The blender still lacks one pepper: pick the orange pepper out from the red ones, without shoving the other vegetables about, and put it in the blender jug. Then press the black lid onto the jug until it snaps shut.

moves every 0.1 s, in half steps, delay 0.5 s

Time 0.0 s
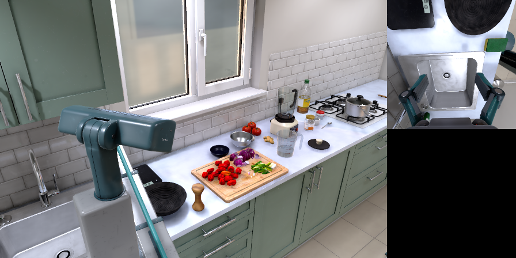C526 R402686525500600500555500416096e413638505

hold
B501500500
B504500501
B509500503
B514500505
B518500507
B522500508
B527500509
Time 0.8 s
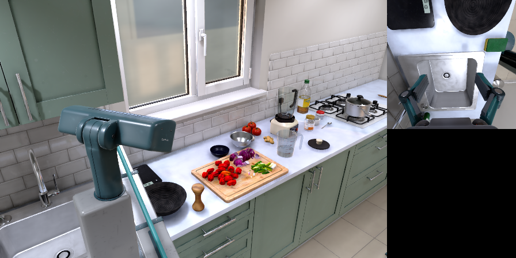C526 R402686525500600500555500416096e413638505

B532500511
B536500512
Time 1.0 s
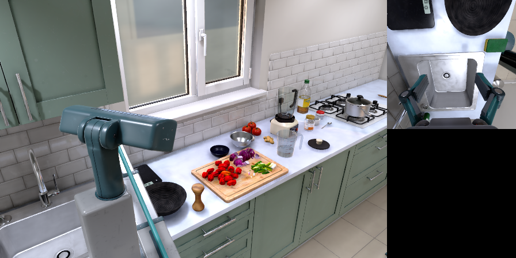C526 R403686526500600500555500417096e415638506

B539499513
B543498515
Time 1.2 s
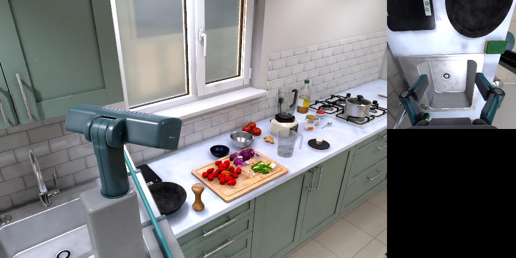C526 R405686527500600500556500417096e417638508

B547498517
B551498518
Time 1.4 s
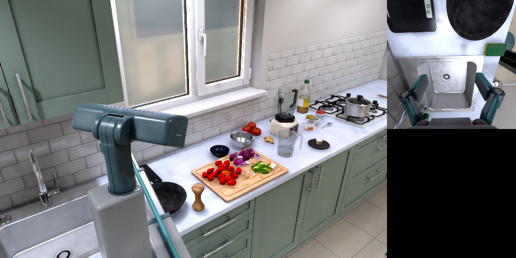C526 R406686529500600500557500418096e418638509

B555496518
B558495519
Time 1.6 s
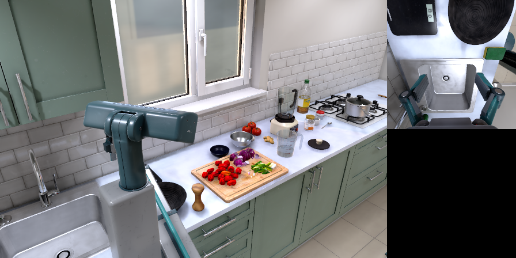C526 R411686532500600500559500419096e424638513

B561495520
B563493522
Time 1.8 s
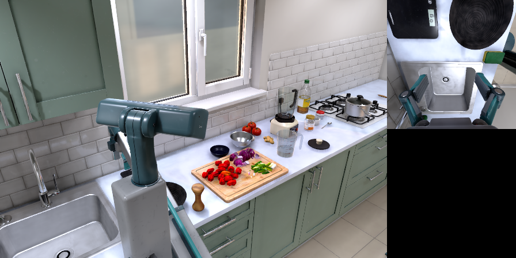C526 R415685535500600500560500420096e428638517

B566491523
B568491523
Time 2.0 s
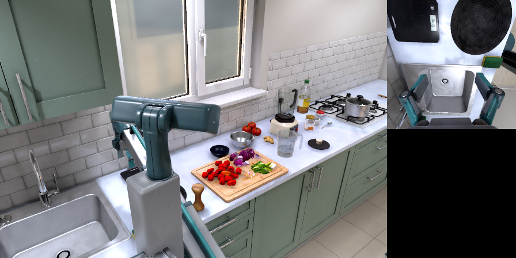C526 R418686538500600500562500422096e430638519

B571489523
B572487524
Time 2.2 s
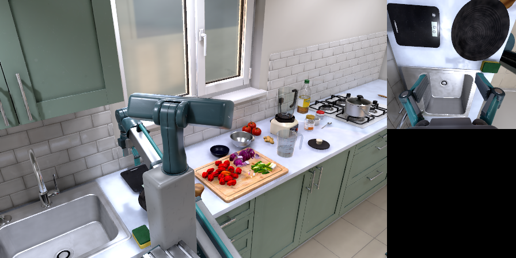C526 R425685543500600500565500424096e440638526

B574486525
B574485525
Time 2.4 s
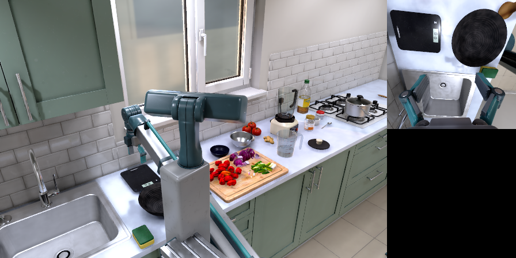C526 R431686547500600500567500426096e447638530

B575483526
B575481526
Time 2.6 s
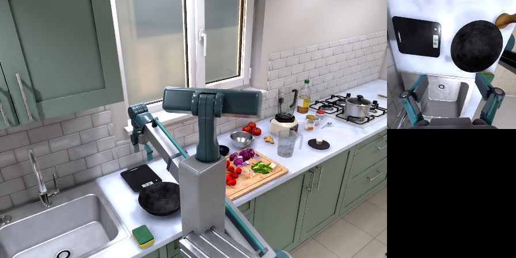C526 R436685551500600500569500428096e450638533

B576479526
B575478526
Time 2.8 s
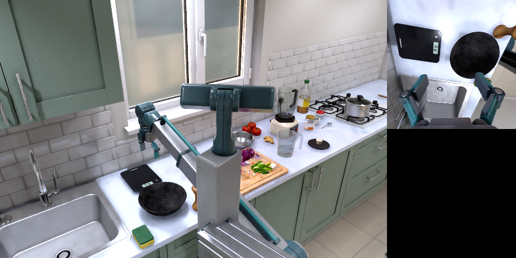C526 R444686555500600500571500430096e459638538

B575477526
B573476525
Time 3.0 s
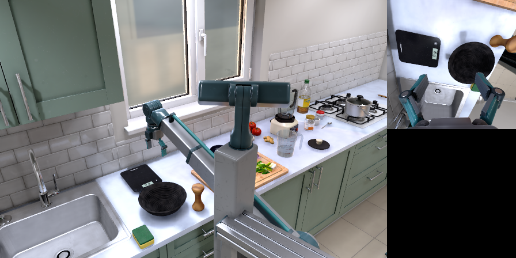C526 R453686561500600500575500433096e471638546

B572474525
B570473525
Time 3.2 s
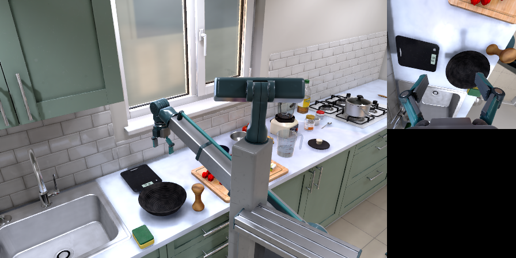C526 R461686565500600500577500436096e480638550

B569473525
B566473524
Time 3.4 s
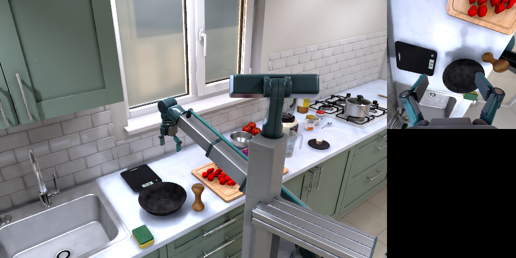C526 R470686570500600500580500439096e489638555

B564472523
B561472522
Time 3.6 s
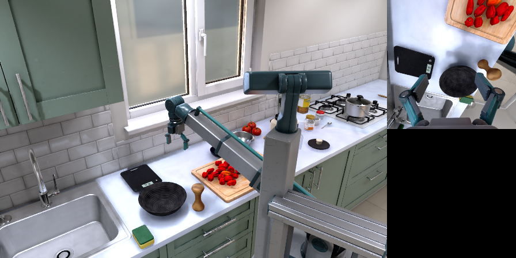C526 R476686573500600500581500442096e494638558

B558472521
B555472520
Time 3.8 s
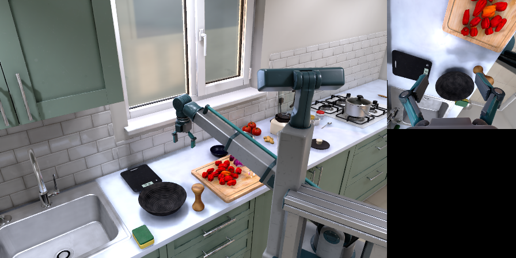C526 R487685577500600500584500445096e507638564

B552473520
B548474519
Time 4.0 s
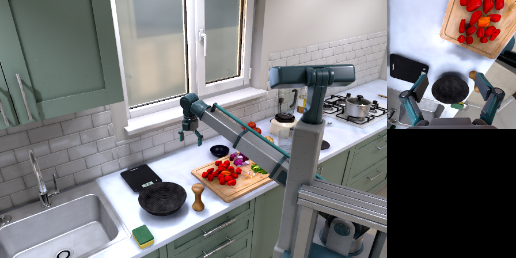C526 R495686581500600500586500448096e515638568

B545475517
B542477516
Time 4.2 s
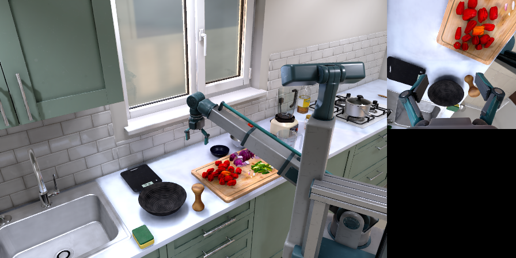C526 R501685583500600500587500450096e520638570

B538478515
B534479514
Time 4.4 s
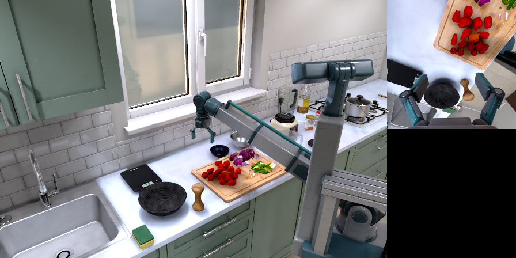C526 R510686586500600500589500454096e531638575

B530481512
B526483511
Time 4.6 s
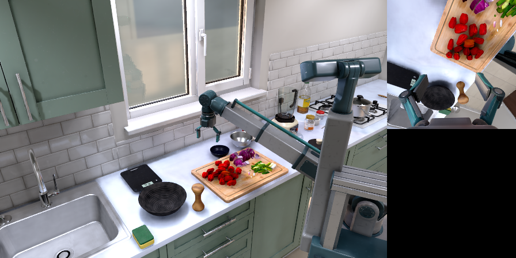C526 R516686588500600500590500456096e538638577

B523485509
B519488508
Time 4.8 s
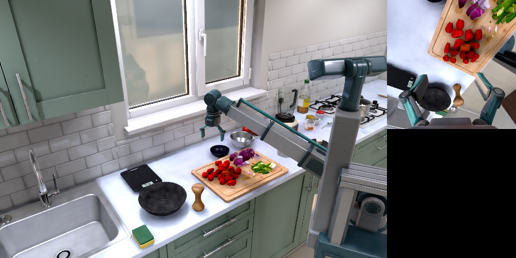C526 R522686591500600500591500458096e543638579

B515490506
B511492504
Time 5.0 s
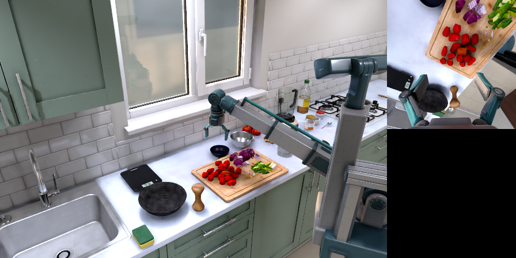C526 R526686591500600500591500460096e546638580

B508495503
hold
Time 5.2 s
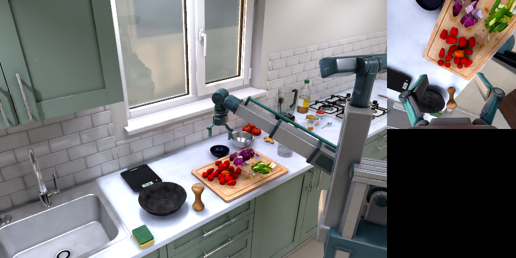C526 R531686593500600500592500461096e552638582

hold
hold
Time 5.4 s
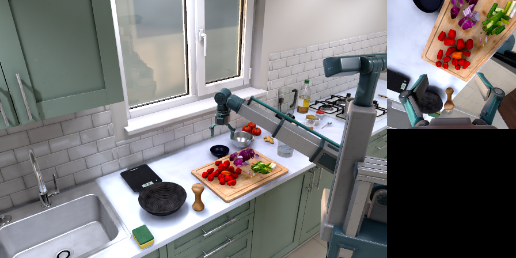C526 R533686594500600500593500462096e554638583

hold
hold
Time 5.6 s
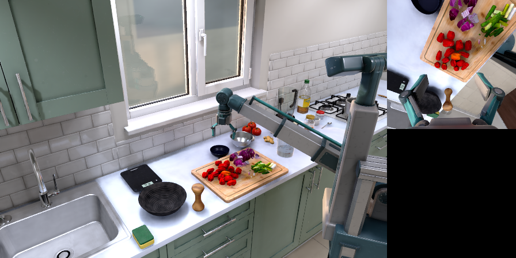C526 R535685594500600500593500463096e556638584

hold
R501516497494500502460
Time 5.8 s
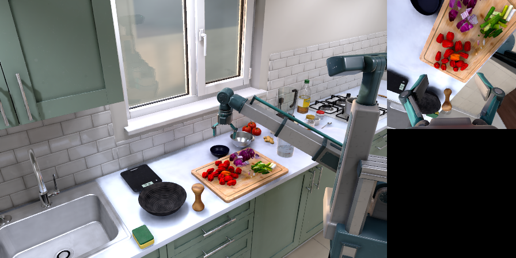C526 R535686595500600500593500463096e556638584

R501534494487502506460
R502560489475502510460
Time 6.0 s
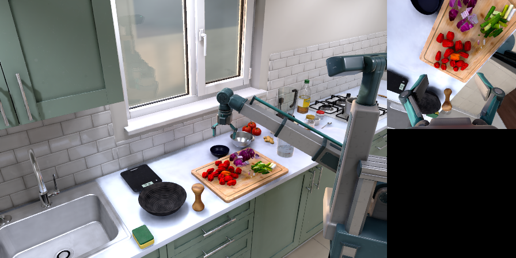C526 R535686594500600500593500463096e556638584

R503580486467502515465
R503596483459502518500
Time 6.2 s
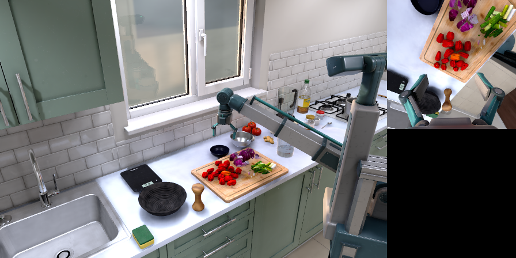C526 R535686594500600500593500463096e556638584

R505604482456504521500
R505608479453504520500
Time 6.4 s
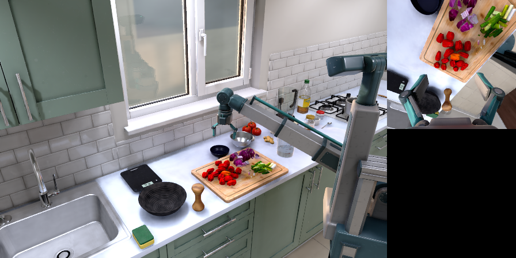C526 R535686594500600500593500463096e556639584

R505608479453504520500
R504608481453504520500
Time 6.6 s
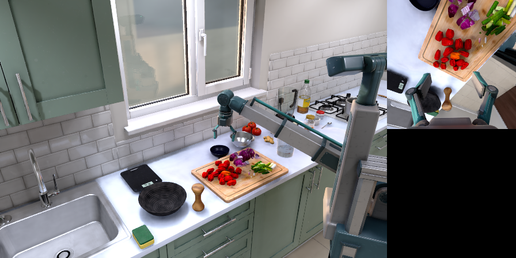C526 R535691593497600493593500462072e558645587

R505604482455504519500
R504594485461502517500
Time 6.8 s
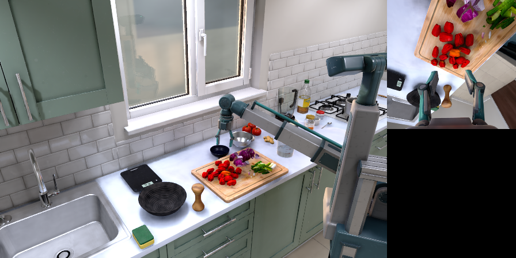C526 R536699592492598482592500462055e561653592

R504578488467502515500
R503558491476502511500
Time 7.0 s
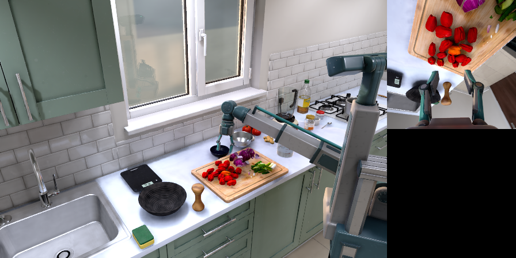C526 R536707590487594470592501461055e565663596

R503540493483502507500
R502522496
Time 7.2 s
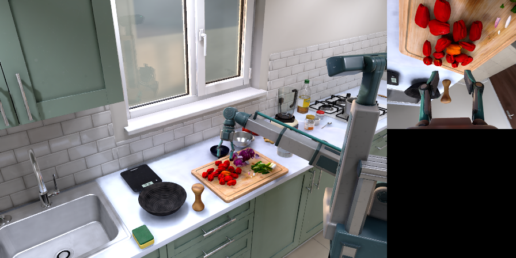C526 R536716589482589459592500460055e568673600

R501512497494500502500
hold
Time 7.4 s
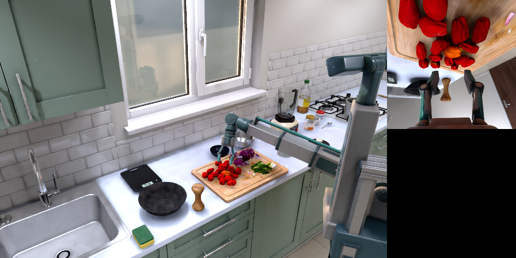C526 R536723588478583449591500459055e570682603

R500502500
hold
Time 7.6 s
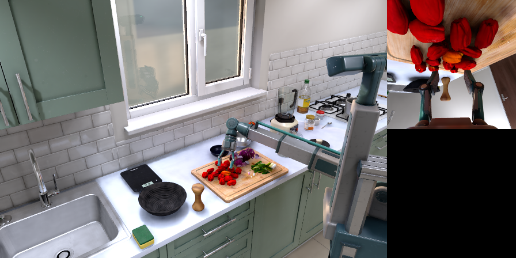C526 R537727587475580445591500459055e571685604

hold
hold
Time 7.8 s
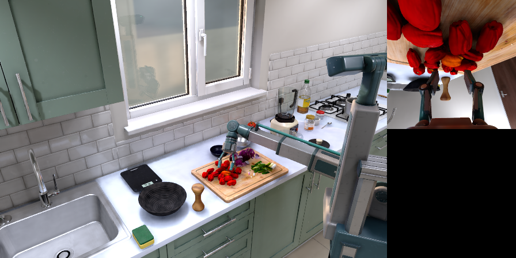C526 R537729587474577442591500459055e572688605

R499508496500504500500
R498516494500506500500
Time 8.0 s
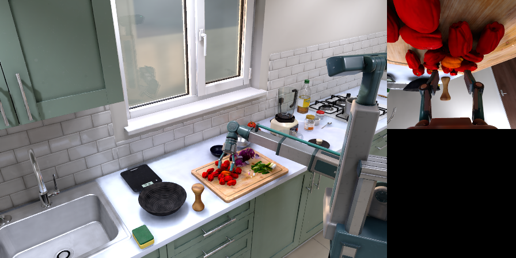C526 R537730586474577441591500459055e572689605

R498524494
R499528496
R499528498
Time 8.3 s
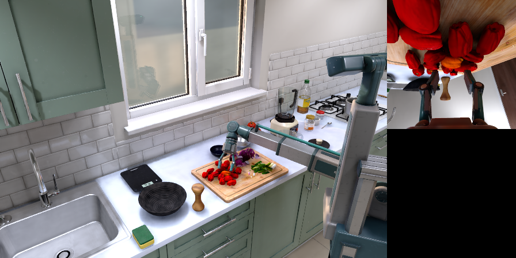C526 R537730586474577441591500459055e572689605

R500524500
R500516500
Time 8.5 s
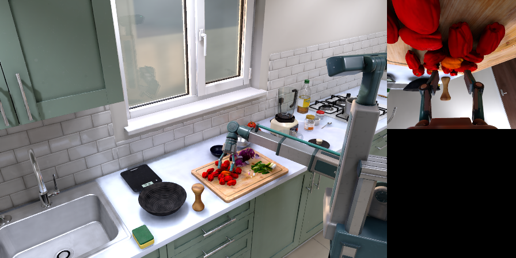C526 R537730586473577442591500458055e572690605

hold
hold
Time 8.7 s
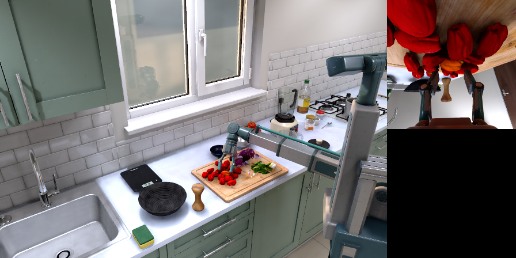C526 R537732586472577442590500457055e572691604

R500502500501500502485
hold
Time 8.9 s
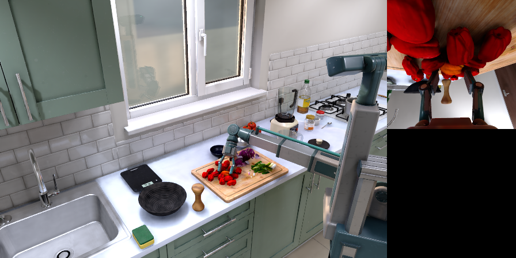C526 R537735586472576442590500457055e572693604

hold
hold
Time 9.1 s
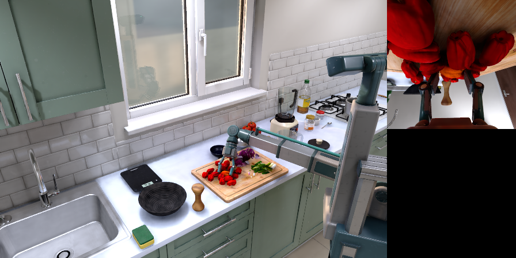C526 R537736586472576442590500457055e573694604

R500500500
hold
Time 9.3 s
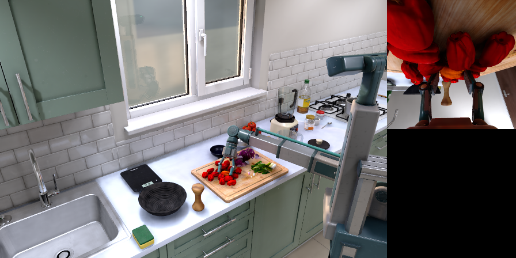C526 R537736586472577442590500457055e573694604

R500498500
R500484500
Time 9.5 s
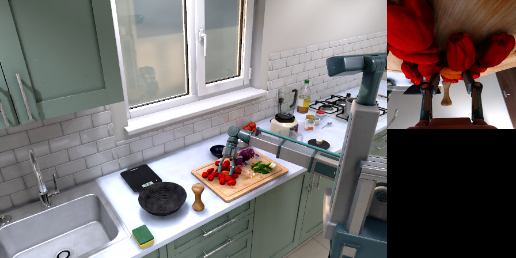C526 R537736586472577442590500457051e573694604

R500466500
R500444500500500500504
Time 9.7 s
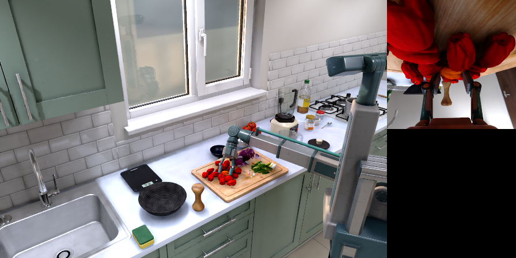C526 R537736586472577442590500457047e573694604

R500428500
R500426500
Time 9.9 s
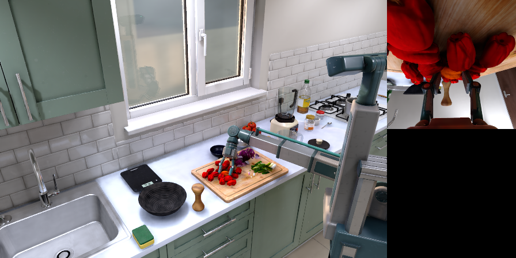C526 R537736586472577442590500457047e573694604

R500432500
R500448500
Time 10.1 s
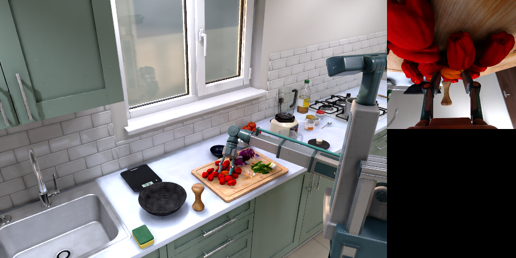C526 R537734586472577442590500457047e573693604

R500462500
R500478500
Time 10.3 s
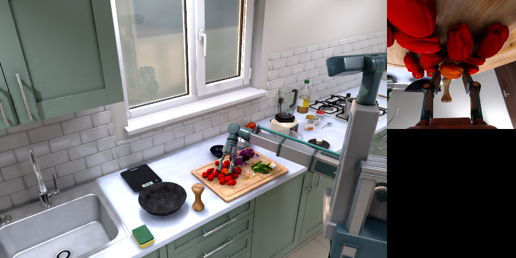C526 R537730586472577442590500457047e573691604

R500488500
hold
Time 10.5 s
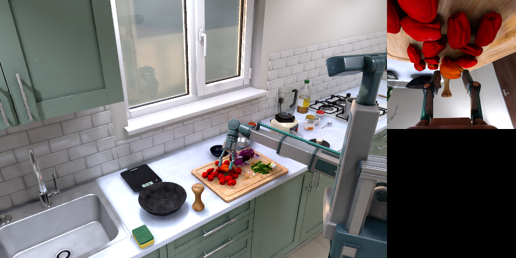C526 R537724586472577442590501456047e573686604

hold
hold
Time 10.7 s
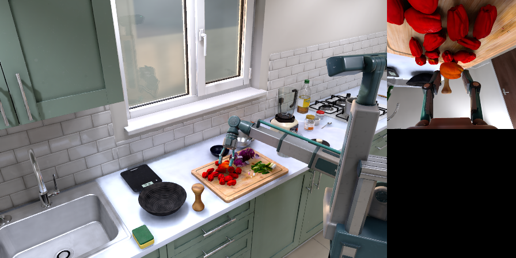C526 R537720586472577442590500456047e573680604

hold
R500496500
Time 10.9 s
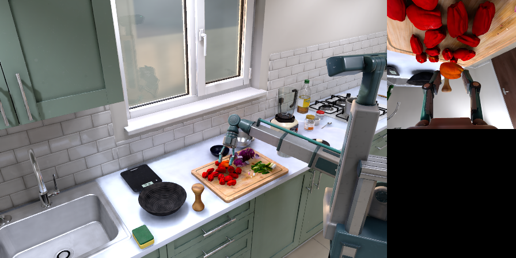C526 R537719586472577442590500456047e573680604

R500484500e500484500
R500468500e500468500
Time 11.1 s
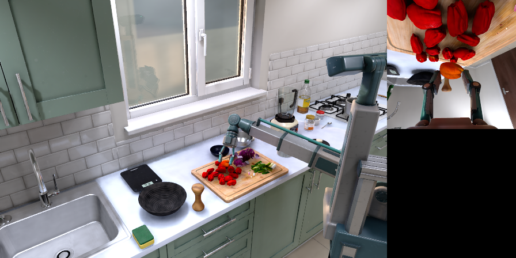C526 R537718586472577442590500457047e573679604

R500448500e499448498
R500434500e500434500
R500430500e499430498
R500430500e500430500
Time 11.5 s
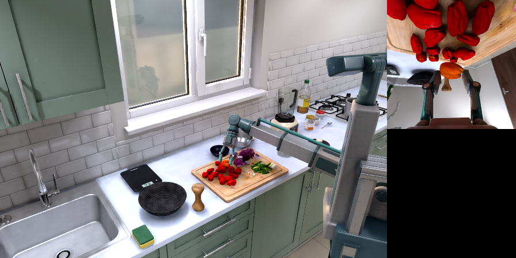C526 R537718586472577442590500457047e573679604

R500434500e499434498
R500438500e500438500
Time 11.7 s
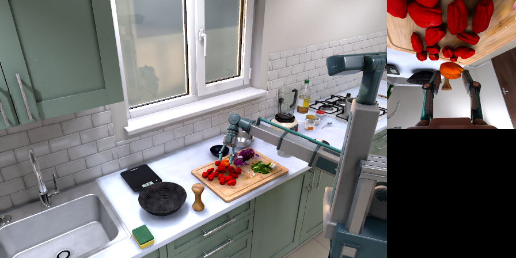C526 R537716586472577442590500457047e573677604

R500440500e500440500
R500446500e500446500
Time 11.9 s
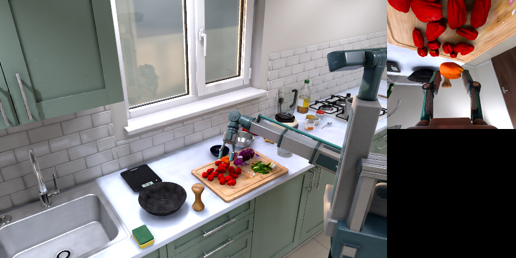C526 R537712586472577442590500457047e573672604

R500458500e500456500
R500474500
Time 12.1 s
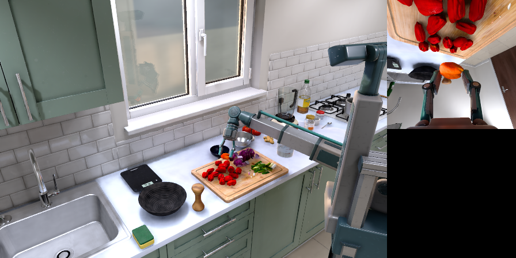C526 R537705586472577442590500457047e573664604

hold
hold
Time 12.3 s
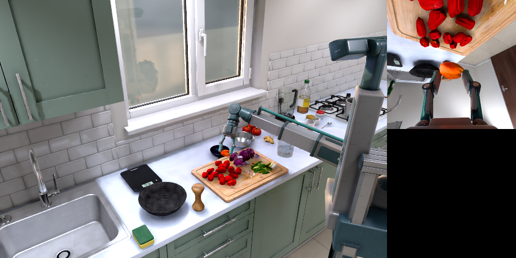C526 R537700586472577442590500457047e573660604

hold
R501496502
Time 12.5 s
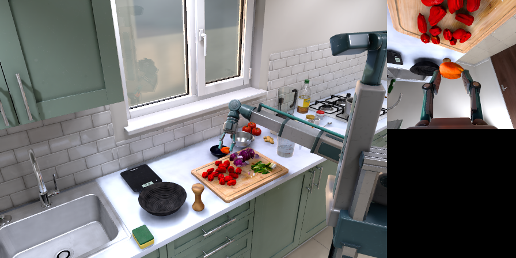C526 R537696586472577442590500457047e573656604

R510480510503500498500
R520460522507500495500
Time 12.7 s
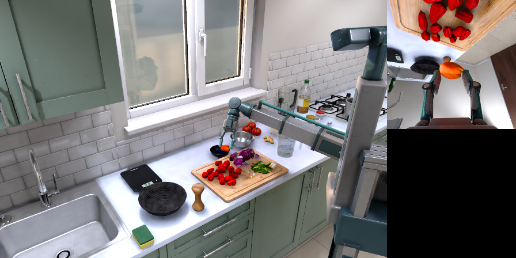C526 R537694586472577442590500457047e573654604

R537432540513500494500
R552410554516500491500
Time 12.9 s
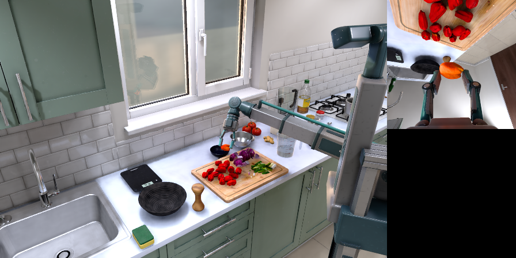C526 R537693586472577442590500457047e573654604

R565398570519500492500
R575398582519500492500
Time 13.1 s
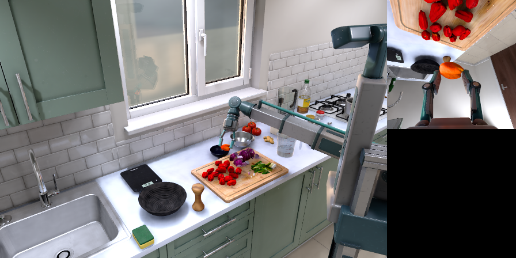C526 R537693586472577442590500457047e573654604

R582406592523500494500
R589416599527500496500
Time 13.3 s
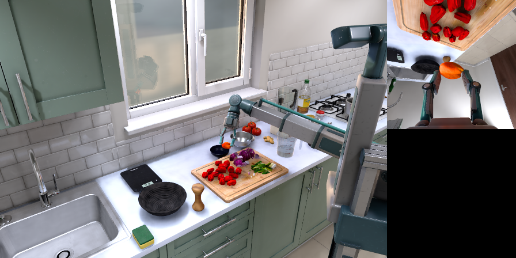C526 R539689588473579445590500456047e574649605

R595430603528500498500
R598442607529502500500
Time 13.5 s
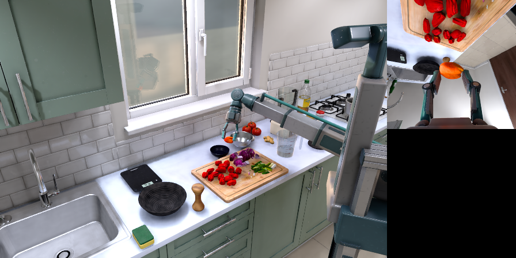C526 R542683592474581447590500456047e575645606

R600452611528502498500
R602456614528502498500
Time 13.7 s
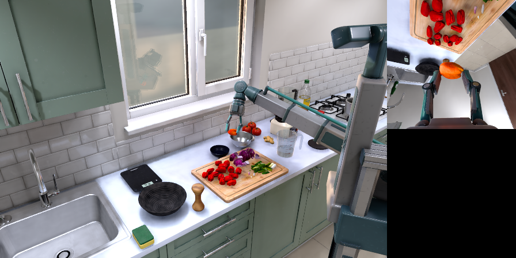C526 R548675598476584452590501456047e579636610

R605460615527502496500
R605462615527502496500
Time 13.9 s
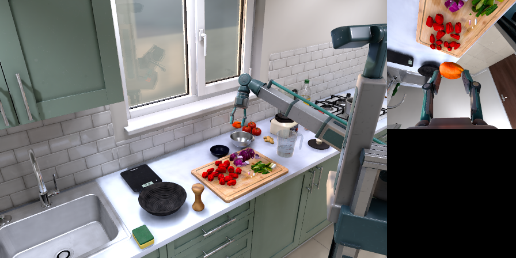C526 R557667608476588460590504457047e587626615

R605464615525502495500
R605464615524502493500
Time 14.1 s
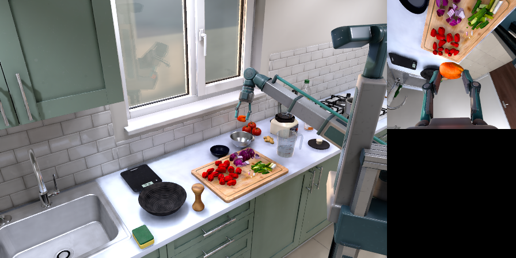C526 R562664614476590465590507456047e591623617

R605464615523502491500
R606466616521502488500
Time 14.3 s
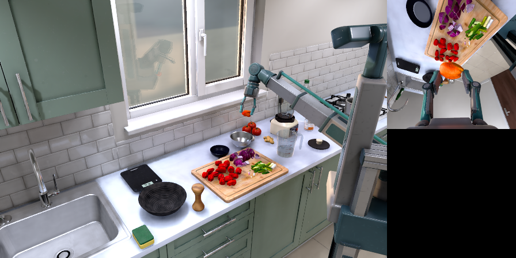C526 R572660625476593473590510457047e601617624

R606470616520504486500
R606472616519504485500
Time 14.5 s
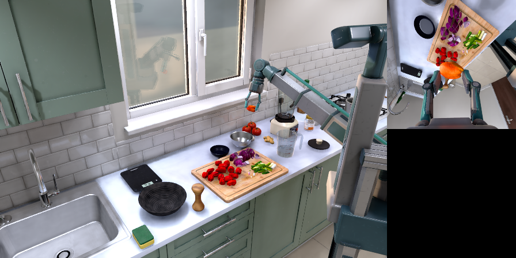C526 R578658632477595478589512457047e604615626

R606474616516502484500
R607478618516502484500
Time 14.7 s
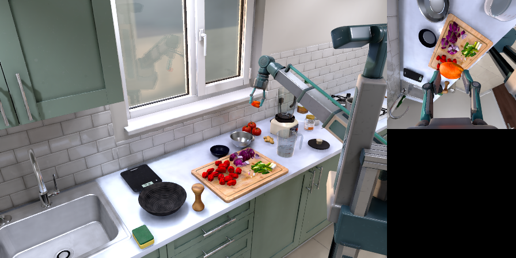C526 R586655641478596484589513457047e611612631

R609482617511502485500
R609484617509502489500
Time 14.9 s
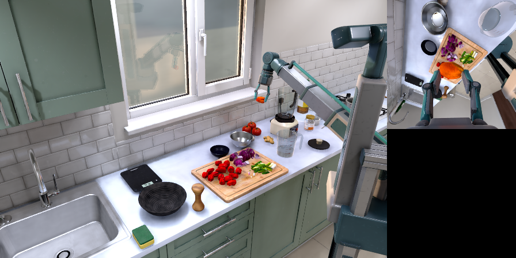C526 R594652650481598490589513457047e616609636

R608488615505502489500
R606490616503500491500
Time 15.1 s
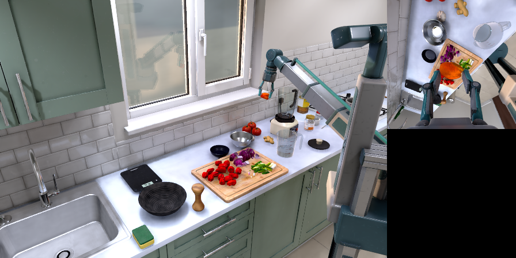C526 R602650659484599494589512457047e622606642

R607494618502500492500
R609498617500500493500
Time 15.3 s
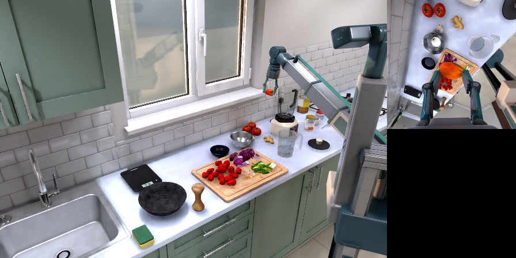C526 R613648670489599499590509457047e629603651

R609502617499500491500
R607506613
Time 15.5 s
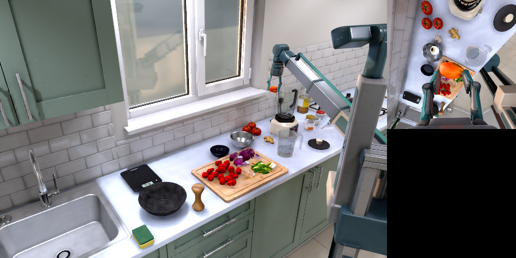C526 R621647679492600501590508457047e635602659

R595506603497500492500
R582506587498500494500
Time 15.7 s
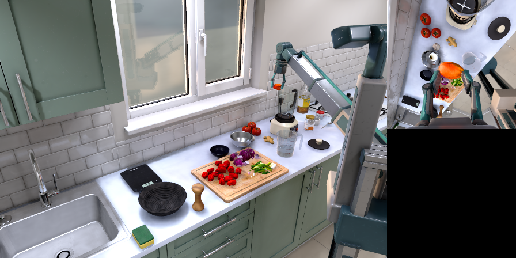C526 R629647688494600501590506457047e641601667

R562504566
R543504545
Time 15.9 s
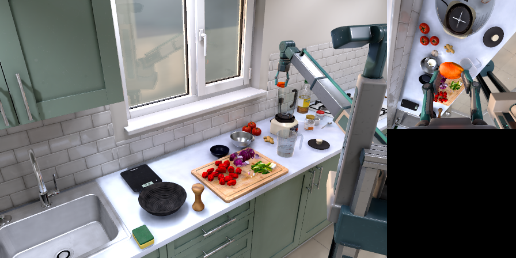C526 R635646695495600501590505457047e644600671

R525502526
R513502513502500499500
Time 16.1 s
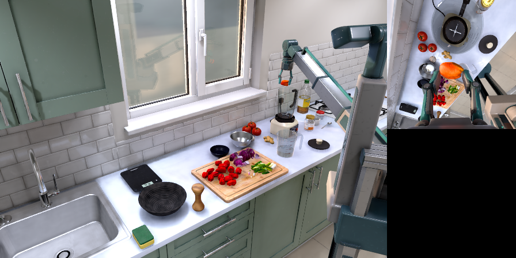C526 R645647706498600500590502457047e653601684

hold
hold
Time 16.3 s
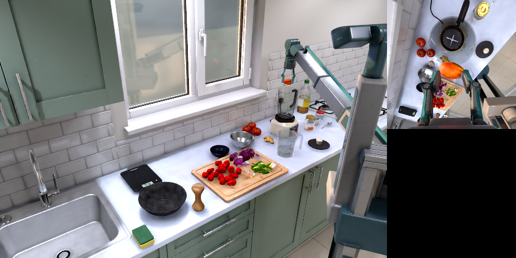C526 R650647711499600499590501457047e655601688

hold
hold
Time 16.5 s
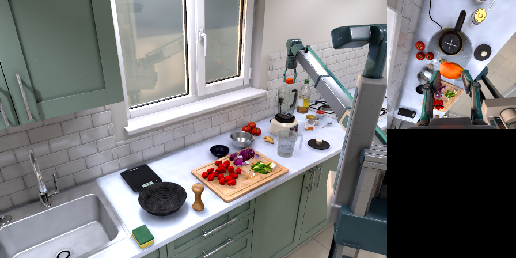C526 R654648715500600499590500457047e659601693

hold
R501516512
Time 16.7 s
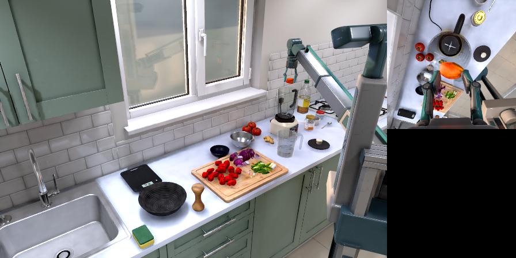C526 R654648716500600500590500457047e659601693

R503534522
R505564533
R507588534
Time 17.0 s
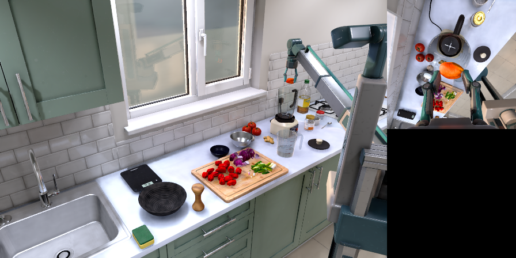C526 R654648716500600500590500457047e660601693

R505604525
R503612515
R501616504
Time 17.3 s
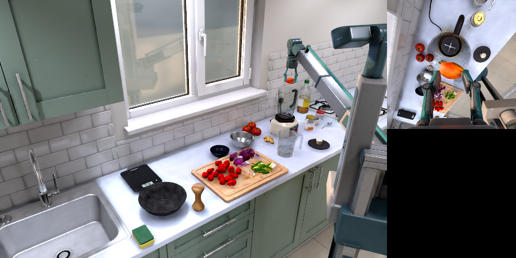C526 R654649716500600500590500457047e660603694

R500616500
R500614500
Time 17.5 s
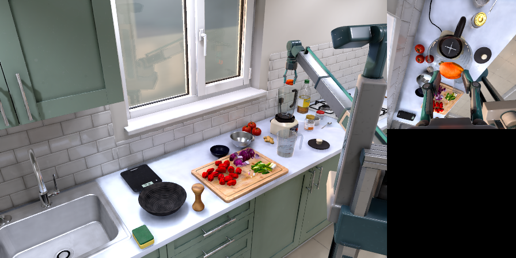C526 R655654719500600500590500457047e660608697

R500608500
R500590500
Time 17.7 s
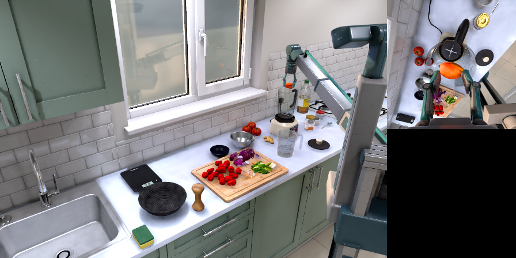C526 R655660721500600500590500457047e660611698

R500568500500500500510
R500542500
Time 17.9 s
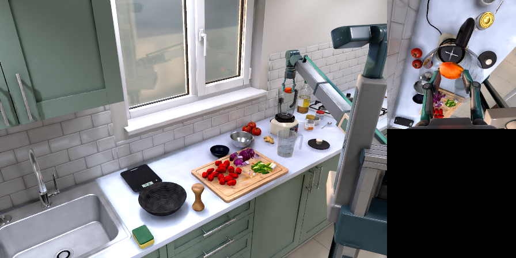C526 R655671721500600500590500457047e660624698

hold
hold
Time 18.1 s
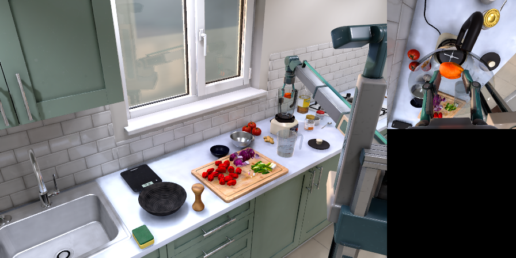C526 R655680721500600500590500457047e660631698

hold
hold
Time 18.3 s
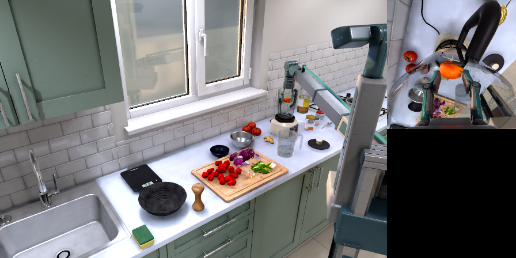C526 R655687721500600500590500457047e661637698

hold
hold
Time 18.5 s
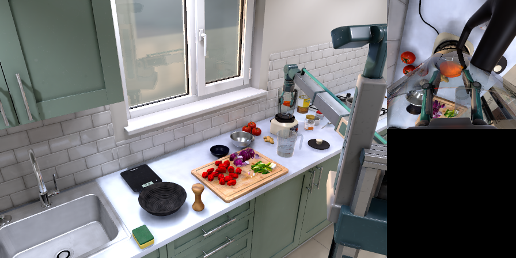C526 R655690721500600500590500457057e661639698

hold
R500478500
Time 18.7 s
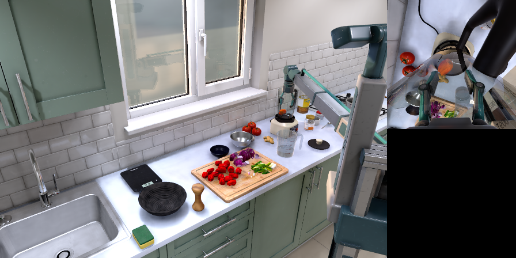C526 R655691721500600500590500457057e661639698

R500452500
R499414498
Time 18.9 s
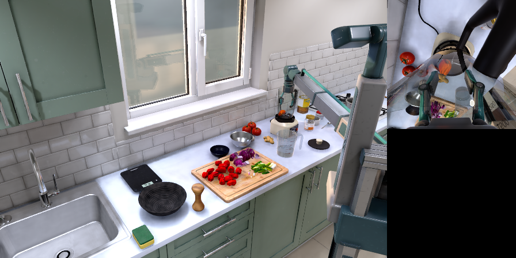C526 R655691721500600500590500457057e661639698

R501386497
R501364497
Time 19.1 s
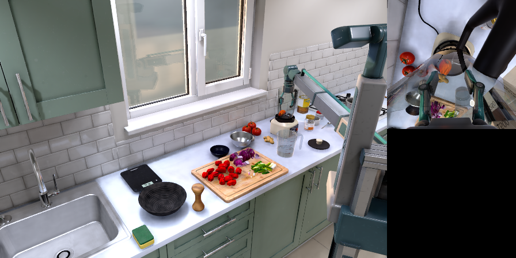C526 R655691721500600500590500457057e661639698

R502356496
R513356487
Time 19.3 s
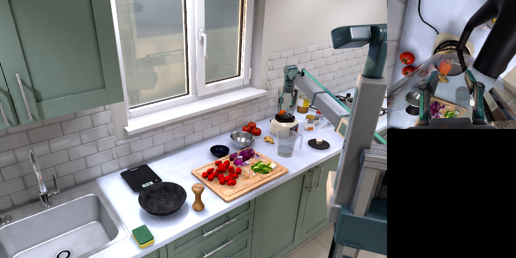C526 R655690721500600500590500457057e660637698

R528366471
R555402443
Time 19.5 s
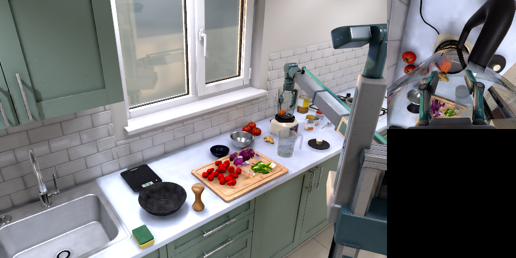C526 R655683721500600500590500457057e660630698

R577444418500500500503
R594478399
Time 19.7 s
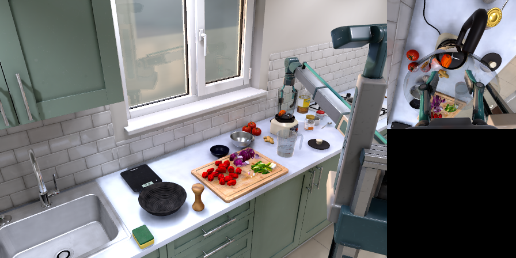C526 R655672721500600500590500457057e660620698

R602496391503500501500
R606506389504500499500
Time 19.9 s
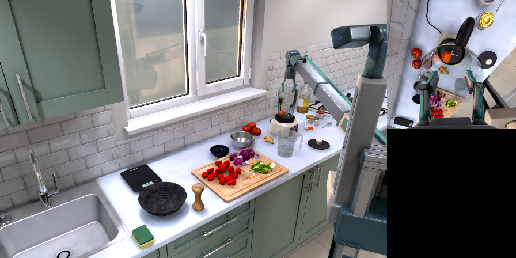C526 R655664721500600500590500457057e661615698

R604514390504500499500
R601530392
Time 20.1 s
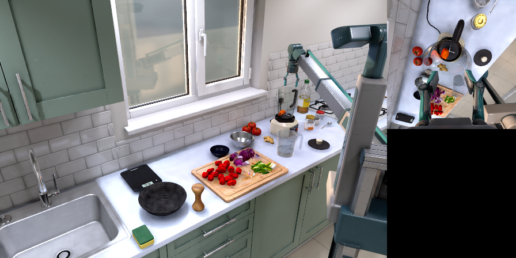C526 R660653716500600500590500457057e666605692

R595550398
R581580413497500499500
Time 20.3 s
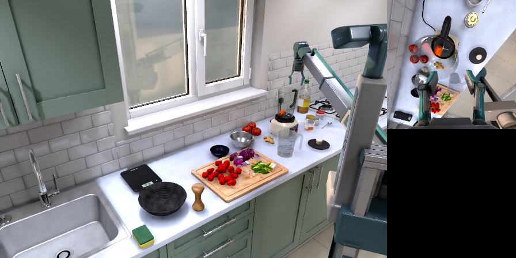C526 R667652708500600500590500457060e674605683

R566606430494500499500
R549626447
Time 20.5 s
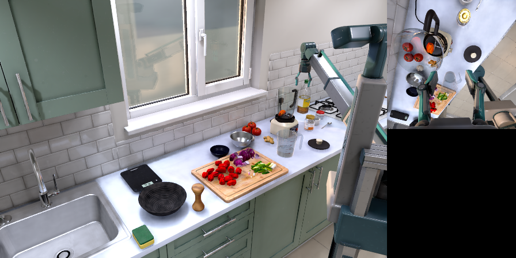C526 R674652702500600501590501457060e677605679

R536638461
R529646468
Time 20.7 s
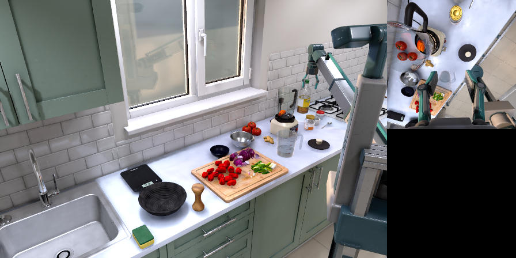C526 R684654692500600503590501457060e688609666

R524648471
R522650475
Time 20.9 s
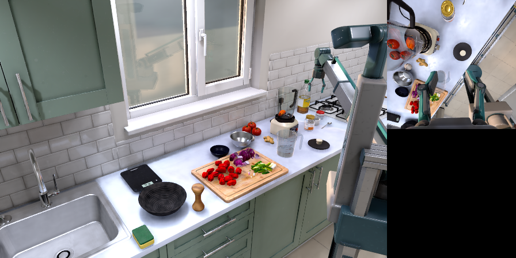C526 R690660685500600502590501457060e693616660

R521650478
R518650480
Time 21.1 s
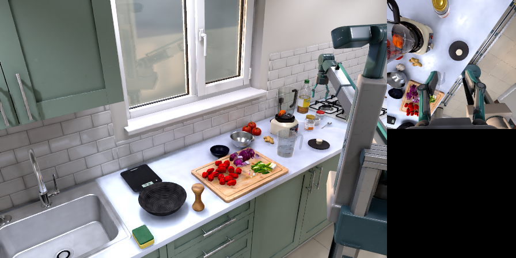C526 R693668682500600501590501457060e695620658

R513646484
R509632489
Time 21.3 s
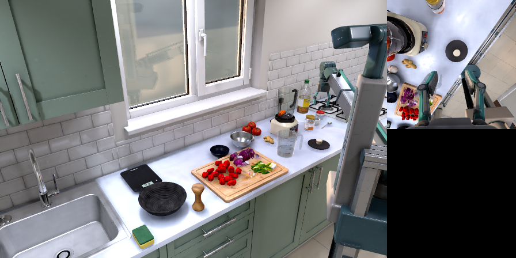C526 R696682678500600500590500457060e697635654

R505614494
R502586496
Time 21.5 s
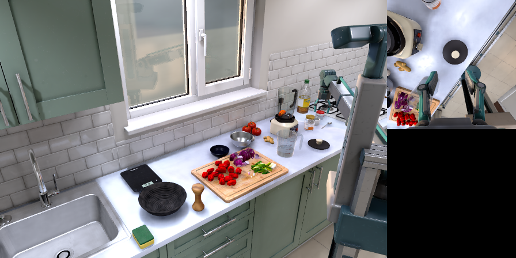C526 R697690677500600500590500457060e698640653

R502560499
R501534497
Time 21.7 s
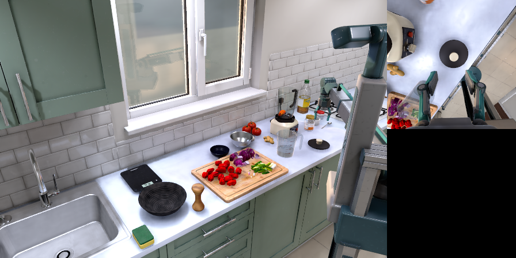C526 R699702675500600500590500457060e700651651

R500518500
hold
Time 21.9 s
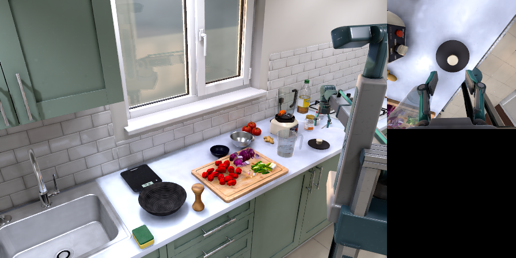C526 R700715674500600500590500457060e700664649

R500502500
hold
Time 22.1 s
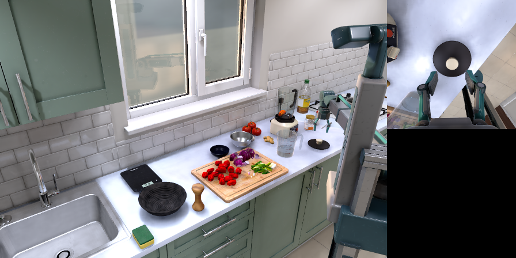C526 R700722674500600500590500457060e701669649

hold
R500520500
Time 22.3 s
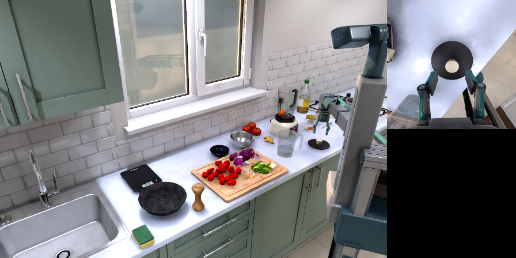C526 R700725674500600500590500457060e701670649

R501544497500500500495
R501566497
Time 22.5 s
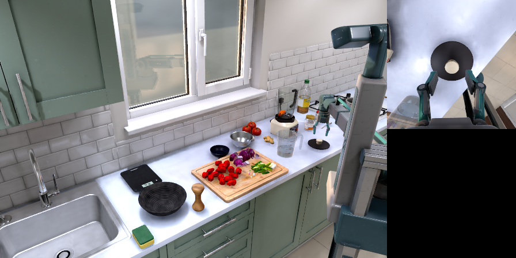C526 R700725674500600500590500457060e701671649

R501574497500500500493
R501566497
R500552500
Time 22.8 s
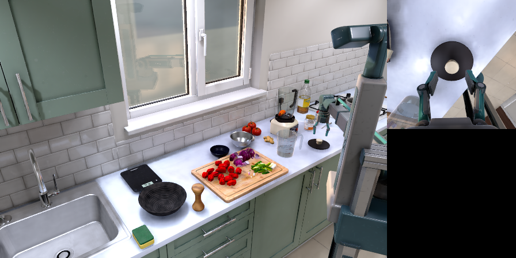C526 R700725674500600500590500457060e701671649

R500532500
R500518500
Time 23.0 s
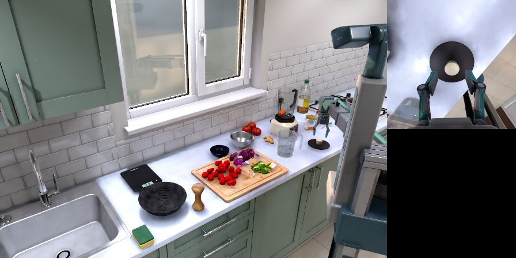C526 R700729674500600500590500457060e701673649

hold
R499502498500500500475
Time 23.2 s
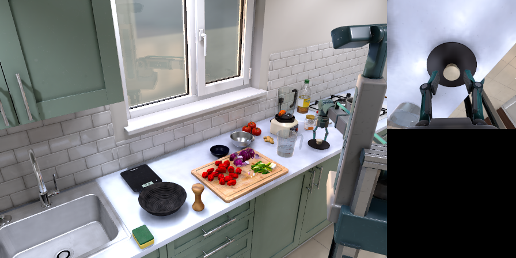C526 R700735674500600500590500457053e701677649

hold
R500500500
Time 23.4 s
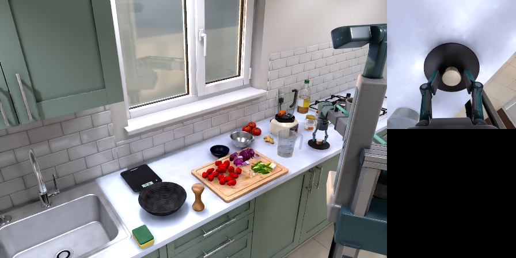C526 R700739674500600500590500457053e701682649

hold
hold
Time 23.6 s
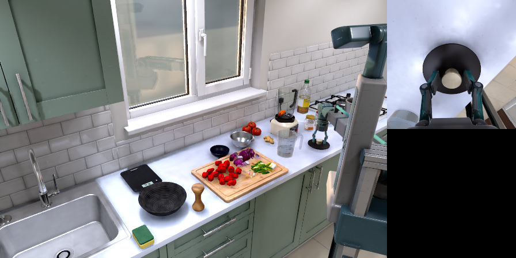C526 R700740674500600500590500457053e701683649

hold
R500496500
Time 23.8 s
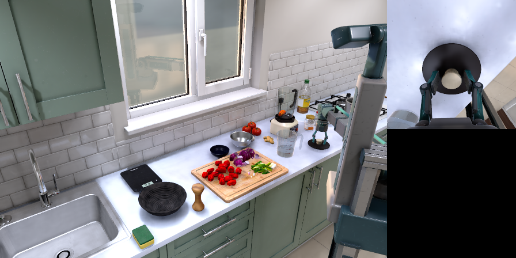C526 R700740673500600500590500457052e701683648

R500478500
R500456500
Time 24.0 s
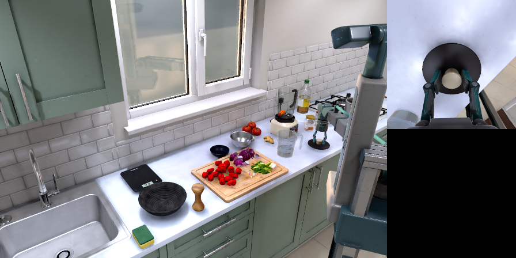C526 R700740673500600500590500457038e701683648

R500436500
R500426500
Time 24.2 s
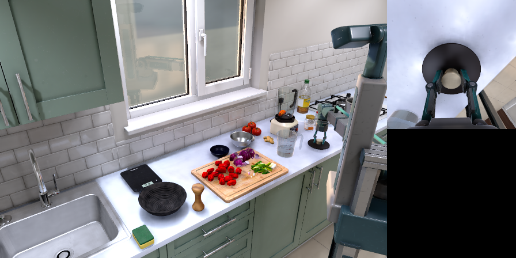C526 R700740673500600500590500457037e701683648

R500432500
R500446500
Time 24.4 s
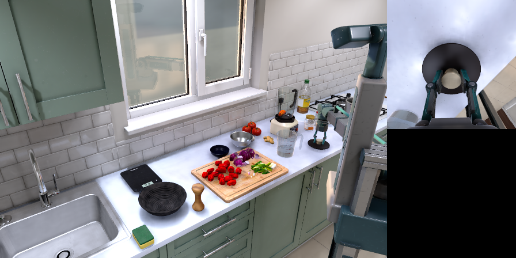C526 R700740674500600500590500457037e701683648

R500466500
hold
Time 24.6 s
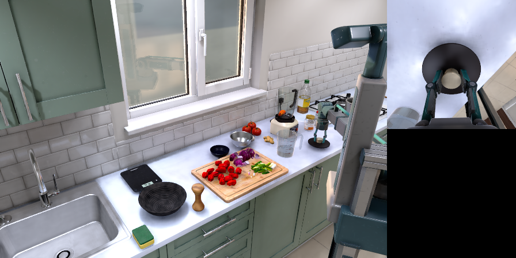C526 R700735673500600500590500457038e701679648

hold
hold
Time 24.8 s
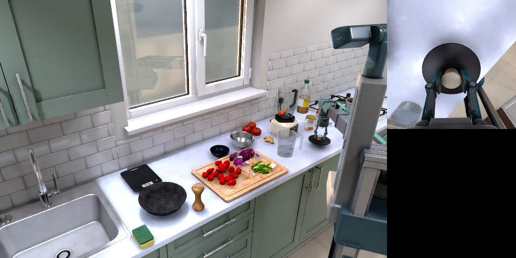C526 R700729674500600500590500457039e701674648

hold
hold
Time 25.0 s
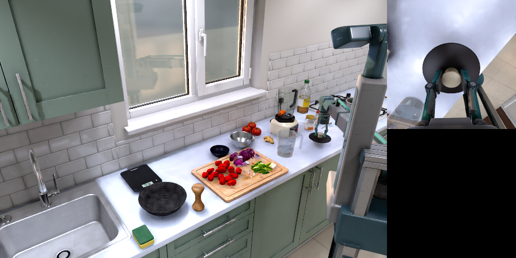C526 R700726673500600500590500457039e701671648

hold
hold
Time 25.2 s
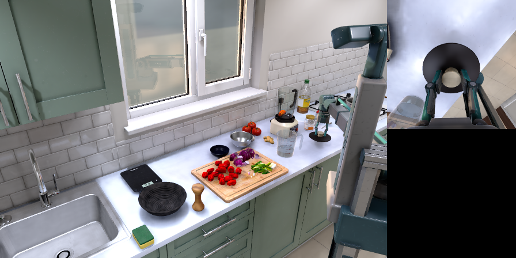C526 R700725674500600500590500457039e701671649

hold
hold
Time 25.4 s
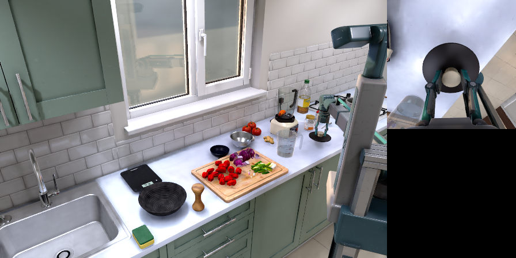C526 R700725674500600500590500457038e701671649

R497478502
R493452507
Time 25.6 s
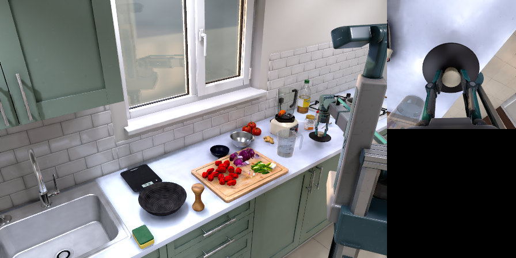C526 R700725674500600500590500457037e701671649

R486414515
R482386520
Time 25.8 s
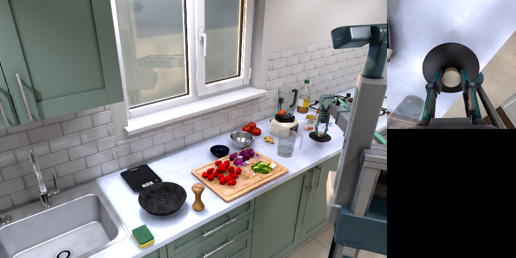C526 R700725674500600500590500457037e701671649

R478364525499500498500
R476352526
R476348526
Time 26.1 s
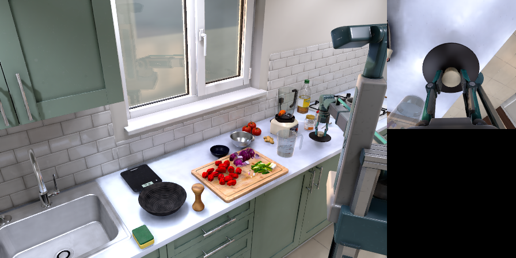C526 R700724674500600500590500457037e700668649

R476346526
R476346526
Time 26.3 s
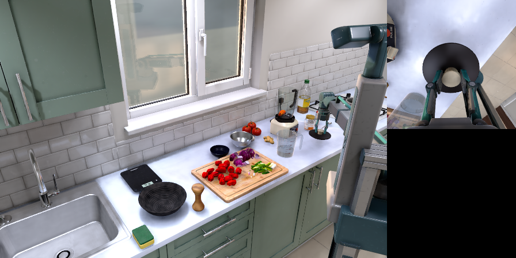C526 R699717675500600500590500457037e699662650

R476346526499500498500
R475348527
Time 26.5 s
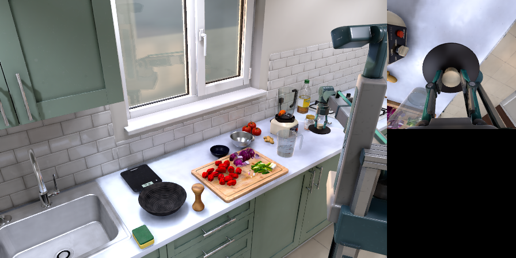C526 R697707677500600500590500457037e697652653

R473350531503500498500
R463356542507500500500
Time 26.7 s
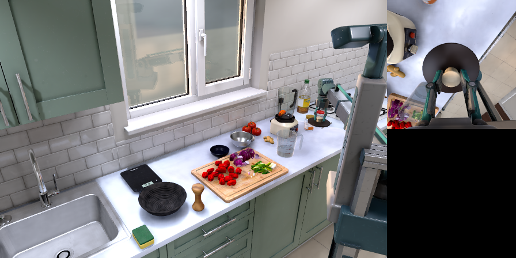C526 R696698678501600500590499457037e697647654

R449368557510500500500
R431394576
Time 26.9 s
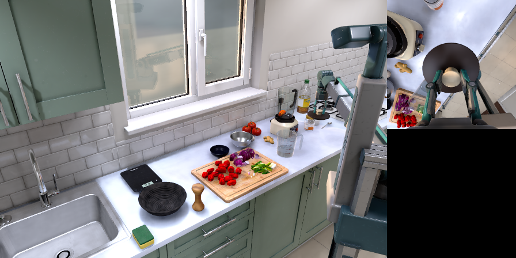C526 R694686680501600500590499457037e695637656

R415424592503500501500
R404456604497500499500
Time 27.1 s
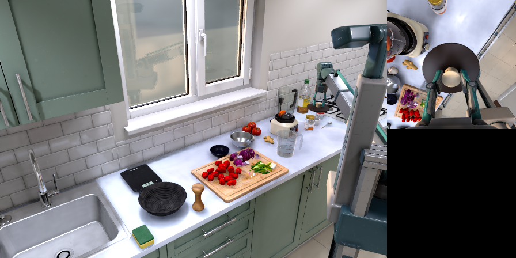C526 R692674682501600500590499457037e693626659

R397480612
R395496616494500499500
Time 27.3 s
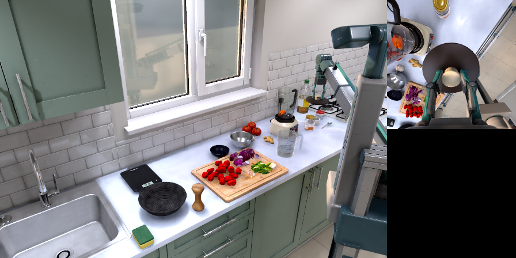C526 R690663685502600501590499457037e691616661

R396504613493500500500
R406516601
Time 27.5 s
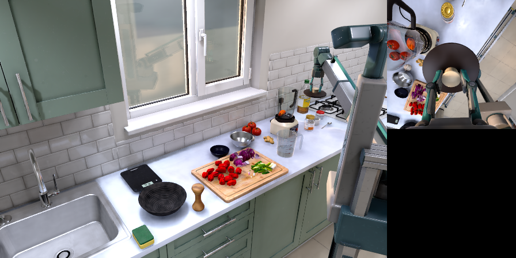C526 R684652691502600504590500457037e684605669

R423526582496500501500
R450536554
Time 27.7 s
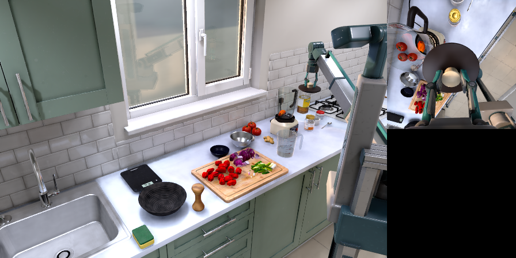C526 R676648699502600503590500457037e677602678

R471536532
R487526513
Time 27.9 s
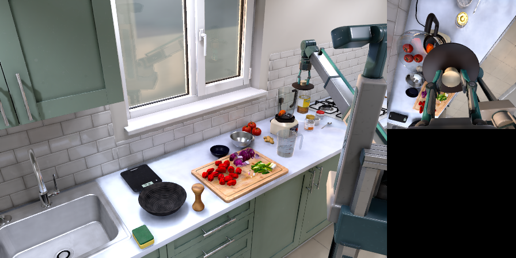C526 R668648708502600501590499457037e669602688

hold
hold
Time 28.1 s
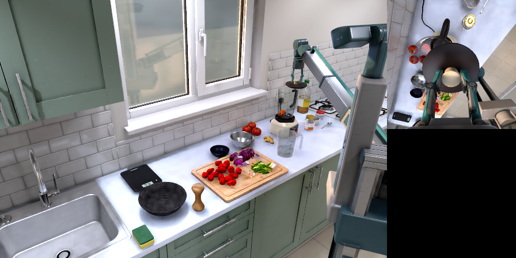C526 R661649716502600499590498457037e663603696

hold
hold
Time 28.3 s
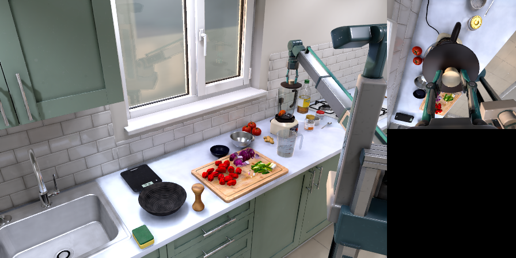C526 R657652721502600499590497457037e660605699

R500510500
R500518500
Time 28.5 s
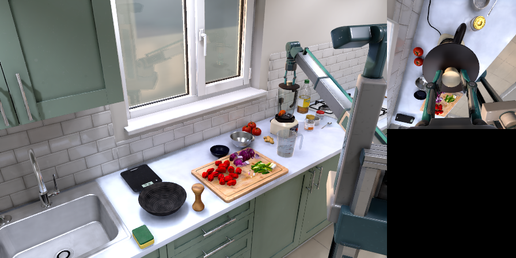C526 R656654722502600499590498457037e660607700

R500524500
R501524502
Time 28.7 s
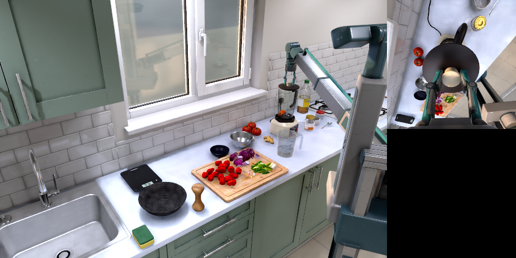C526 R656655722502600499590498457037e660607700

R500524500
R502522499
R500522500
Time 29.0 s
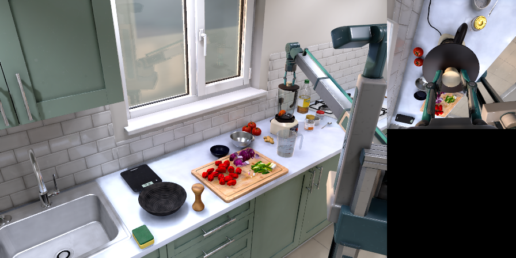C526 R656656722502600499590498457037e660608700

R501524502
R501526502
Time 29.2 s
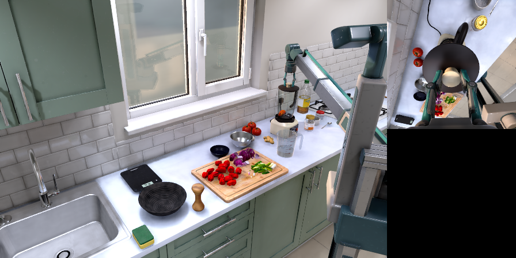C526 R655658722502600499590498457037e660610700

hold
hold
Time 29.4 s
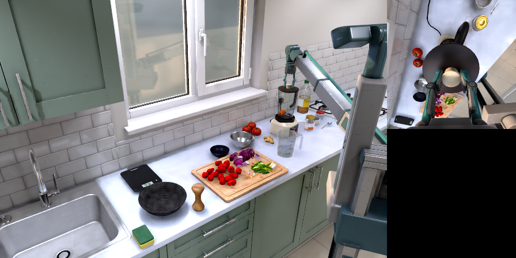C526 R656659722502600499590498457037e659611699

R501512502
R500502500500500500516
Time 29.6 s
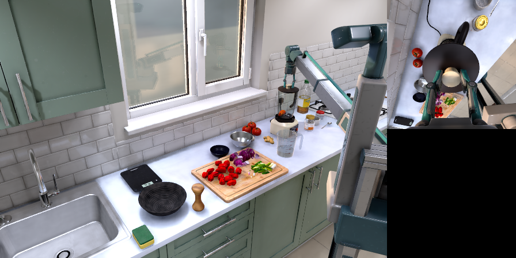C526 R655659721502600499590498457037e659611699

R500500500
hold
hold
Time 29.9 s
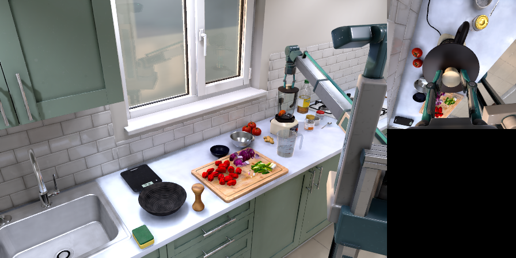C526 R655659721502600499590498457037e659611700

R501494497
R500482500
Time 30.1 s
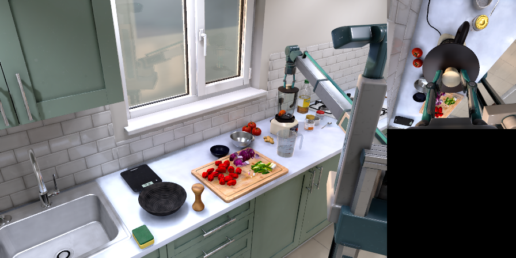C526 R655659721502600499590498457037e659611699

R500464500
R503436493
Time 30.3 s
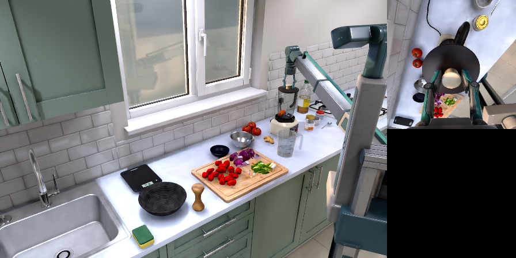C526 R655660722502600499590498457049e659612699

R505418482
R510424454504500502500
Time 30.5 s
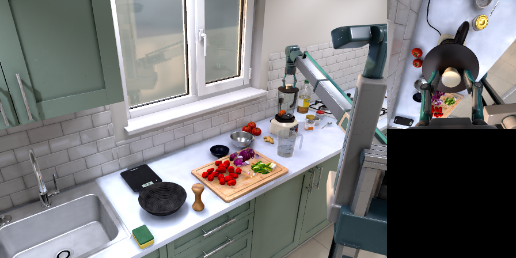C526 R655659721502600499590498457053e659611699

R515440429506500501500
R517462418508500502500
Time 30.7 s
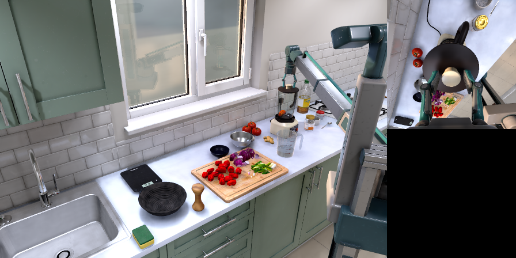C526 R655657721502600499590498457053e659609699

R517478425
R512488443506500501500
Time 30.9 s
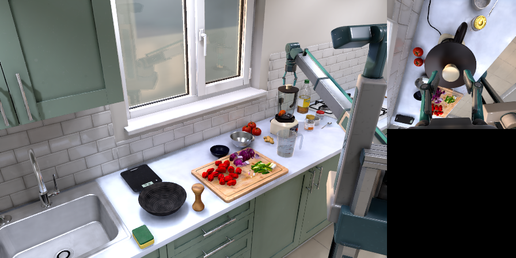C526 R656653721502600499590498457053e659607699

R509494460
R506498477
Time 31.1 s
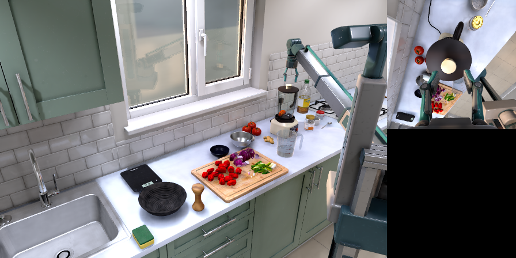C526 R657646716502600501590499457053e661599694

hold
hold
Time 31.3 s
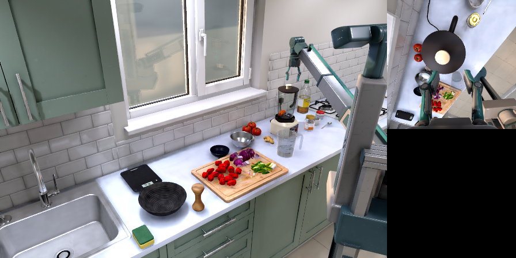C526 R658644710501600503590500457053e662598686

hold
hold
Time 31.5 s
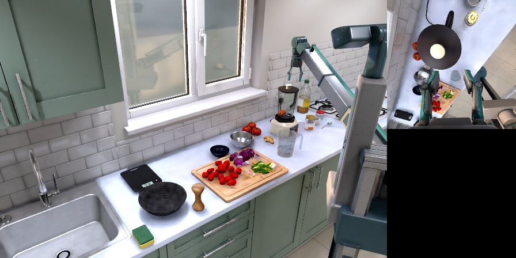C526 R659643706501600504590501457053e663597682

hold
hold
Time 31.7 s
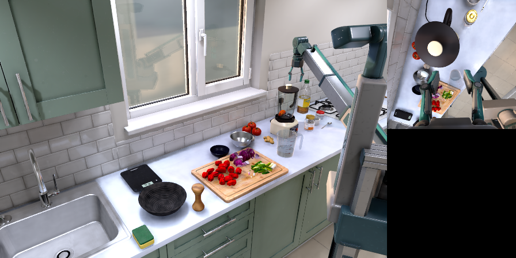C526 R659643705501600504590501457053e663597681

hold
hold
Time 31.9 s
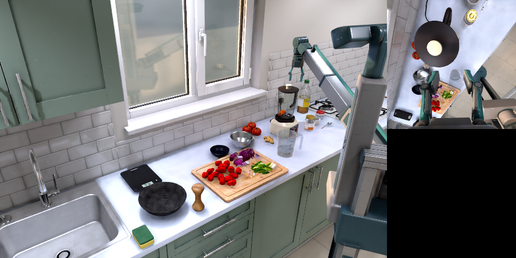C526 R659643705501600504590501457053e664597680

hold
hold
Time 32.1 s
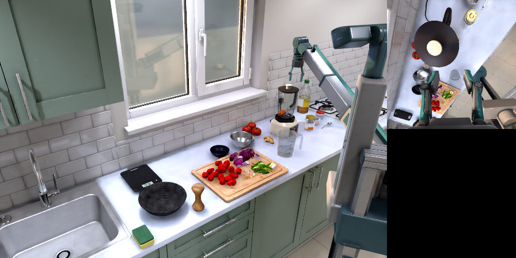C526 R659643705501600504590501457053e664597680

hold
hold
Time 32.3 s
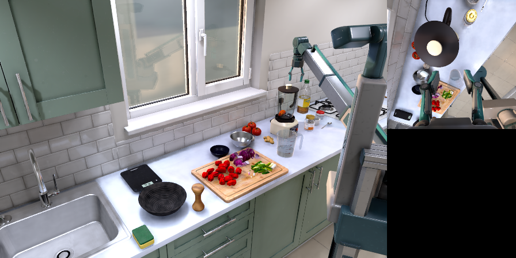C526 R659643705501600504590501457053e664597680

hold
hold
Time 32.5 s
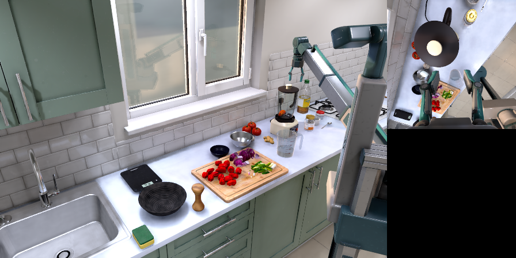C526 R659643705501600504590501457053e664597680

done
